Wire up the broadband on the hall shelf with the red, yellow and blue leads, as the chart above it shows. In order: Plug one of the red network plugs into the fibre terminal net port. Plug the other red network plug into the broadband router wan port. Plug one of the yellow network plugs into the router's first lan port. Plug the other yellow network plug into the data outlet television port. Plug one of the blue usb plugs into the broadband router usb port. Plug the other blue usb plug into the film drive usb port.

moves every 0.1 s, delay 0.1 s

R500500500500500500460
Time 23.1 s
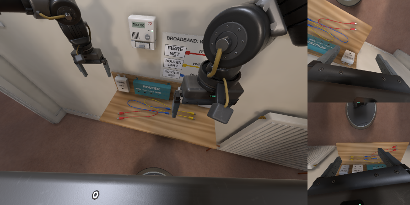C553 R526569290500600500400500504110e588482296 L426590362500600500400500503110e392505312 E501553

R501500499495502500460
R502501498487505501460
R506505499477509503500
R511509502469514506460
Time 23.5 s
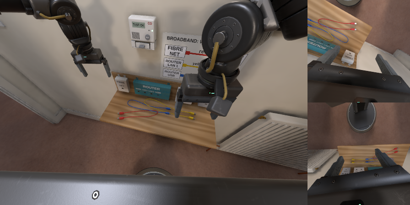C553 R527569290498599485400500510080e593488299 L426590362500600500400500503110e392505313 E501553

R518514508466518510460
R523519513467522513460
R527523518470524515467e563564495
R530525521473527515500
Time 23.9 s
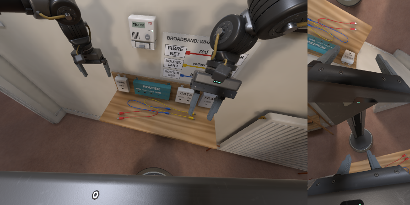C553 R534575293478585452406495533040e608505303 L426590362500600500400500503110e392505312 E501553

R532527525476530515500
R534529529478533514500
R536531532481535512500
R537532535484538510500
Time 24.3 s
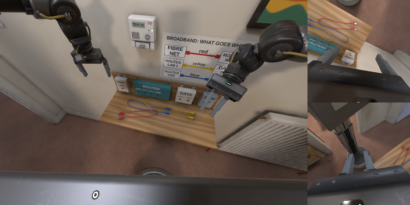C553 R548587305437556447433495574029e635534291 L426590362500600500400500503110e392505312 E501553

R537532535487539507500
R537531536490541505500
R536531536493541502500
R536531537497542498500
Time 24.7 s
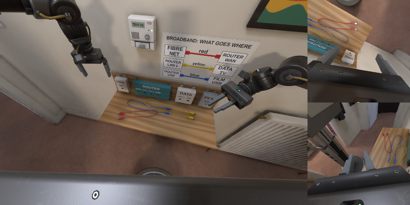C553 R560597317415545474472503596029e645545277 L426590362500600500400500503110e392505312 E501553

R533528534500542494500
R529523530502542490500
R523517524503541486500
R518512519504539483500
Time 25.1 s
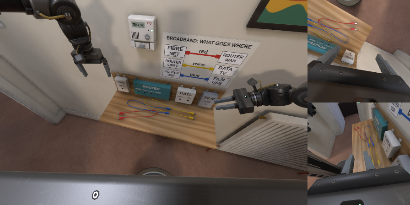C553 R574609330420554526533503595029e653552254 L426590362500600500400500503110e391505312 E501553

R513507514503533484500
R507503509503525487500
R503500505502515491500
hold
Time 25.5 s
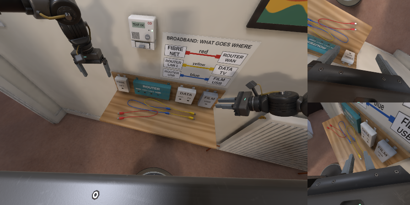C553 R578612333444565552563492577029e655551249 L426590362500600500400500503110e392505312 E501553

R500499501
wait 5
R499500500
hold
hold
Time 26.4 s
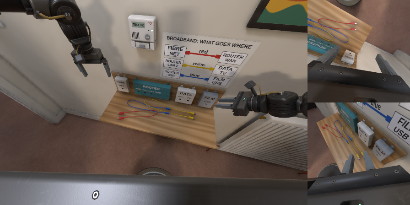C553 R578611334446566552564491577029e654551250 L426590362500600500400500503110e392505312 E501553

hold
B498500500
B489500500
R500500499 B474500500
B462500500
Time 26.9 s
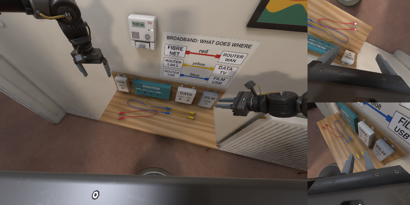C553 R578612333446566552564491577029e654551249 L426590361500600500400500503110e392505311 E501553

B461500500
B471500500
B486500502
B498500510
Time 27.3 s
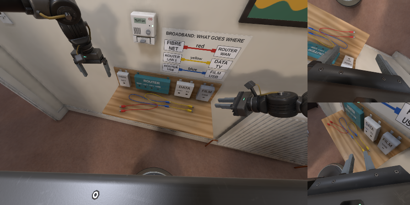C552 R578611334446565553564490577029e654551253 L426589362500600501400500503110e392505315 E501553

B502500523
R498502504 B501500539
R497497497 L497498495 B500500552
B499500563
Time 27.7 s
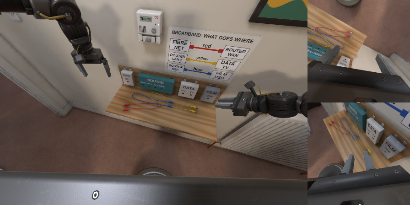C553 R578612333446566552564492577029e654551248 L426590361500600499400500503110e391505310 E501553

R498498499 L497499497 B499500571
L499501502 B500500576
R500502503 B501500577
B501500575
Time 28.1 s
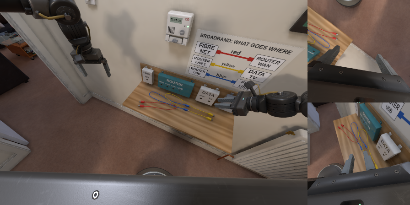C553 R578611334446566553564491577029e654551251 L426590362500600500400500503110e391505312 E501553

L499499498 B500500569
B500500562
B500500551
B500500539
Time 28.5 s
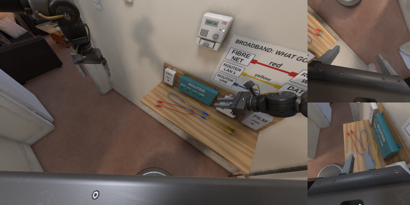C553 R578611334446566552563491577029e655551251 L426590361500600500400500503110e392505312 E501553

L503500502 B500500524
R502500499
R502500498 L503499500
hold
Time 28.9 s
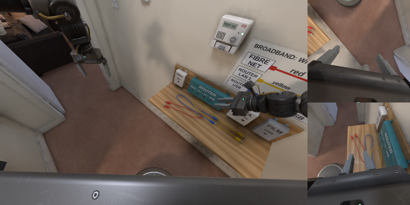C553 R578612334446566552564491577029e655551250 L426590362500600500400500503110e392505312 E501553

R501500500
L499501500
hold
hold
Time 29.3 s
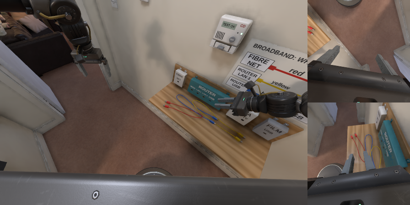C553 R578612334446566552564491577029e654551250 L426589362500600500400500503110e392505312 E501553

hold
hold
E488499
E461497
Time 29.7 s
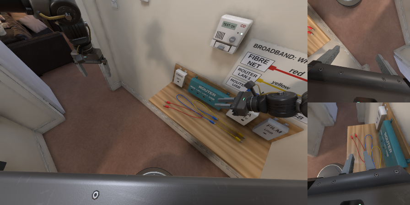C553 R578612334446566552564491577029e654551250 L426590362500600500400500503110e392505312 E501553

E427495
E398493
E387493
E398493
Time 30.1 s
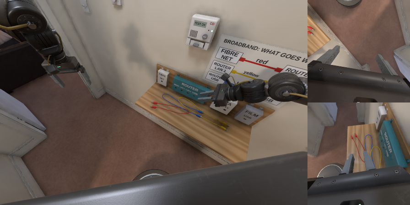C552 R552612349435566539544491589029e646552285 L398590342500600500402500481110e376506286 E488552

E428495
hold
hold
hold
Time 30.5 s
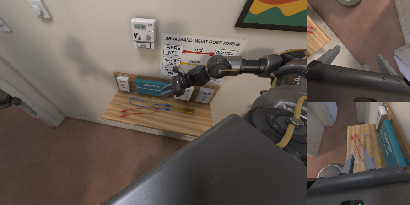C550 R507612361426566514510491599029e617552334 L365590300500600500415500448110e363506240 E468551

hold
hold
hold
R490506501499498494515
R478512501498496488500
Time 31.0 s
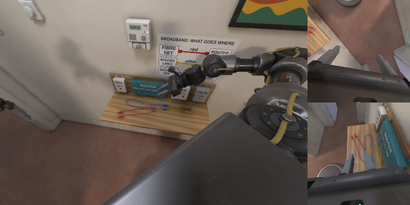C550 R504612361426566512509491599029e615552336 L364591298500600500416500446110e363506237 E467550

R462519503497494483500
R453525505498495481500
R447527506498495482500
R446528506499495485500
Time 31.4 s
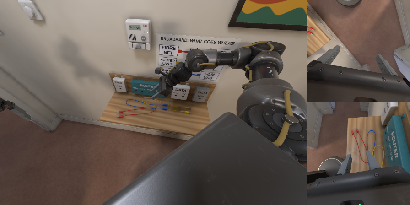C550 R492619362439579506501494600044e595552351 L364590298500600500416500446110e363506237 E467550

R447528505499495491500e426504524
R447529505499495497500
R447529505499496503500
R446530505498495507500
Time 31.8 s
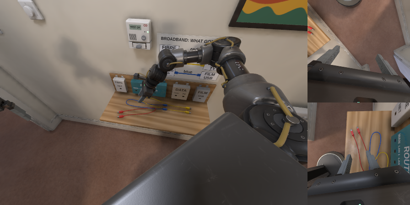C550 R469631365450586499492496600044e562556362 L364590298500600500416500446110e364506238 E467550

R447533505497495512500
R449534505497494515500
R456535504497495515500
R465533503497495514500
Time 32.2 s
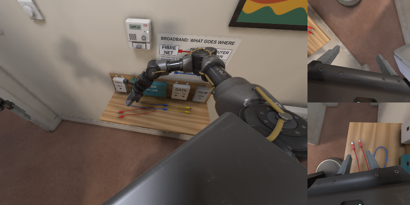C550 R449643367438578492485499599044e549569361 L364590298500600500416500446110e364506237 E467550

R478529502497496510500
R488524501498497507500
R495514501
hold
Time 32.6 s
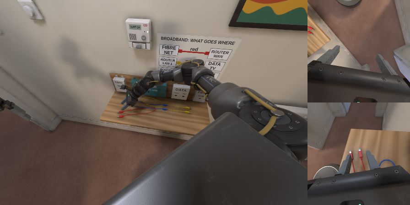C550 R441654367430570485480501598044e543578359 L364590298500600500416500446110e364506237 E467550

hold
R501500500
hold
hold
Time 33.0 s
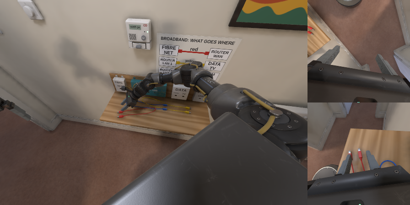C550 R441655368430570486480500598044e543579359 L364590298500600500416500446110e363506238 E467550

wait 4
R494508499500499500485
R488516498500498500500
R486524496500498500500
R489525497501498500500
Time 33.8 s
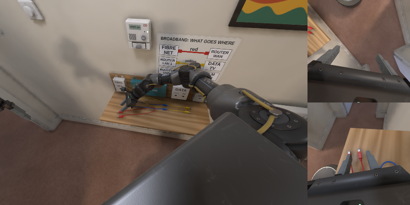C550 R438658367430570485479500598044e540580358 L364590298500600500416500446110e363506238 E467550

R495523498
R498517500
R501512501
R500508500
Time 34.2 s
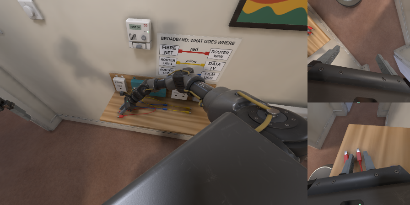C550 R436667367430570484477500597029e534586355 L364590298500600500416500446110e363506237 E467550

hold
hold
hold
R500502500500500500471
hold
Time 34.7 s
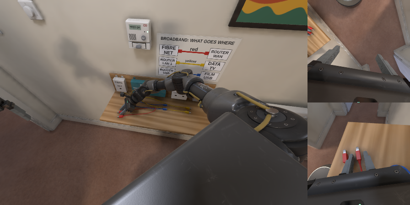C550 R436668367430570484477500597029e534586355 L364590298500600500416500446110e363506238 E467550

hold
hold
hold
hold
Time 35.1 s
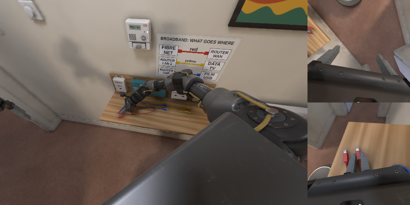C550 R436668367430569484477500597012e534586355 L364590298500600500416500446110e363506238 E467550

hold
hold
R499490501499504500500
R499478502497509500500
R498465504494518502500
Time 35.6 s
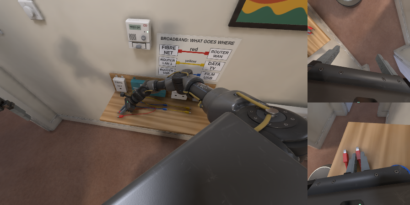C550 R436667367430570485479500598012e535586355 L364590298500600500416500446110e363506238 E467550

R499461505492525504500
R499462506490529506500
R498465508489530508500
R497469509489529509500
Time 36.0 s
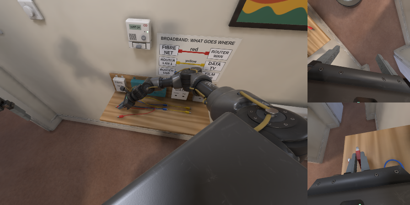C550 R435652369424565502512511599012e547585356 L364590298500600500416500446110e363506238 E467550

R498472510489529510500
R498475510488528512500
R499478511488528513500e510513493
R499481512488527515500e507515492
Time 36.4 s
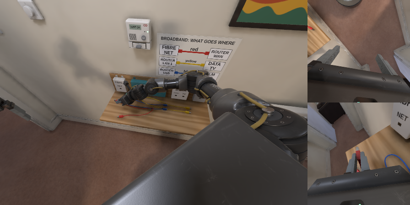C550 R435642372420557520541527587012e552588355 L364590298500600500416500446110e364506237 E467550

R499483513488526516500
R499486513488525517500
R499487514489525518500
R500489514489524520500
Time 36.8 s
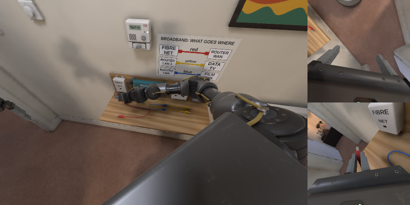C550 R434636377420546540560550563012e554594352 L364590298500600500416500446110e363506237 E467550

R500490515489523522500
R501492516490522523500
R501493516490521523500
R502495516490520524500
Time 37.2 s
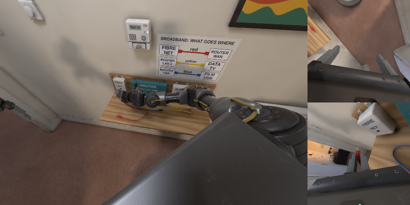C550 R434632384425530560556577532012e551607343 L364590298500600500416500446110e363506237 E467550

R502495516491518526500
R502496516492517527500
R503496517493517527500
R503497515494514525500
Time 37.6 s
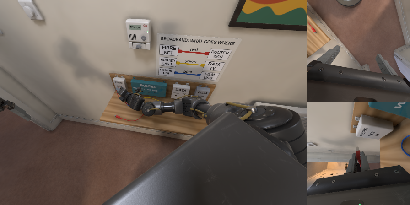C550 R435630389433516572535593512012e547615337 L364590298500600500416500446110e363506238 E467550

R503497514495512523500
R503498512497509518500
R502498510498506513500
R501499506499503507500
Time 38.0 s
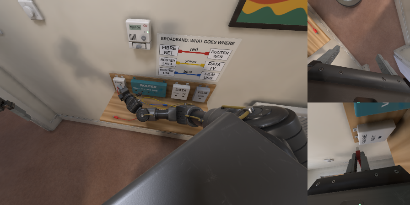C550 R437629395442503582507600501012e539621329 L364590298500600500416500446110e363506238 E467550

R500499502499501503500
hold
hold
hold
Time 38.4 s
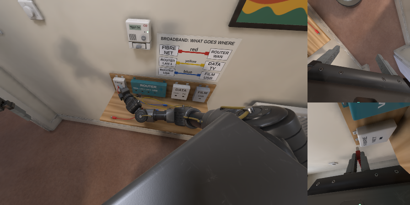C550 R437629396445500583500600500012e537622328 L364590298500600500416500446110e363506237 E467550

hold
hold
hold
hold
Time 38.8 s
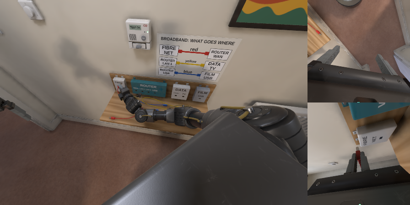C550 R437629396445500583500600500012e537622328 L364590298500600500416500446110e363506237 E467550

hold
hold
hold
hold
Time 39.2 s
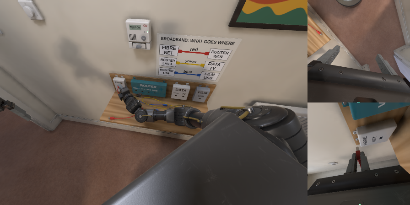C550 R437629396445500583501600500012e537622328 L364590298500600500416500446110e363506238 E467550

R500501500
R497508502
R493517504
R488528507
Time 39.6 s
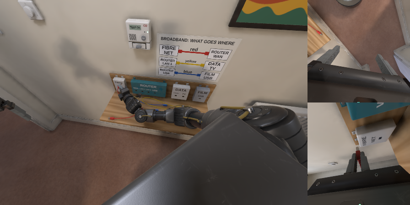C550 R436631397444500583500600500012e536622328 L364590298500600500416500446110e363506238 E467550

R486536510
R485540512500501500500
R487539512
R491532510
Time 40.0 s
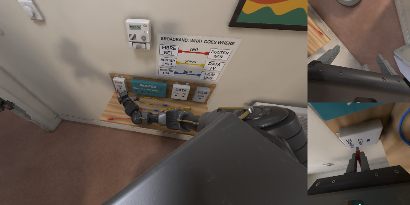C550 R431644401445500583500600501012e526623323 L364590298500600500416500446110e363506237 E467550

R496523508
R499511505
hold
hold
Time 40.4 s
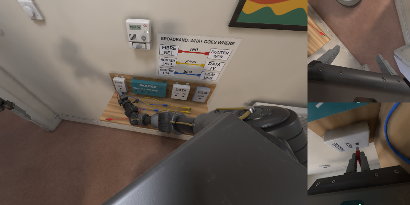C550 R429652404445500584500600500012e515622319 L364591298500600500416500446110e364506238 E467550

hold
hold
hold
hold
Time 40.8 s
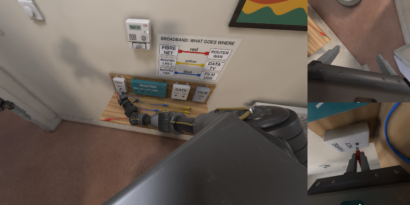C550 R429652404445500584500600500012e515622319 L364590298500600500416500446110e363506238 E467550

hold
hold
hold
hold
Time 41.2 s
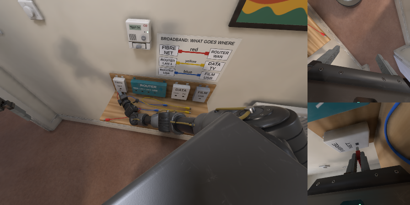C550 R429652404445500584500600500012e515622319 L364590298500600500416500446110e363506238 E467550

R500500500
hold
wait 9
R500500504
R501500507500500501500
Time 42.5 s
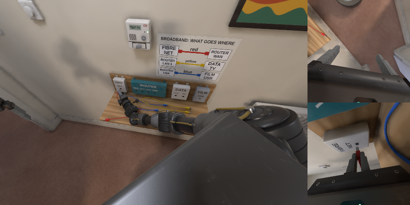C550 R429652404445500584500600500012e514622319 L364590298500600500416500446110e363506238 E467550

R501500509
R501501507
R501500507
R501499508
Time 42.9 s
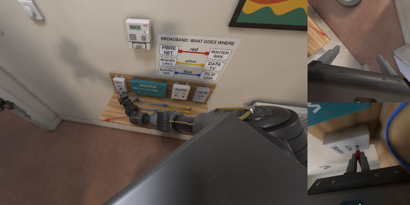C550 R429652406445500584500600500012e513620320 L364590298500600500416500446110e363506237 E467550

R502499510
R502500511
R503500512
R503500511
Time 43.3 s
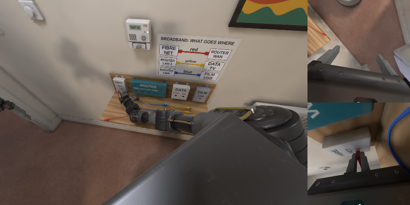C550 R430652409445500583499600500012e511619321 L364590298500600500416500446110e363506238 E467550

R502500511
R502500510
R501500503
R500500499
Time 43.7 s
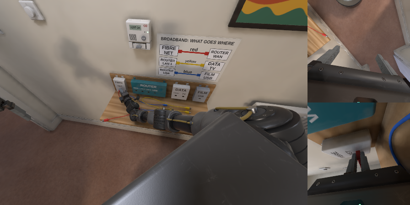C550 R430652411445499583499600500012e509618321 L364590298500600500416500446110e363506238 E467550

R500500498
hold
hold
hold
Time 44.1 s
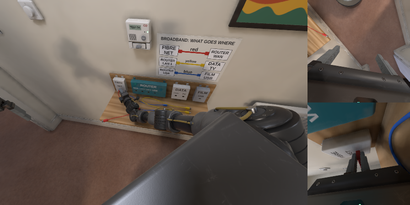C550 R430652410445500584500600500012e510618320 L364591298500600500416500446110e364506237 E467550

R501500498500500500517
hold
hold
hold
hold
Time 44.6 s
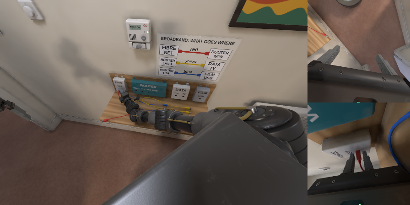C550 R430652410445500583499600500029e510619321 L364590298500600500416500446110e363506237 E467550

hold
hold
hold
hold
R507499490
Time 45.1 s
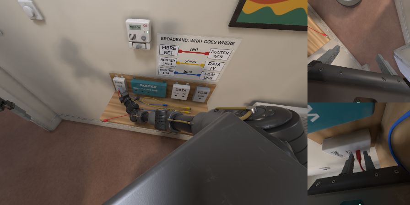C550 R430652410445500584500600500029e510619320 L364590298500600500416500446110e363506237 E467550

R513498479500500499500
R520493470500499497500e557516509
R519483468501497493515
R513476471501493485500
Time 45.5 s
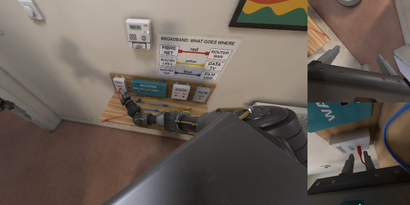C550 R436650400444502583504600500032e528624323 L364590298500600500416500446110e363506237 E467550

R503472475501490477500
R497468478501488472500
R494468477502488471500
R494467475502488470500
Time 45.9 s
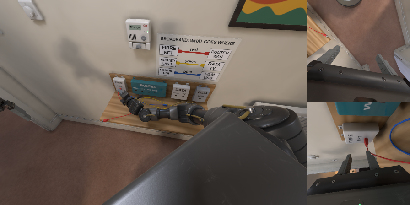C550 R436639391437521575536593503044e544617335 L364591298500600500416500446110e363506237 E467550

R493468472502487470500
R492467471503487470500
R490470471504487471500
R489473472506487472500
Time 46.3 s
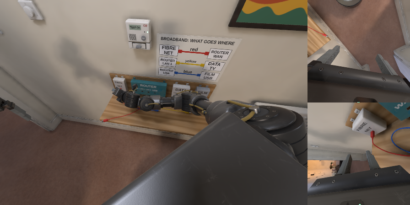C550 R434629381438541567564576513044e546609342 L364590298500600500416500446110e363506238 E467550

R488476471508485473500
R488482472510483475500
R487488474510481477500
R486496476511478480500
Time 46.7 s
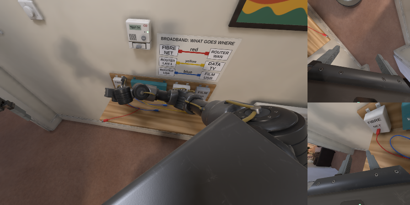C550 R429621370442554560581548535044e537607343 L364591298500600500416500446110e363506238 E467550

R486503477510476483500
R486511480510474486500
R486516481509472489500
R488522485508471491500
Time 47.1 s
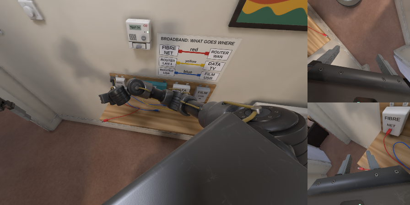C550 R424622362437560549572524565044e529607341 L364591298500600500416500446110e364506238 E467550

R488525485507470493500
R489529487505469494500
R490531488504469495500
R492532490504469496500
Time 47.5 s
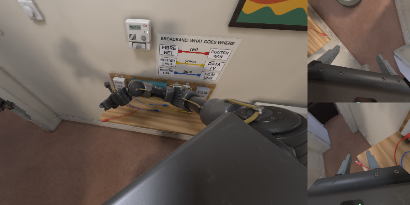C550 R419632356428563527543511590044e532603345 L364590298500600500416500446110e363506238 E467550

R493533491503469496500
R494532492503469496500
R495531493503469496500
R498527493503472497500
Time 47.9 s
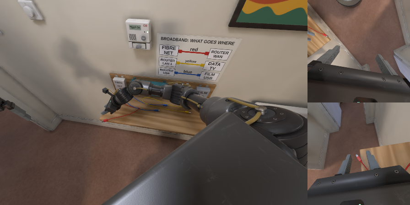C550 R416646352426568496499504600044e529599347 L364590298500600500416500446110e363506237 E467550

R499522496503476498500
R500518497503481499500
R500515498503486499500
R501509499
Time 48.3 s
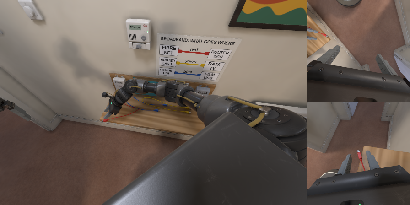C550 R416653351430569481474501597044e524596347 L364591298500600500416500446110e363506237 E467550

hold
R500500500500500500500
hold
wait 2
R494508497500499500485
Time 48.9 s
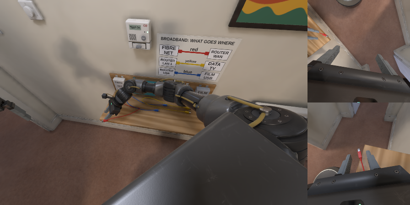C550 R416655350432570478470500595044e522595347 L364590298500600500416500446110e363506237 E467550

R489517495500498500500
R488525494500497500500
R491526496
R495522498
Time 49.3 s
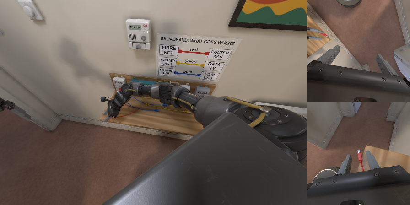C550 R413661349432570476467500595040e517596345 L364590298500600500416500446110e363506238 E467550

R499517499
R501512500
R500509499
hold
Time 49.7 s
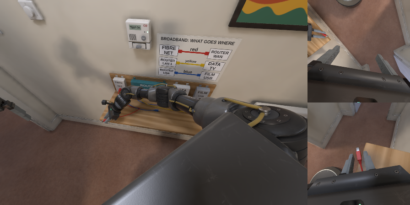C550 R412668349432570476467500595028e513598342 L364590298500600500416500446110e363506238 E467550

hold
hold
R500502500500500500471
hold
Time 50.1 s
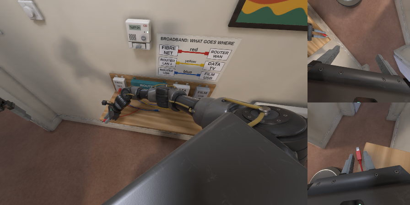C550 R412668349432570477467500595029e513598342 L364590298500600500416500446110e363506238 E467550

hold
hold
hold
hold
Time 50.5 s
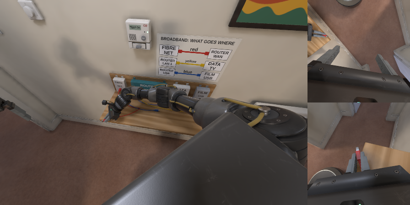C550 R412668349432569477468499595012e513598342 L364590298500600500416500446110e363506238 E467550

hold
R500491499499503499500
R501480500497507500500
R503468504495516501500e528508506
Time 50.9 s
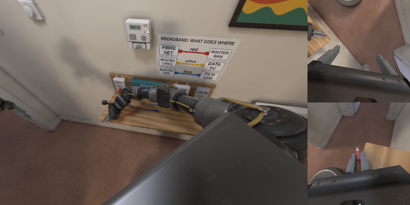C550 R412665349431569479471501596012e516598343 L364591298500600500416500446110e364506237 E467550

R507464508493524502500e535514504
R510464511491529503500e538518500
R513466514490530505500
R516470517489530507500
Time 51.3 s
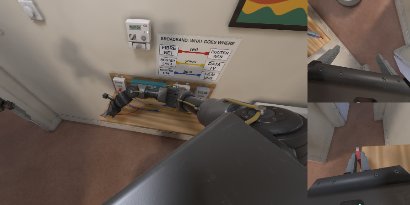C550 R415652353425566496505511599012e529604343 L364590298500600500416500446110e363506238 E467550

R518473518489529508500
R520477519489528509500
R522480520489527511500
R525484522489527512500
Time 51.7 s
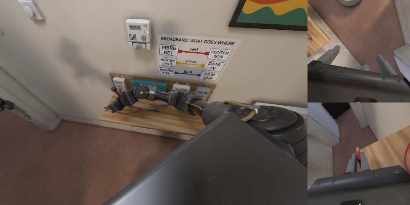C550 R422643359420559514535526590012e538609342 L364591298500600500416500446110e363506237 E467550

R526487523489526513500
R526490523489526514500
R527492524489525516500
R528495525489524517500
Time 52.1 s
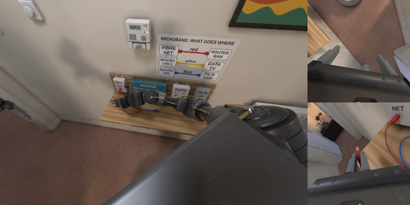C550 R433638368420547537558549565012e553618334 L364591298500600500416500446110e363506237 E467550

R529498526489524518500
R528501526489523519500
R527503526490522520500
R527506526490521522500
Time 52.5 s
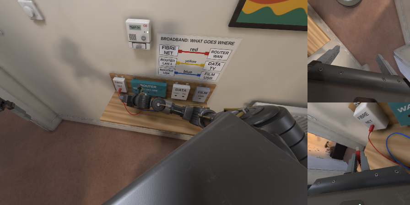C550 R443638377423536552560569541012e558623327 L364590298500600500416500446110e363506237 E467550

R526508525491520523500
R524511524491519524500
R522513524492518524500
R520516523492517525500
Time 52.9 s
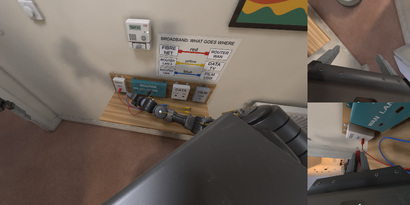C550 R453641388431519569540590515012e560632313 L364590298500600500416500446110e363506238 E467550

R518518522493516526500
R514518518494514525500
R510518515495512521500
R507517512496509516500
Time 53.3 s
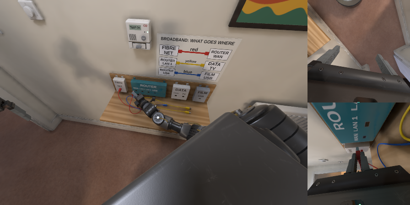C550 R459647395440506580514599503012e555636306 L364591298500600500416500446110e363506237 E467550

R504515510498505511500
R502509506499502506500
hold
hold
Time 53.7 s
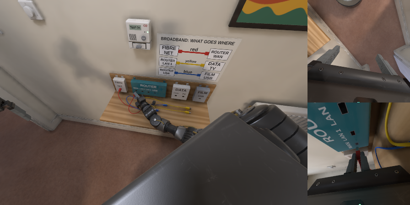C550 R461652398445500583500600500012e548637302 L364591298500600500416500446110e363506237 E467550

hold
hold
R500500500
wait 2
R501500503500501500500
R501500506
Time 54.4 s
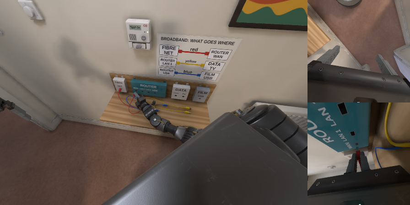C550 R461652398445500583500600500012e547637303 L364591298500600500416500446110e363506237 E467550

R501500508
R501500507
R502501507
R502500507
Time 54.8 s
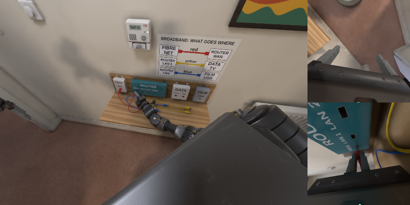C550 R461652401445500584500600500012e547637304 L364591298500600500416500446110e363506237 E467550

R502500509
R502500511
R502500513
R502500512
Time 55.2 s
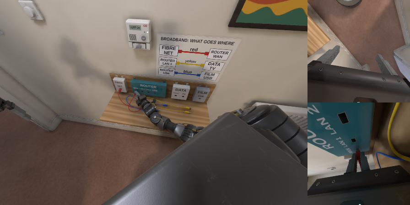C550 R462652404445500583500600500012e546636307 L364590298500600500416500446110e363506238 E467550

hold
hold
R500500502
R500500499
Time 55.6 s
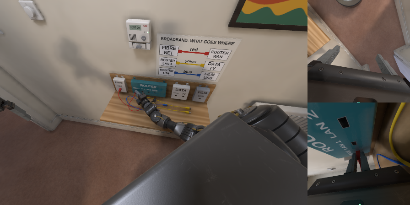C550 R462652405445500583500600500012e546636307 L364590298500600500416500446110e363506238 E467550

R500500498
hold
hold
hold
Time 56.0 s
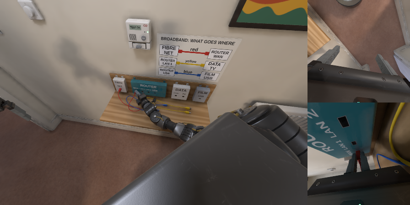C550 R462652404445500584500600500012e546636306 L364591298500600500416500446110e363506237 E467550

R500500498500500500517
hold
hold
hold
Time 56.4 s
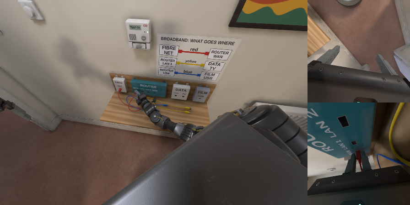C550 R462652404445500584500600500029e546636306 L364591298500600500416500446110e363506237 E467550

hold
hold
R507500490
R514498479
R521491469501499498500
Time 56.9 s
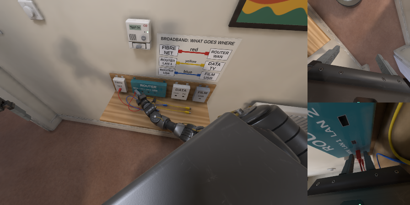C550 R463652402445501584501600500029e550637303 L364591298500600500416500446110e364506237 E467550

R523480466503497495500
R524467469506492488500
R523458473508488482500
R525454476510486479500e566476517
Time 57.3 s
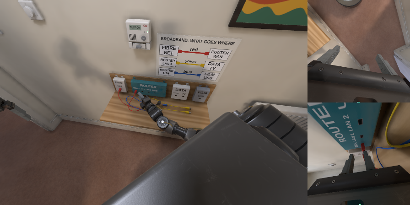C550 R472644390440503580511599505029e569635301 L364591298500600500416500446110e363506238 E467550

R527456474511485479500
R531457473513484479500
R534459472514483480500
R536463472514482480500
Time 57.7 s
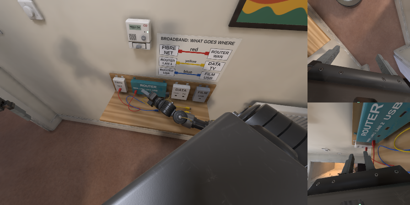C550 R481629381429510570533592520029e588626306 L364590298500600500416500446110e363506237 E467550

R537466473515481480500
R535471475516480481500
R531475477517479483500
R525480479517479484500
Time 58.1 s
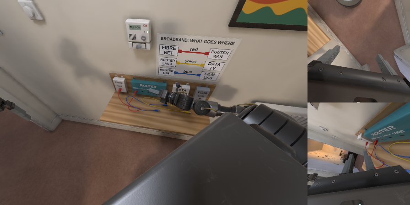C550 R496615369417519552547573549029e617593316 L364590298500600500416500446110e363506237 E467550

R519485483517479485500
R512491490514483488500
R507496495510488492500
R503499498506493496500
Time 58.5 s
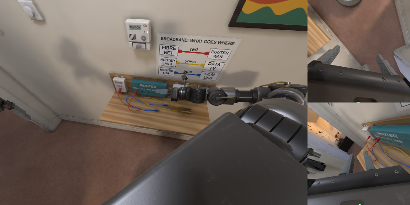C550 R503610363410526535544552573029e623573321 L364590298500600500416500446110e363506238 E467550

R501499500503497499500
hold
hold
hold
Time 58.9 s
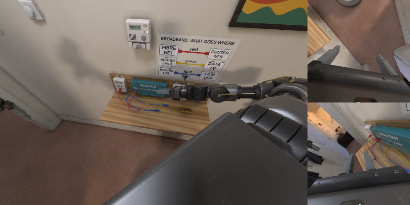C550 R503610363409526533542548577029e623572321 L364590298500600500416500446110e363506238 E467550

B500500496
B499500489
B499500479
R502500500 B498500470
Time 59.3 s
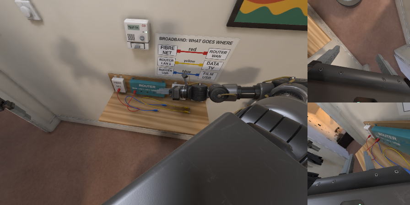C550 R503610363409526533542548577029e623572322 L364591298500600500416500446110e364506237 E467550

L502499501 B498500463
R502500500 B498500456
L501500501 B497500448
B497500441
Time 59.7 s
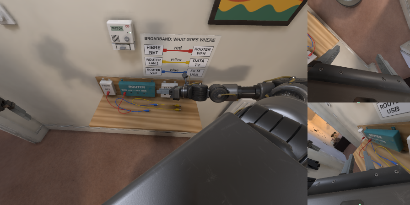C550 R504610363409526533542548577029e624571321 L364590298500600500416500446110e364506238 E467550

B496500434
B496500429
R501500500 B495500424
L501499500 B496500420
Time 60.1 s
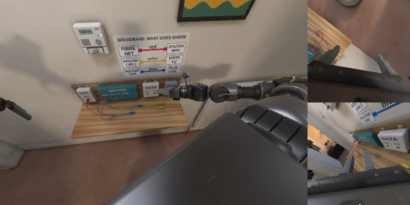C550 R504610363409526533542548577029e621571325 L364591298500600500416500446110e363506234 E467550

R501500499 B495500417
B495500415
L500500500 B495500413
R501499499500501500500 B495500412
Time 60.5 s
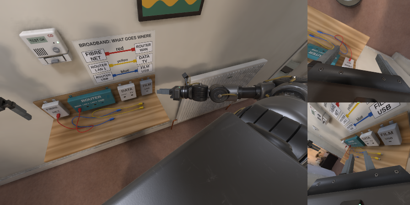C550 R504610363409526533542548577029e621571325 L364590298500600500416500446110e363506234 E467550

B495500412
B495500413
B495500414
B495500417
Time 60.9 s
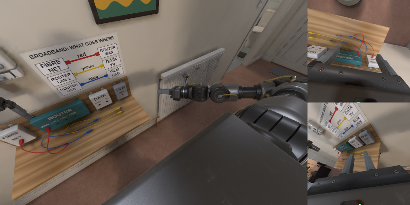C550 R504610363410527533542549576029e624571321 L364591298500600500416500446110e364506238 E467550

B496500422
B496500425
R499500500 B496500429
R499500500 B496500437
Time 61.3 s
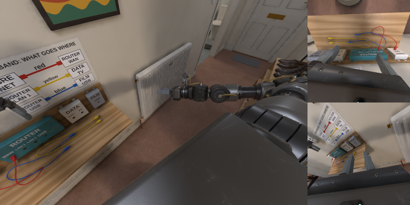C550 R504610363410526533542549576029e624571321 L364590298500600500416500446110e364506238 E467550

B496500443
L499500498 B497500451
B498500458
R498500500 B498500465
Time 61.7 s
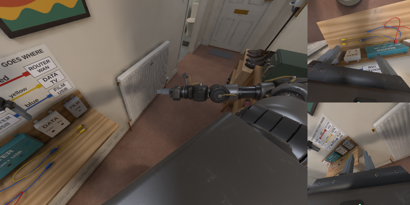C550 R504610363410526533542549576029e623571321 L364590298500600500416500446110e363506238 E467550

R498500500 B498500474
R499500500500499500500 B499500482
R499499499 L499500498 B499500491
hold
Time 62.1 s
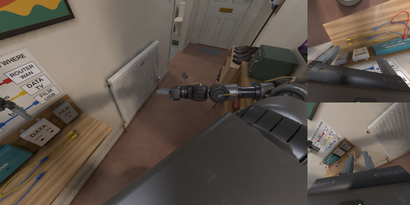C550 R503610363409526533542549577029e623571321 L364590298500600500416500446110e363506238 E467550

L499500499
hold
hold
hold
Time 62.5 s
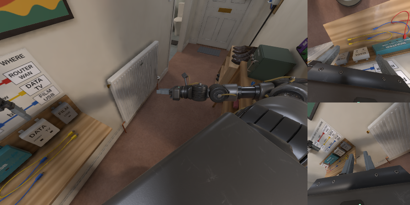C550 R503610363409526533542549577029e624572321 L364590298500600500416500446110e364506238 E467550

E502500
E517500
E544499
E577498
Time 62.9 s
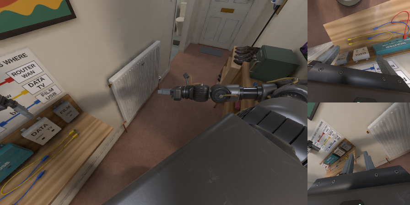C550 R507610362410526535544549576029e626572317 L366590302500600500414500448110e364506242 E468550

E610497
E636497
E653496
E658496
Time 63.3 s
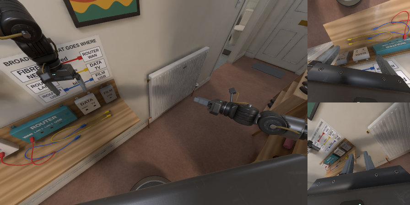C550 R564610344434526571572549549029e651572252 L410591351500600500400500491110e382506297 E494550

E652496
E635497
E608497
E573498
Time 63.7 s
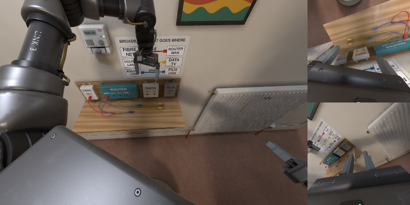C549 R618610282488526596587549497029e636572156 L497591378500600500414500551110e444507351 E530549

hold
hold
hold
hold
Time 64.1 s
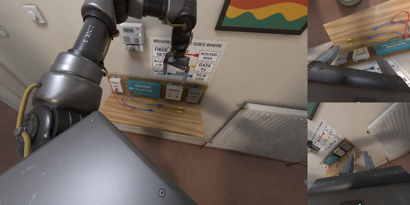C548 R626610258506526596585549481029e620572131 L525591375500600500425500566110e467507358 E541549

hold
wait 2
L500500501504507497460
L501500502509516494460
L503500503514526491460
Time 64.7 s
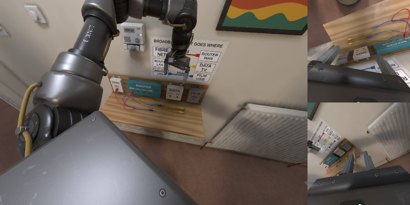C548 R626611258507526596585549481029e619572131 L526591375504600505431499573096e465507359 E541549

L503500504518532490460
L504501504521536490462e470499502
L504502503522537492500e471503503
L505502503523538495500e474513507
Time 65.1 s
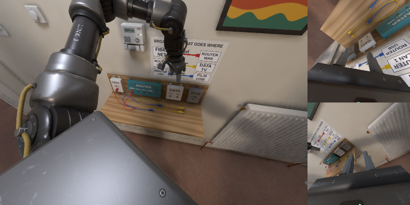C548 R626610258507526596585549481029e619572131 L528592376520596522463487592046e457506360 E541549

L505503503523537497500
L505504504524537500500
L505506503525536502500
L505507502525536504500
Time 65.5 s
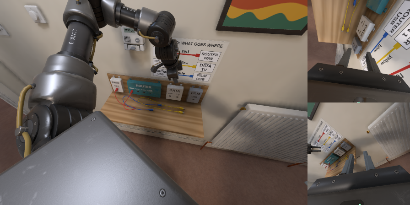C548 R626610258507526596585549481029e619572131 L530593378539584537515454588044e447513363 E541549

L505508501525535506500
L505510501525535508500
L505513501525535510500e485526508
L505515501524535511500e486527507
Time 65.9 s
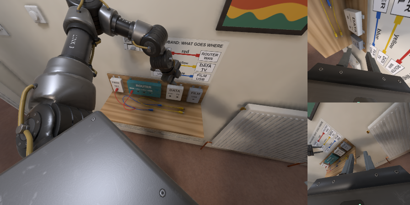C548 R626610258507526596585549481029e619572131 L532596378549576542549435558044e443517365 E541549

L505516501524536512500e486523505
L506517500523537513500
L505519499522536513500
L506521498521537513500
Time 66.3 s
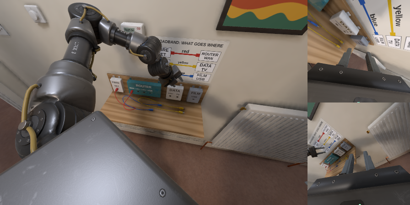C548 R626610258507526596585549481029e619572131 L534603378558572539578437500044e438528367 E541549

L506523499520537512500
L507525499519538511500
L507527498518539510500e494526503
L508530497517541508500e496525503
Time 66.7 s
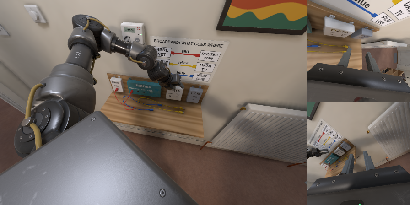C548 R626610258507526596585549481029e619572131 L536611378563572529575453454044e436534368 E541549

L508532497516541505500e498521502
L509535497516542502500
Re500501500 L509537497516542499500e506528502
Re499500499 L510540496515541495500e508536502
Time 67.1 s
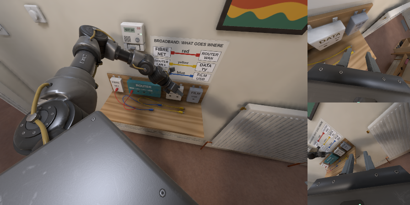C548 R626610258507526596585549481029e619572131 L540624377569572509541472413044e436542369 E541549

L510547496515540490500e512539501
L510555497515536486500
L510558498515531484500
L507551498512520488500
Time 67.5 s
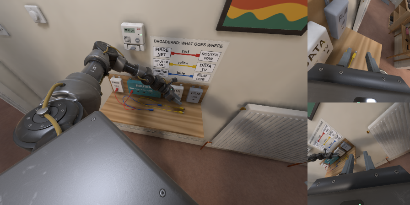C548 R626610258507526596585548481029e619573131 L544643375576563485490489401044e441557370 E541549

L504537499508510492500
L502518499504503496500
L500507499
hold
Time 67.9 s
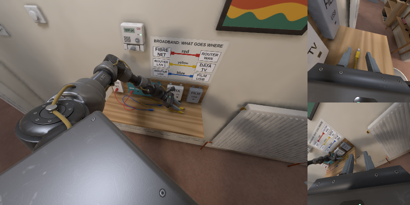C548 R626610258507526596585549481029e619573131 L545655375580557480475500403044e447571368 E541549

hold
L501500500
hold
R500500499
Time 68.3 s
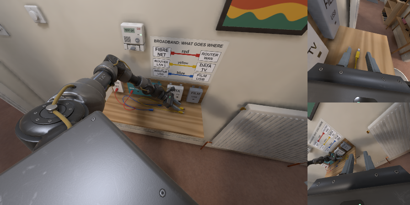C548 R626610258507526596585549481029e619573131 L545655375580557480476500403044e447571368 E541549

R500500500 L499500500
R500500500
L503505499500502500485
L509512497500504501500
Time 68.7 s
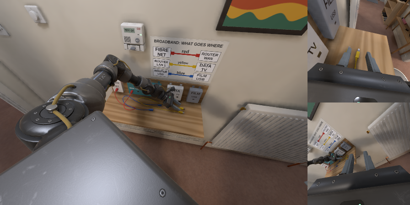C548 R626611258507526596585549481029e619573131 L545656375580557480475500403044e448571368 E541549

L512520495500506501500
L511525495500506500500
R500500500 L507525497500504500500
L503520499500502500500
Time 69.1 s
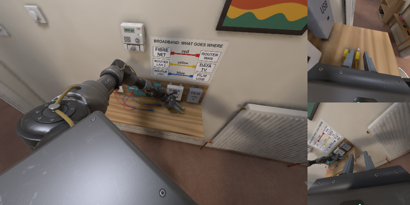C548 R626611258507526596585549481029e619573131 L549663373578557474469500405029e454576366 E541549

L500514500
L499510500
L500506500
hold
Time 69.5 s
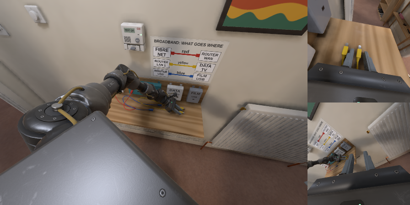C548 R626610258507526596585549481029e619573131 L550668373577557473468500405029e457581365 E541549

hold
hold
L501501499500500500471
hold
hold
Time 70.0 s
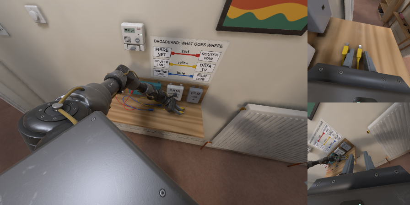C548 R626610258507526596585549481029e619573131 L550668373578557473468500405026e458582364 E541549

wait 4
L500501500
hold
hold
L498489500498497500500
L495476501495493500500
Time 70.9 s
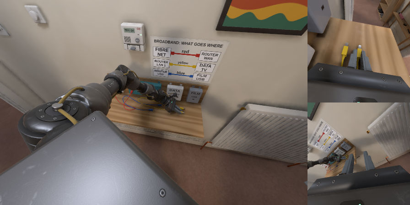C548 R626611258507526596585549481029e619573131 L549668373578557474468499405012e457581365 E541549

L488462504489486499500
L478456504482481498500
L466456505477479495500
L458458506475480492500e440488495
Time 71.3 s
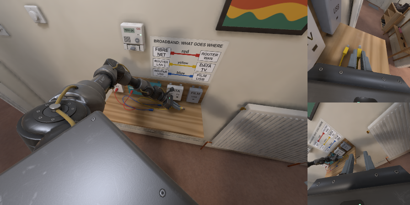C548 R626611258507526596585549481029e619573131 L544655374583553480487484402012e446575367 E541549

L451465507476483489500e438495488
L447469508476484487500e439499483
L443474509478484485500e443504479
L441477510480483484500
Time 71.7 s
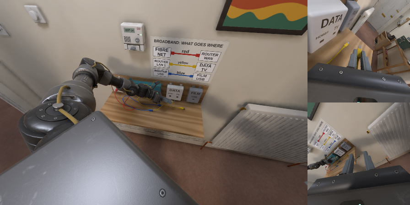C548 R626610258507526596585549481029e619573131 L525641377593535487505454411012e422572363 E541549

L440481512482482484500
L438484514482480485500
L437487515483478486500
L438489515483477486500
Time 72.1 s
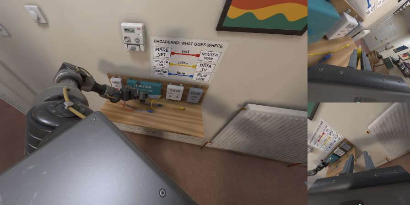C548 R626611258507526596585549481029e619573131 L500633383599514508516430431012e400573352 E541549

L439491517483475487500
L441494518482475488500
L443496519481475489500
L447498518480476489500
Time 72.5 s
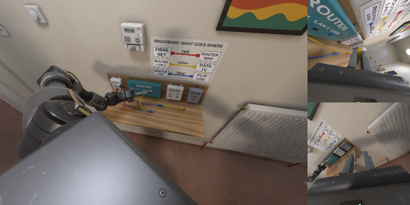C548 R626611258507526596585549481029e619573131 L480631389594505534522415452012e392572347 E541549

L452499519479477488500
L459500519479479486500
L468500518481482485500
L478500517484485484500
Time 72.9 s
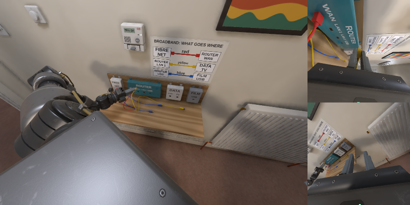C548 R626611258507526596585549481029e619573131 L461630397580504560514402487012e387571343 E541549

L488501514489490487500
L494501511493493490500e506508503
L497500507496496494500
hold
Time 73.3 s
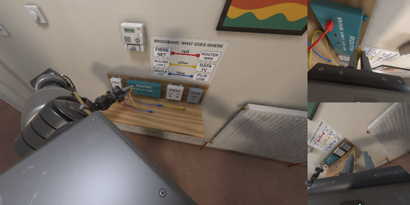C548 R626610258507526596585549481029e619573131 L458630402574500568501400499012e388573343 E541549

hold
hold
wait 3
L504509502
L508520504
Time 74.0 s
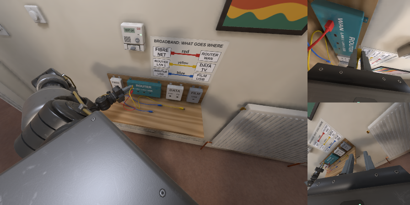C548 R626610258507526596585549481029e619573131 L458630402573500568500400500012e389573344 E541549

L513533508
L515538510
L513534511e517536496
L508524509e510527493
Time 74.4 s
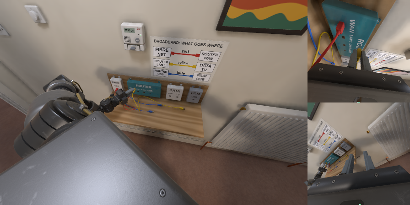C548 R626610258507526596585549481029e619573131 L462640404573500568500400500012e395584344 E541549

L503512505e503514494
hold
hold
hold
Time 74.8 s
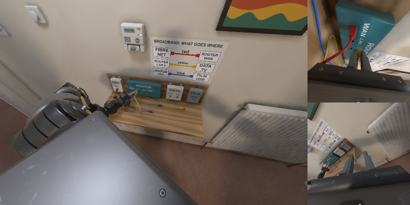C548 R626611258507526596585549481029e619573131 L464647407573500568500400500012e397591342 E541549

hold
hold
hold
L500506501
L500513502
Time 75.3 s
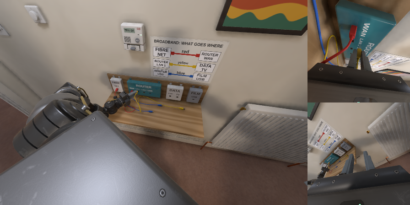C548 R626611258507526596585549481029e619573131 L464647407573500568500400500012e398591342 E541549

L500518503
L500517503
L501511503
L501504503e501507496
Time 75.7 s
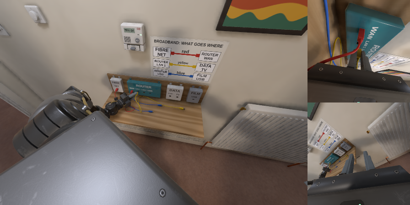C548 R626611258507526596585549481029e619573131 L464652408573500568500400500012e400596341 E541549

L501500505
L500500506
L501499507
L502500508
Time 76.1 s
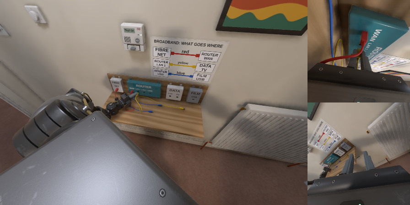C548 R626611258507526596585549481029e619573131 L464653410573500568500400500012e401598340 E541549

L503500509
L502500511
L503500512500500500500
L503500512
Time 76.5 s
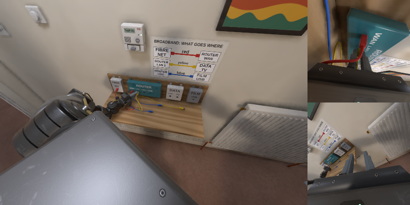C548 R626611258507526596585549481029e619573131 L465653412573500568500400500012e402599341 E541549

L503500511
R501501501
L501500503
L501500499
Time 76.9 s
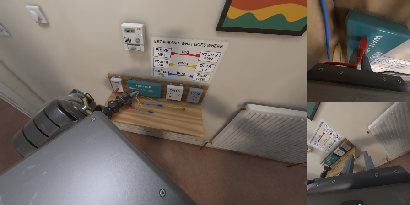C548 R626611258507526596585549481029e619573132 L466653414574500567500400500012e403600341 E541549

L501500498
R500500501
L500500498
R500500500
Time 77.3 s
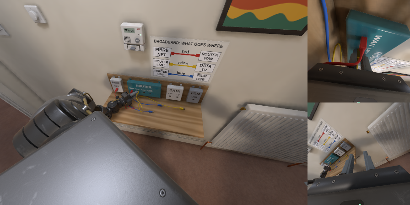C548 R626611258507526596585548481029e619573131 L465653413573500568500400500012e403599340 E541549

hold
L500500499500500500517
hold
hold
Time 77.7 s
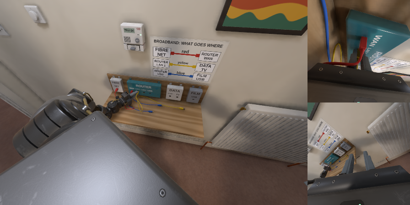C548 R626611258507526596585549481029e619573131 L465653413573500568500400500012e402599340 E541549

hold
L500500499
hold
hold
hold
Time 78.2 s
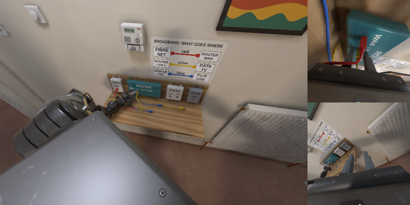C548 R626611258507526596585549481029e619573131 L465653413573500568500400500029e402599341 E541549

L491500491
L482499482501501500500
L475493475502502503500
L478484474504503507519
L493477478507505515500
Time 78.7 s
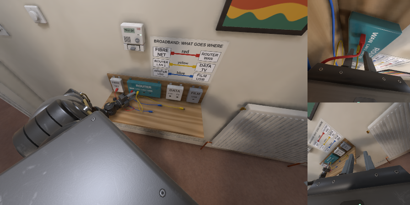C548 R626611258507526596585549481029e619573131 L460653407574500568501400499029e398597339 E541549

L512476483510508522500
L529477487513511526500
L538481487514513527500
L547484487514515526500
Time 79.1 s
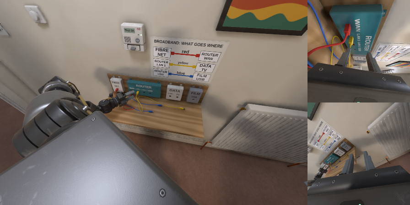C548 R626611258507526596585549481029e619573131 L463643400578514561529406484048e389576343 E541549

L554487487514515525500
L559491487514516523500
L562494487514516522500
L562498488513517520500
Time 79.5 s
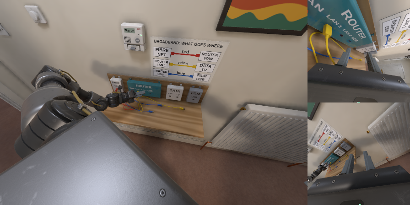C548 R626611258507526596585548481029e619573131 L481639395582527551549422462048e390570345 E541549

L563500489512517519500
L561502490512517518500
L561504490513518518500
L562507490513519517500
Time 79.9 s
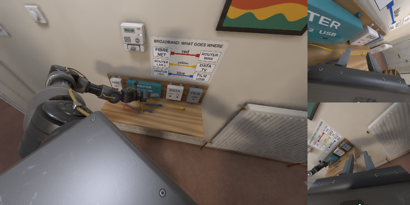C548 R626611258507526596585549481029e619573131 L504639391583540539556444439048e398573351 E541549

L561509490513520517500
L559512491513521516500
L556514491514523516500
L550518491513524515500
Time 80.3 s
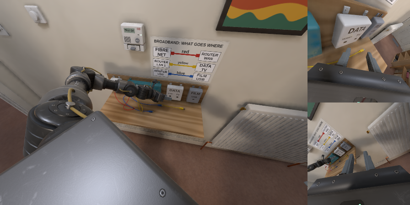C548 R626611258507526596585549481029e619573131 L528643387581552526546469417048e415578358 E541549

L543519492513525514500
L533519494512524512500
L523518495510521510500
L512517497508516508500
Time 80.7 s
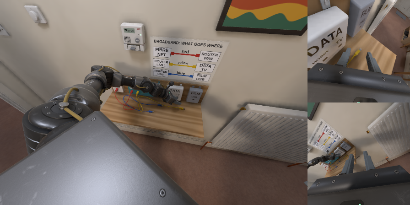C548 R626611258507526596585549481029e619573131 L545650384577564510520491403048e435580364 E541549

L506515498505512505500
L502509499503506503500
hold
L500500500
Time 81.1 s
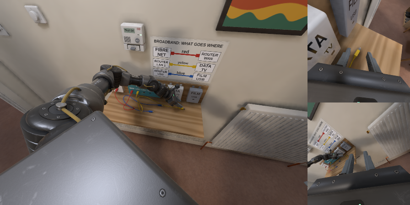C548 R626611258507526596585549481029e619573131 L548655383573569502503500400048e443580365 E541549

L500500500500500500500
hold
hold
L506509500500503500488
L512517500500505500500
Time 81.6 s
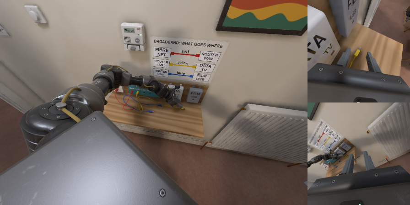C548 R626611258507526596585549481029e619573131 L548656383572569503503500400048e443580365 E541549

L514526500500506500500
L511527501500504500500
L505524500
R499499500 L502516500500501500500
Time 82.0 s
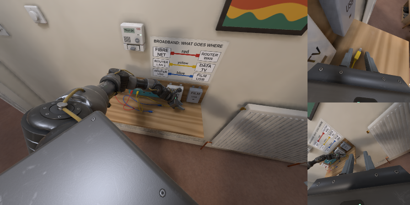C548 R626611258507526596585549481029e619573131 L553666383572569497496500400036e452586363 E541549

L499511500
L500507500
L500505500
hold
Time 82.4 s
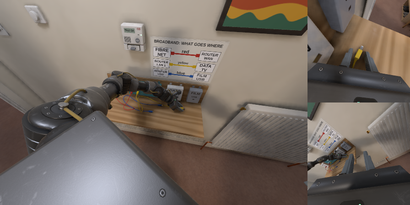C548 R626611258507526596585549481029e619573131 L553669383572569497496500400036e454588362 E541549

L501502500
L501502500500500500464
R501500500
hold
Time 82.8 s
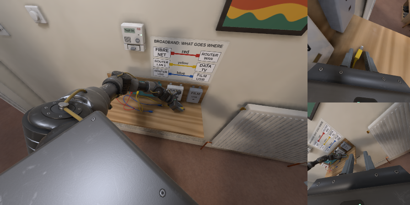C548 R626611258507526596585549481029e619573131 L553669383572569497496500400025e454588362 E541549

hold
hold
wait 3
L501491500498497500500
R500500501 L500478500497494498500
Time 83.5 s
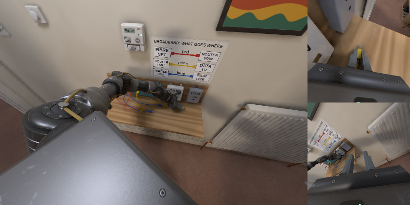C548 R626611258507526596585549481029e619573131 L553669383572569497496500400012e454588363 E541549

L500464501493487494500e476488505
L497458500489480491500
L496458500486476489500
L495461499485476488500
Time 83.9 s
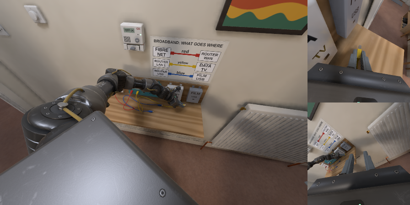C548 R626610258507526596585549481029e619572131 L553658383576565503511492401012e446584364 E541549

L494467499485477487500
L493472499485478486500
L492478499485479485500
L492481499484480484500
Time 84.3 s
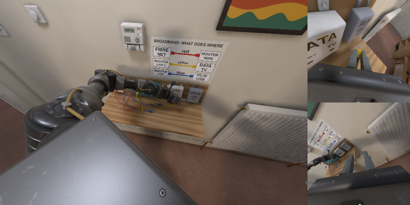C548 R626610258507526596585549481029e619572131 L551644383583554516537469413012e435585362 E541549

L491486499484481484500
L491490500484481483500
L491494500484482482500
L491498501484483481500
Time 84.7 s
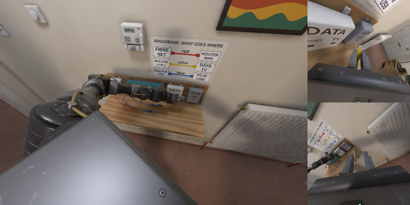C548 R626610258507526596585549481029e619572131 L547638382587541528548443434012e427590358 E541549

L491502502484484480500
L492506503483485479500
L493510505483486479500e501527482
L493514507484487478500e505528481
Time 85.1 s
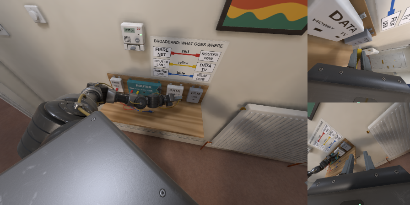C548 R626610258507526596585549481029e619572131 L544638383588526540542419460012e423599352 E541549

L495517508484488477500
L496520509484489477500
L497521510485490479500
L498521511488492481500
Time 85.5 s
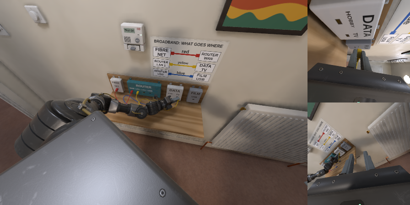C548 R626611258507526596585549481029e619573131 L542645386586510549520403485012e426610344 E541549

L500519510491494486500
L501517508494496491500
L501510505
hold
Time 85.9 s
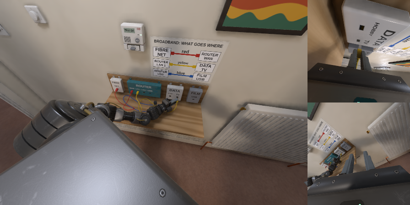C548 R626611258507526596585549481029e619573131 L542652390583500556501400499012e433619337 E541549

L499500501500500500500
hold
hold
hold
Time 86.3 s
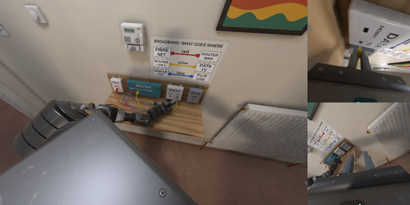C548 R626611258507526596585549481029e619573131 L542653391583500556500400500012e433620336 E541549

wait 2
L501499503
L502499506
L502499508
L502500507
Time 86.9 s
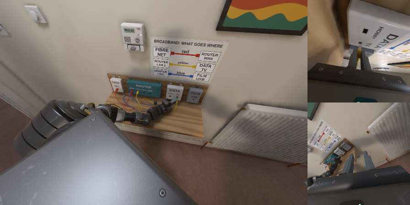C548 R626610258507526596585549481029e619573131 L542653392583500556500400500012e434620337 E541549

L502500507
L502500507
L501500506
L501500505
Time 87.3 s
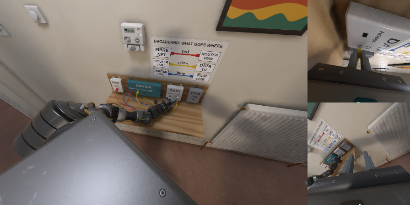C548 R626610258507526596585549481029e619573131 L543653395583500556500400500012e436620338 E541549

hold
L502499503
hold
hold
L502499506
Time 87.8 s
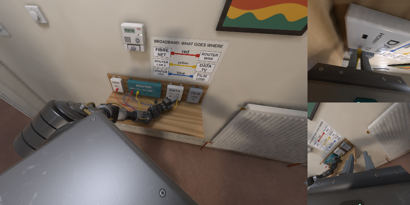C548 R626610258507526596585548481029e619573131 L543653395583500556500400500012e436620338 E541549

L503499509
L503499511
L503499511
R501501501
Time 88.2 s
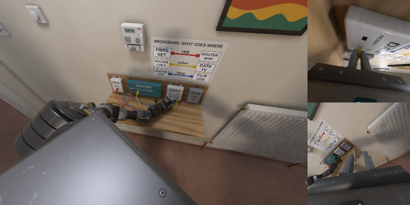C548 R626610258507526596585548481029e619573132 L543653397583500556500400500012e437620338 E541549

L503499509
L501499502500499499500
L500499498
hold
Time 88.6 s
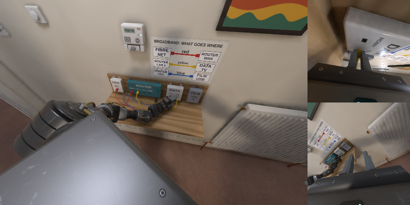C548 R626611258507526596585549481029e619573131 L543653397583500556500400500012e437620338 E541549

L500500497
hold
hold
L500500498500500500517
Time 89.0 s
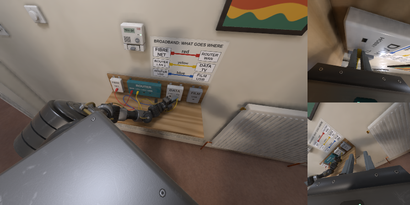C548 R626611258507526596585549481029e619573131 L543653397582500557499400500012e437620338 E541549

hold
hold
L499500499
hold
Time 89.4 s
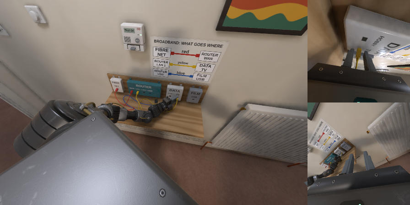C548 R626611258507526596585549481029e619573131 L543653397582500557499400500029e437620338 E541549

hold
hold
hold
L489500492
L479499485501500501500
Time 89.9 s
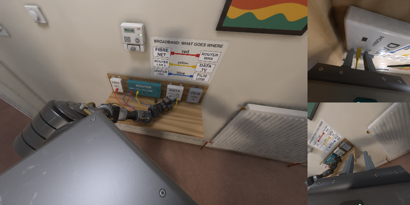C548 R626611258507526596585549481029e619573131 L543653396582500557499400500029e437620338 E541549

L469492479502501503500
L469483479505503506513
L473477484510507513500
L480475490516510519500e465457524
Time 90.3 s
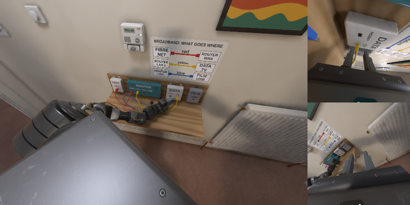C548 R626611258507526596585549481029e619573131 L534651390583502556503400498029e425616338 E541549

L485476496519512522500
L485480499520513523500
L483485500519514522500
R499500500 L482488502519516521500
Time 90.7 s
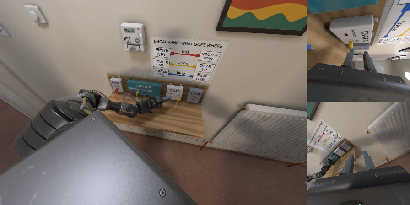C548 R626611258507526596585549481029e619573131 L526641387589515544530410470030e410596348 E541549

L481492503520517520500
L482496504520518519500
L482501505520518517500
L483503506520519516500
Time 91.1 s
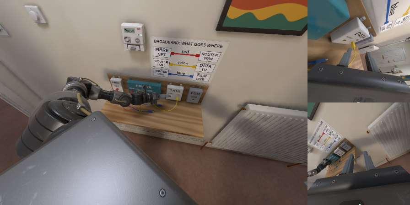C548 R626611258507526596585549481029e619573131 L519639388591529530541431440042e404583351 E541549

L483507506520520516500
L484509506520521515500
L485513505520521513500
L486516505519522512500
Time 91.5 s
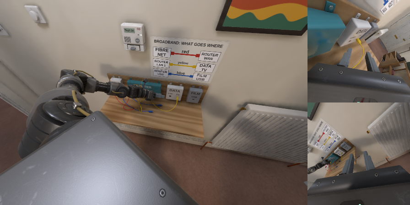C548 R626611258507526596585549481029e619573131 L512642391590541515533459415042e404577353 E541549

L488519504519523512500
L490520504519523511500
L492520502517522509500
L494520501515520507500
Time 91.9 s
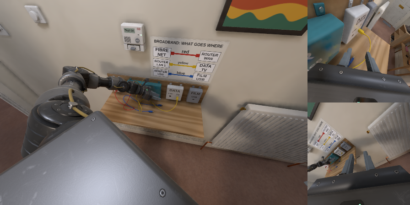C548 R626611258507526596585549481029e619573131 L508648392586550502512483402042e407576356 E541549

L497518500511516505500
L498515499507511503500
L499509499504506502500
hold
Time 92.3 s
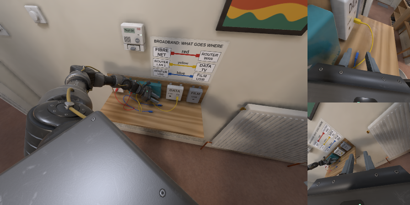C548 R626611258507526596585549481029e619573131 L507655392582557492491499400042e413577358 E541549

L500501500
hold
hold
hold
L507506499500498500485
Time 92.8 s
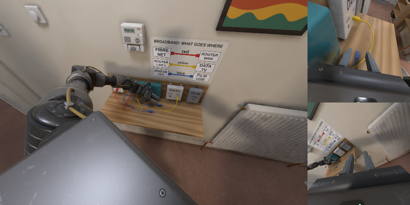C548 R626611258507526596585549481029e619573131 L506656392581557491489500401042e414577358 E541549

L513512498499495500500
L514519497499495500500
L509521499500496500500
L504520500
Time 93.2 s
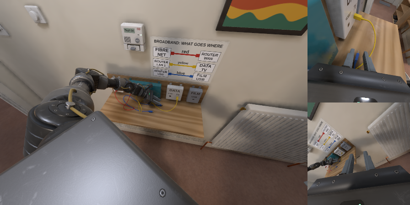C548 R626611258507526596585549481029e619573131 L510661392582557494494500400027e416580358 E541549

L501517500
L500511500500499499500
L500508500
L500504500
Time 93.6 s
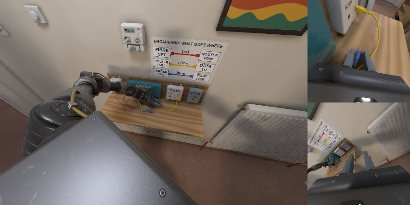C548 R626611258507526596585549481029e619573131 L511667392582557496495500400027e419586357 E541549

hold
hold
L500500500500500500473
hold
hold
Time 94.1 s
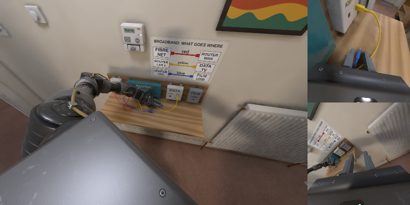C548 R626611258507526596585549481029e619573131 L511667392582557496496500400026e419586357 E541549

hold
hold
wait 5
L500488500498498500500
L499475500496494499500
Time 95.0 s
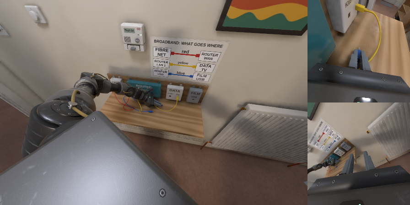C548 R626611258507526596585549481029e619573131 L511667391582557496496500400009e419586357 E541549

L497462501492487496500
L495458501488481493500
L492457502485477491500
L490460501484476490500
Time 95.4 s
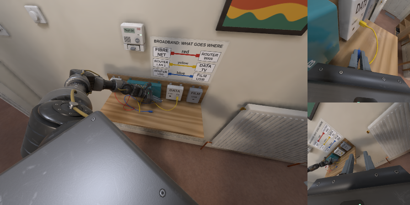C548 R626611258507526596585549481029e619573131 L510654392585552505514488402009e411581356 E541549

L488465501483477489500
L487469501483478488500
L486474501483479487500
L484477501483479486500
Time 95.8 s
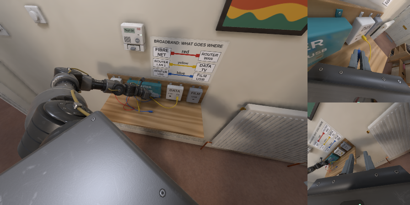C548 R626611258507526596585549481029e619573131 L505639393588542523541460418009e398574350 E541549

L483482501483479484500e485491492
L482486503484480483500
L483491503484481482500
L483495504484482482500
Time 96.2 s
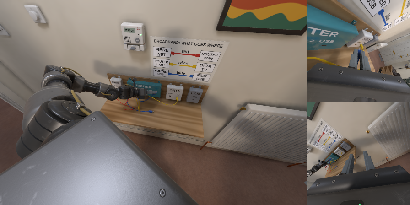C548 R626610258507526596585549481029e619573131 L498633393587530538548434442009e393572347 E541549

L483499505484483481500
L484502506484484480500
L485507507484484479500
L487511508485485479500
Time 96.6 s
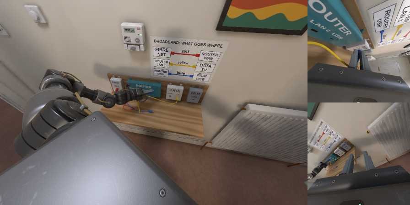C548 R626610258507526596585549481029e619573131 L493633395584520550540415466009e392575346 E541549

L489516509485486478500
L491518511486487478500
L493520512488488479500
L495520512489490481500
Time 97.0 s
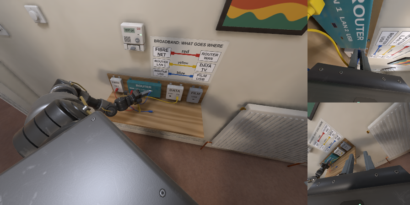C548 R626611258507526596585549481029e619573131 L488640400577506563515401492009e396589342 E541549

L498519510492493485500
L500516509495495490500
L501511505498497495500
hold
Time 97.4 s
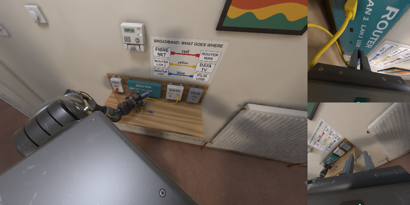C548 R626611258507526596585549481029e619573131 L488646403573500568500400500009e400598340 E541549

hold
hold
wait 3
L499506501
L499513502
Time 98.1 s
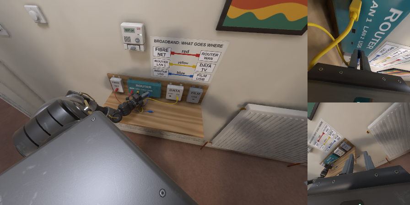C548 R626611258507526596585549481029e619573131 L488647403573500569500400500009e401600339 E541549

L500517503
L500516503
L500511503
L500505503
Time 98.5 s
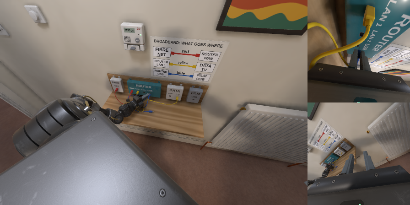C548 R626611258507526596585549481029e619573131 L488652404573500569500400500009e404604338 E541549

L501500505
L501499506
L501500507
L501500507
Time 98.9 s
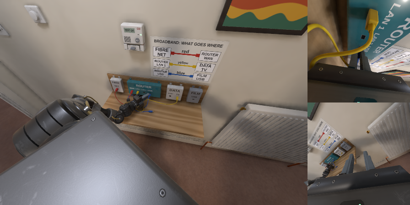C548 R626611258507526596585549481029e619573131 L488653406573500569500400500009e405605338 E541549

L501500507
L501500508500500500500
L502500510
L503500512
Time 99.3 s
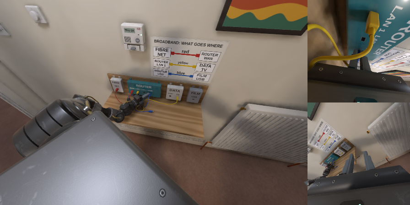C548 R626610258507526596585549481029e619573132 L489653408574500568499400500009e406605339 E541549

R501500501
hold
L501500502
L500500499
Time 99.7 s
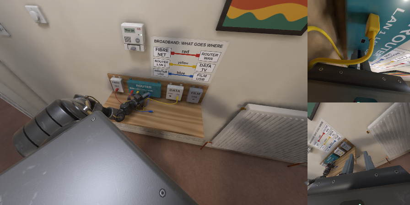C548 R626610258507526596585549481029e619572131 L489653409574500568499400500009e407605339 E541549

L500500498
L500500498
R499500500 L499500498
hold
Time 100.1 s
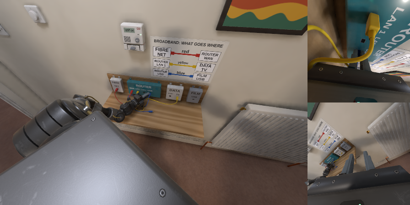C548 R626610258507526596585549481029e619572131 L489653408573500569499400500009e406605338 E541549

hold
L499500498500501500518
hold
hold
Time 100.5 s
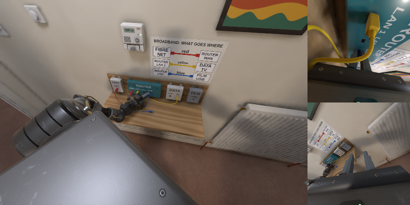C548 R626610258507526596585549481029e619573131 L488653408573500568500400500025e406605338 E541549

L500500500
hold
hold
hold
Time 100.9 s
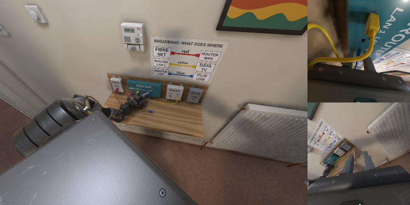C548 R626610258507526596585549481029e619573131 L488653408573500568500400500027e406605338 E541549

hold
L491500491
L482498483500500501500e485491497
L474492475501501503500e476480498
L474482473503502506515
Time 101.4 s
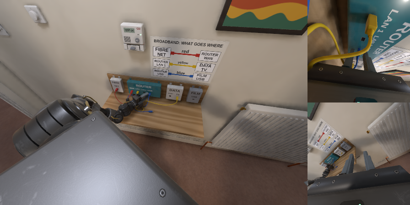C548 R626611258507526596585549481029e619573131 L485653405573500568500400500027e403604337 E541549

L481471474507506512500
L490463477511510519500
L497456479514513523500
L499455478515514524500
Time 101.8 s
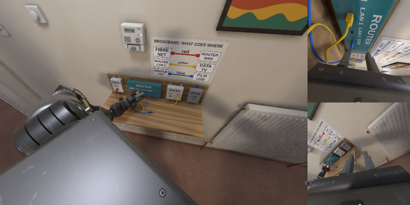C548 R626611258507526596585548481029e619573131 L478644396577506564514401492042e393589339 E541549

L501455476516515523500
L502458476516516522500
L504464476516518521500
L506471478516518520500
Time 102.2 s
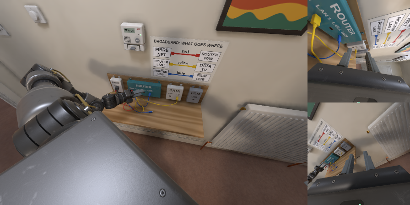C548 R626611258507526596585549481029e619573131 L478627387584519552539414468042e384564342 E541549

L507481480517519519500
L508490484517520518500
L509502487517521517500
L510512491517521515500
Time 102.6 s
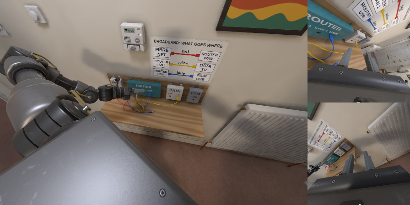C548 R626611258507526596585549481029e619573131 L480619379588533534547438437042e381548340 E541549

L510523494517521514500
L510532497517522514500
L510540499517523513500
L510543501517523512500
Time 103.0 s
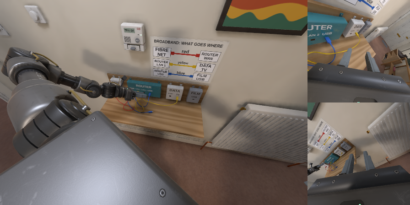C548 R626611258507526596585549481029e619573131 L484628377588543518535464414042e383556342 E541549

L508545501516524510500
L507545501516524509500
L505539501515522508500
L504533501513519506500
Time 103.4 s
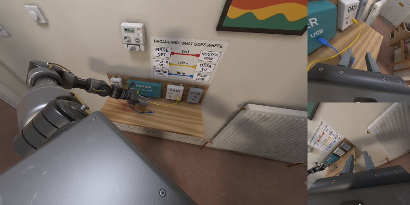C548 R626611258507526596585549481029e619573131 L487646377585552501509487401042e390569346 E541549

L502525500509515505500
L501519499506511503500
L500510499504506502500
hold
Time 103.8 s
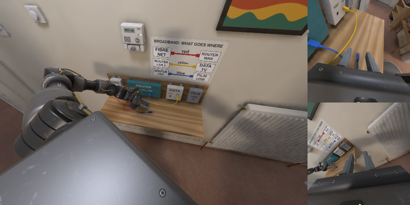C548 R626611258507526596585549481029e619573131 L488655377582557491490499400042e394574348 E541549

L500500500
hold
hold
L506509498500495500485
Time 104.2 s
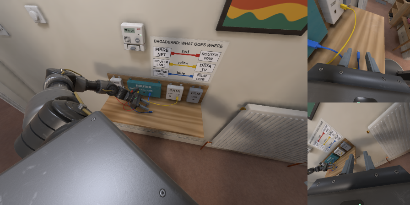C548 R626611258507526596585549481029e619573131 L488655377581557491489500401042e394574348 E541549

L510517495500490500500
L511525493499488500500
L508526496500490500500
L505524498500494500500
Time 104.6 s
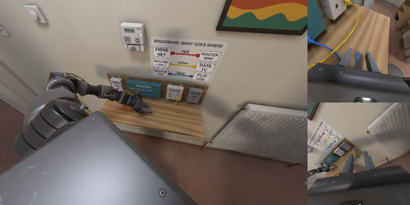C548 R626611258507526596585549481029e619573131 L492663375582557501502499400042e395580346 E541549

L501518500
L500512500500499500500
L499508500
L500504499
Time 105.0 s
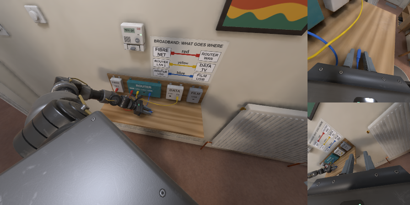C548 R626611258507526596585549481029e619573131 L492669375582557504505500400027e397584346 E541549

hold
hold
L500502500500500500473
hold
hold
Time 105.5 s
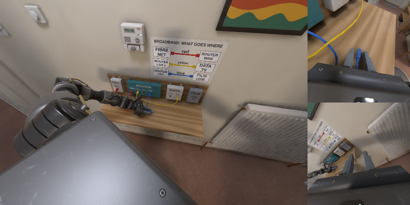C548 R626611258507526596585549481029e619573131 L492669375582557504505500400027e397584346 E541549

L500502500
R501500500 L501502500500500501500
hold
hold
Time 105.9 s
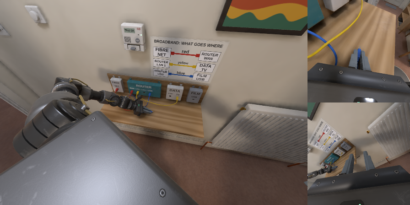C548 R626611258507526596585549481029e619573131 L492669375582557504505500400009e397584346 E541549

hold
L503490500498497500500e498492503
L506476501495494498500
L513460502491486494500
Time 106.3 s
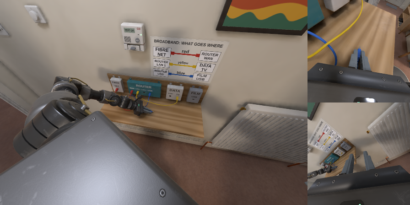C548 R626610258507526596585549481029e619572131 L493665375582557505508497400009e396581346 E541549

R500499500 L519453501487480491500
L529453500483476489500
R499500500 L538457501482476487500
L546463501482477486500
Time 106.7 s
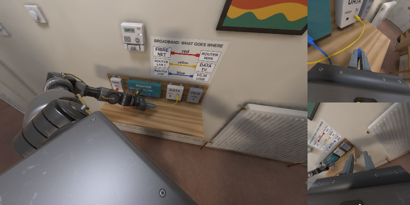C548 R626610258507526596585548481029e619572131 L503648376586548519534475409009e394578346 E541549

L552467501483477484500
L556473501483478484500
L559478501482479483500
L561482502482480482500
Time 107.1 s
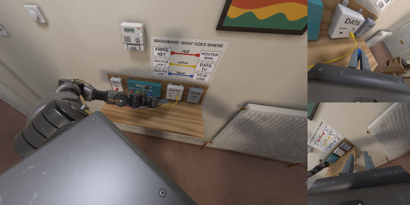C548 R626610258507526596585549481029e619572131 L521638376587538532549450428009e400587346 E541549

L561487503483481481500
L562493504483481479500e558553489
L560498505483482478500
L556503506483483478500
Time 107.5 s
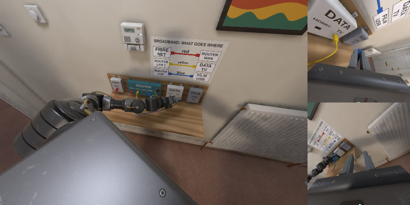C548 R626610258507526596585548481029e619573131 L547633377585523548545421459009e424611343 E541549

L553508507483484477500
L546514509484485476500
L540518511485486475500
L529521512487488477500
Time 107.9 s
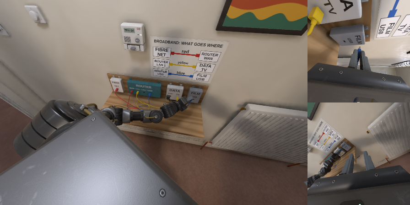C548 R626611258507526596585549481029e619573131 L564637380580512559527405483009e442623335 E541549

L520521513489490479500
L511521512492493484500
L506519509495495489500
L502512505
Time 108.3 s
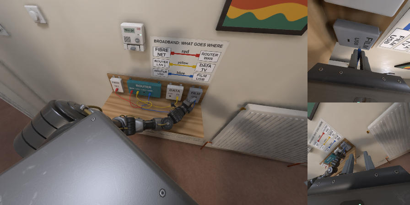C548 R626611258507526596585549481029e619573131 L571645385574501568501400499009e461631322 E541549

L501505502499499498500
hold
L500500500
hold
hold
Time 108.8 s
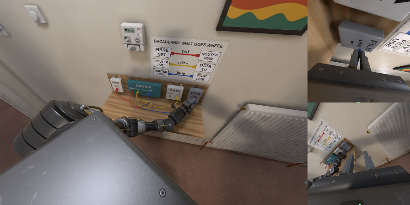C548 R626611258507526596585549481029e619573131 L572647385573500568500400500009e462632321 E541549

hold
L500507501
L500513502
L500517502
L500516503
L500511503
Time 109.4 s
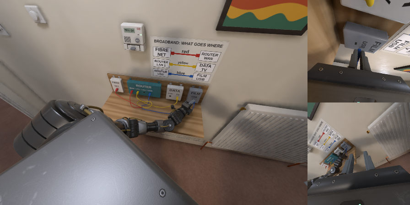C548 R626611258507526596585549481029e619573131 L572651386573500568500400500009e464632320 E541549

L501504504500499500500
L501500505
L501500506
L501500507
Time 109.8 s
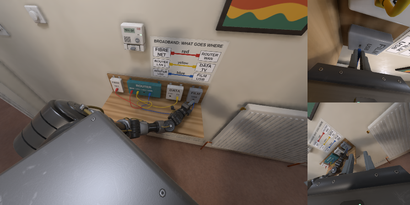C548 R626611258507526596585549481029e619573131 L572653387573500569500400500009e466632320 E541549

L502499507
L501499508
L501500508
L501500510
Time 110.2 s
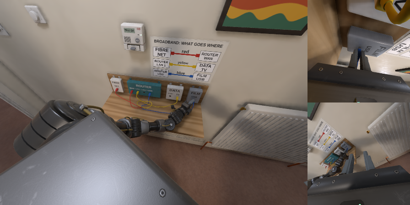C548 R626611258507526596585549481029e619573131 L573653389573500568500400500009e467631321 E541549

L502500512
hold
hold
L500500502
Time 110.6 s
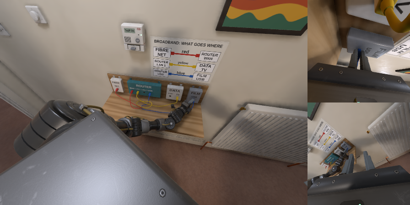C548 R626610258507526596585549481029e619573132 L573653391573500568500400500009e468630322 E541549

L499500499
L499500498
hold
L499500498
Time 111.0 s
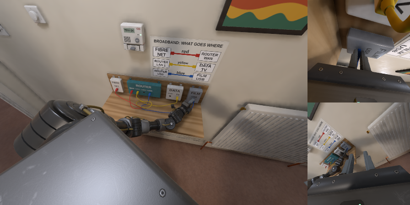C548 R626611258507526596585549481029e619573131 L573653390573500569500400500009e468631321 E541549

hold
hold
L499500498500501500518
hold
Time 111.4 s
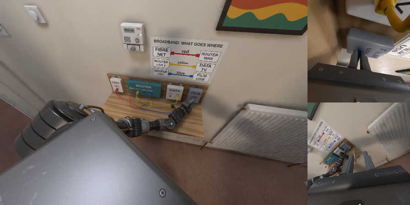C548 R626611258507526596585549481029e619573131 L573653390573500569500400500011e468631321 E541549

hold
L500500499
R501500500
hold
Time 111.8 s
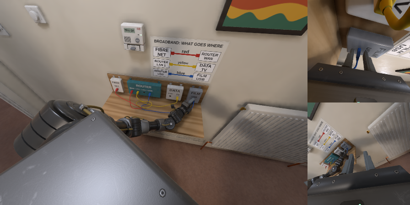C548 R626611258507526596585549481029e619573131 L573653390573500568500400500027e467631321 E541549

R500500500
hold
hold
L491500492
L482499483500500501500
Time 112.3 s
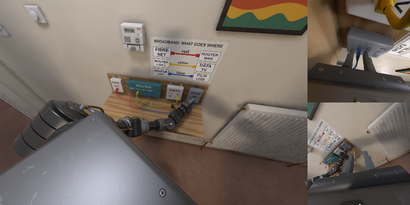C548 R626611258507526596585549481029e619573131 L572653389573500568500400500027e466631321 E541549

L471493475501500503500
L466482475504501505500
L462473480508502512500
L459468488511504518500
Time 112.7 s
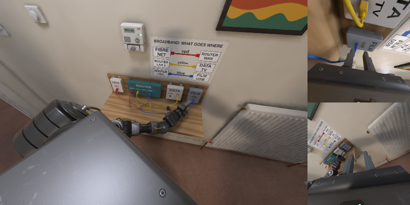C548 R626611258507526596585549481029e619573131 L562649381573502568505400498027e454633320 E541549

L454468495513505520500
L449471498513505519500
L447475499512505518500e439465526
L445478500511505517500
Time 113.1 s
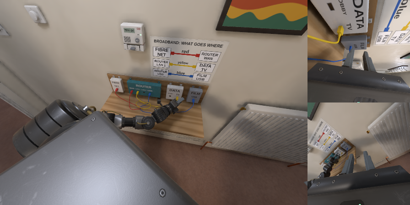C548 R626611258507526596585549481029e619573131 L544638379576510565529406481027e431626328 E541549

L445480502510506516500
L444483502510506515500
L444483503510506514500
L443485503510506514500
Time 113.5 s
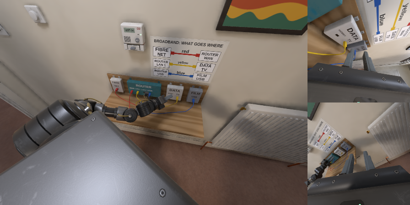C548 R626610258507526596585549481029e619573131 L520630379577519561547419465027e404604337 E541549

L442485504510506514500
L442487504510506514500
L443488504510507513500
L443489505510507514500
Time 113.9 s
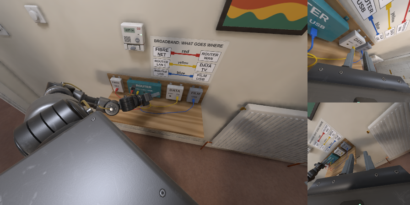C548 R626610258507526596585549481029e619573131 L501625380578525558556432453027e391586340 E541549

L442489505511508514500
L442490505512509515500
L441491505513510516500
L443492505513511517500
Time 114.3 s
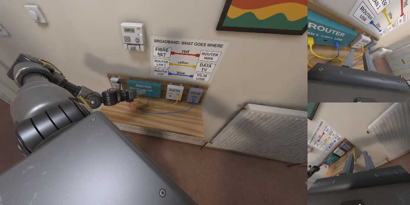C548 R626610258507526596585549481029e619573131 L479621382579531553561451437027e382557341 E541549

L447494504515513519500
L455495504516514519500
L469497503513512515500
L482499502509508511500
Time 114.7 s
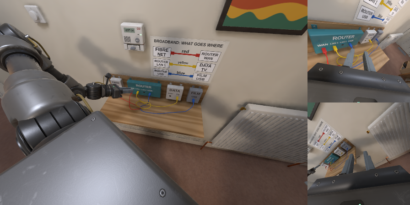C548 R626610258507526596585549481029e619573131 L459619384579541546556483419027e385532342 E541549

L494501501505504506500
L498501500
hold
hold
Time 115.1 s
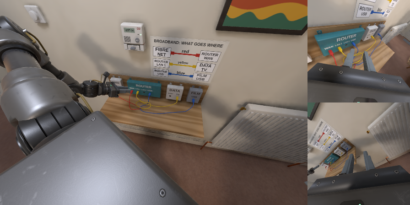C548 R626610258507526596585549481029e619573131 L457619384578543545554489417027e386530342 E541549

hold
hold
hold
hold
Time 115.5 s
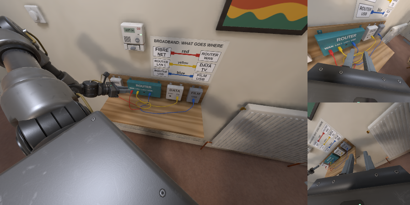C548 R626610258507526596585549481029e619573131 L457619384578543545554489417027e386530342 E541549

hold
hold
hold
hold
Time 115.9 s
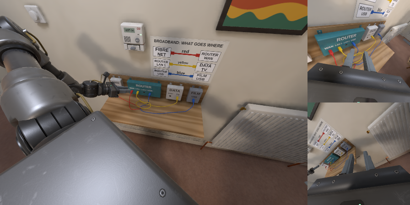C548 R626610258507526596585549481029e619573131 L457619384578543545554489417027e386530342 E541549

done
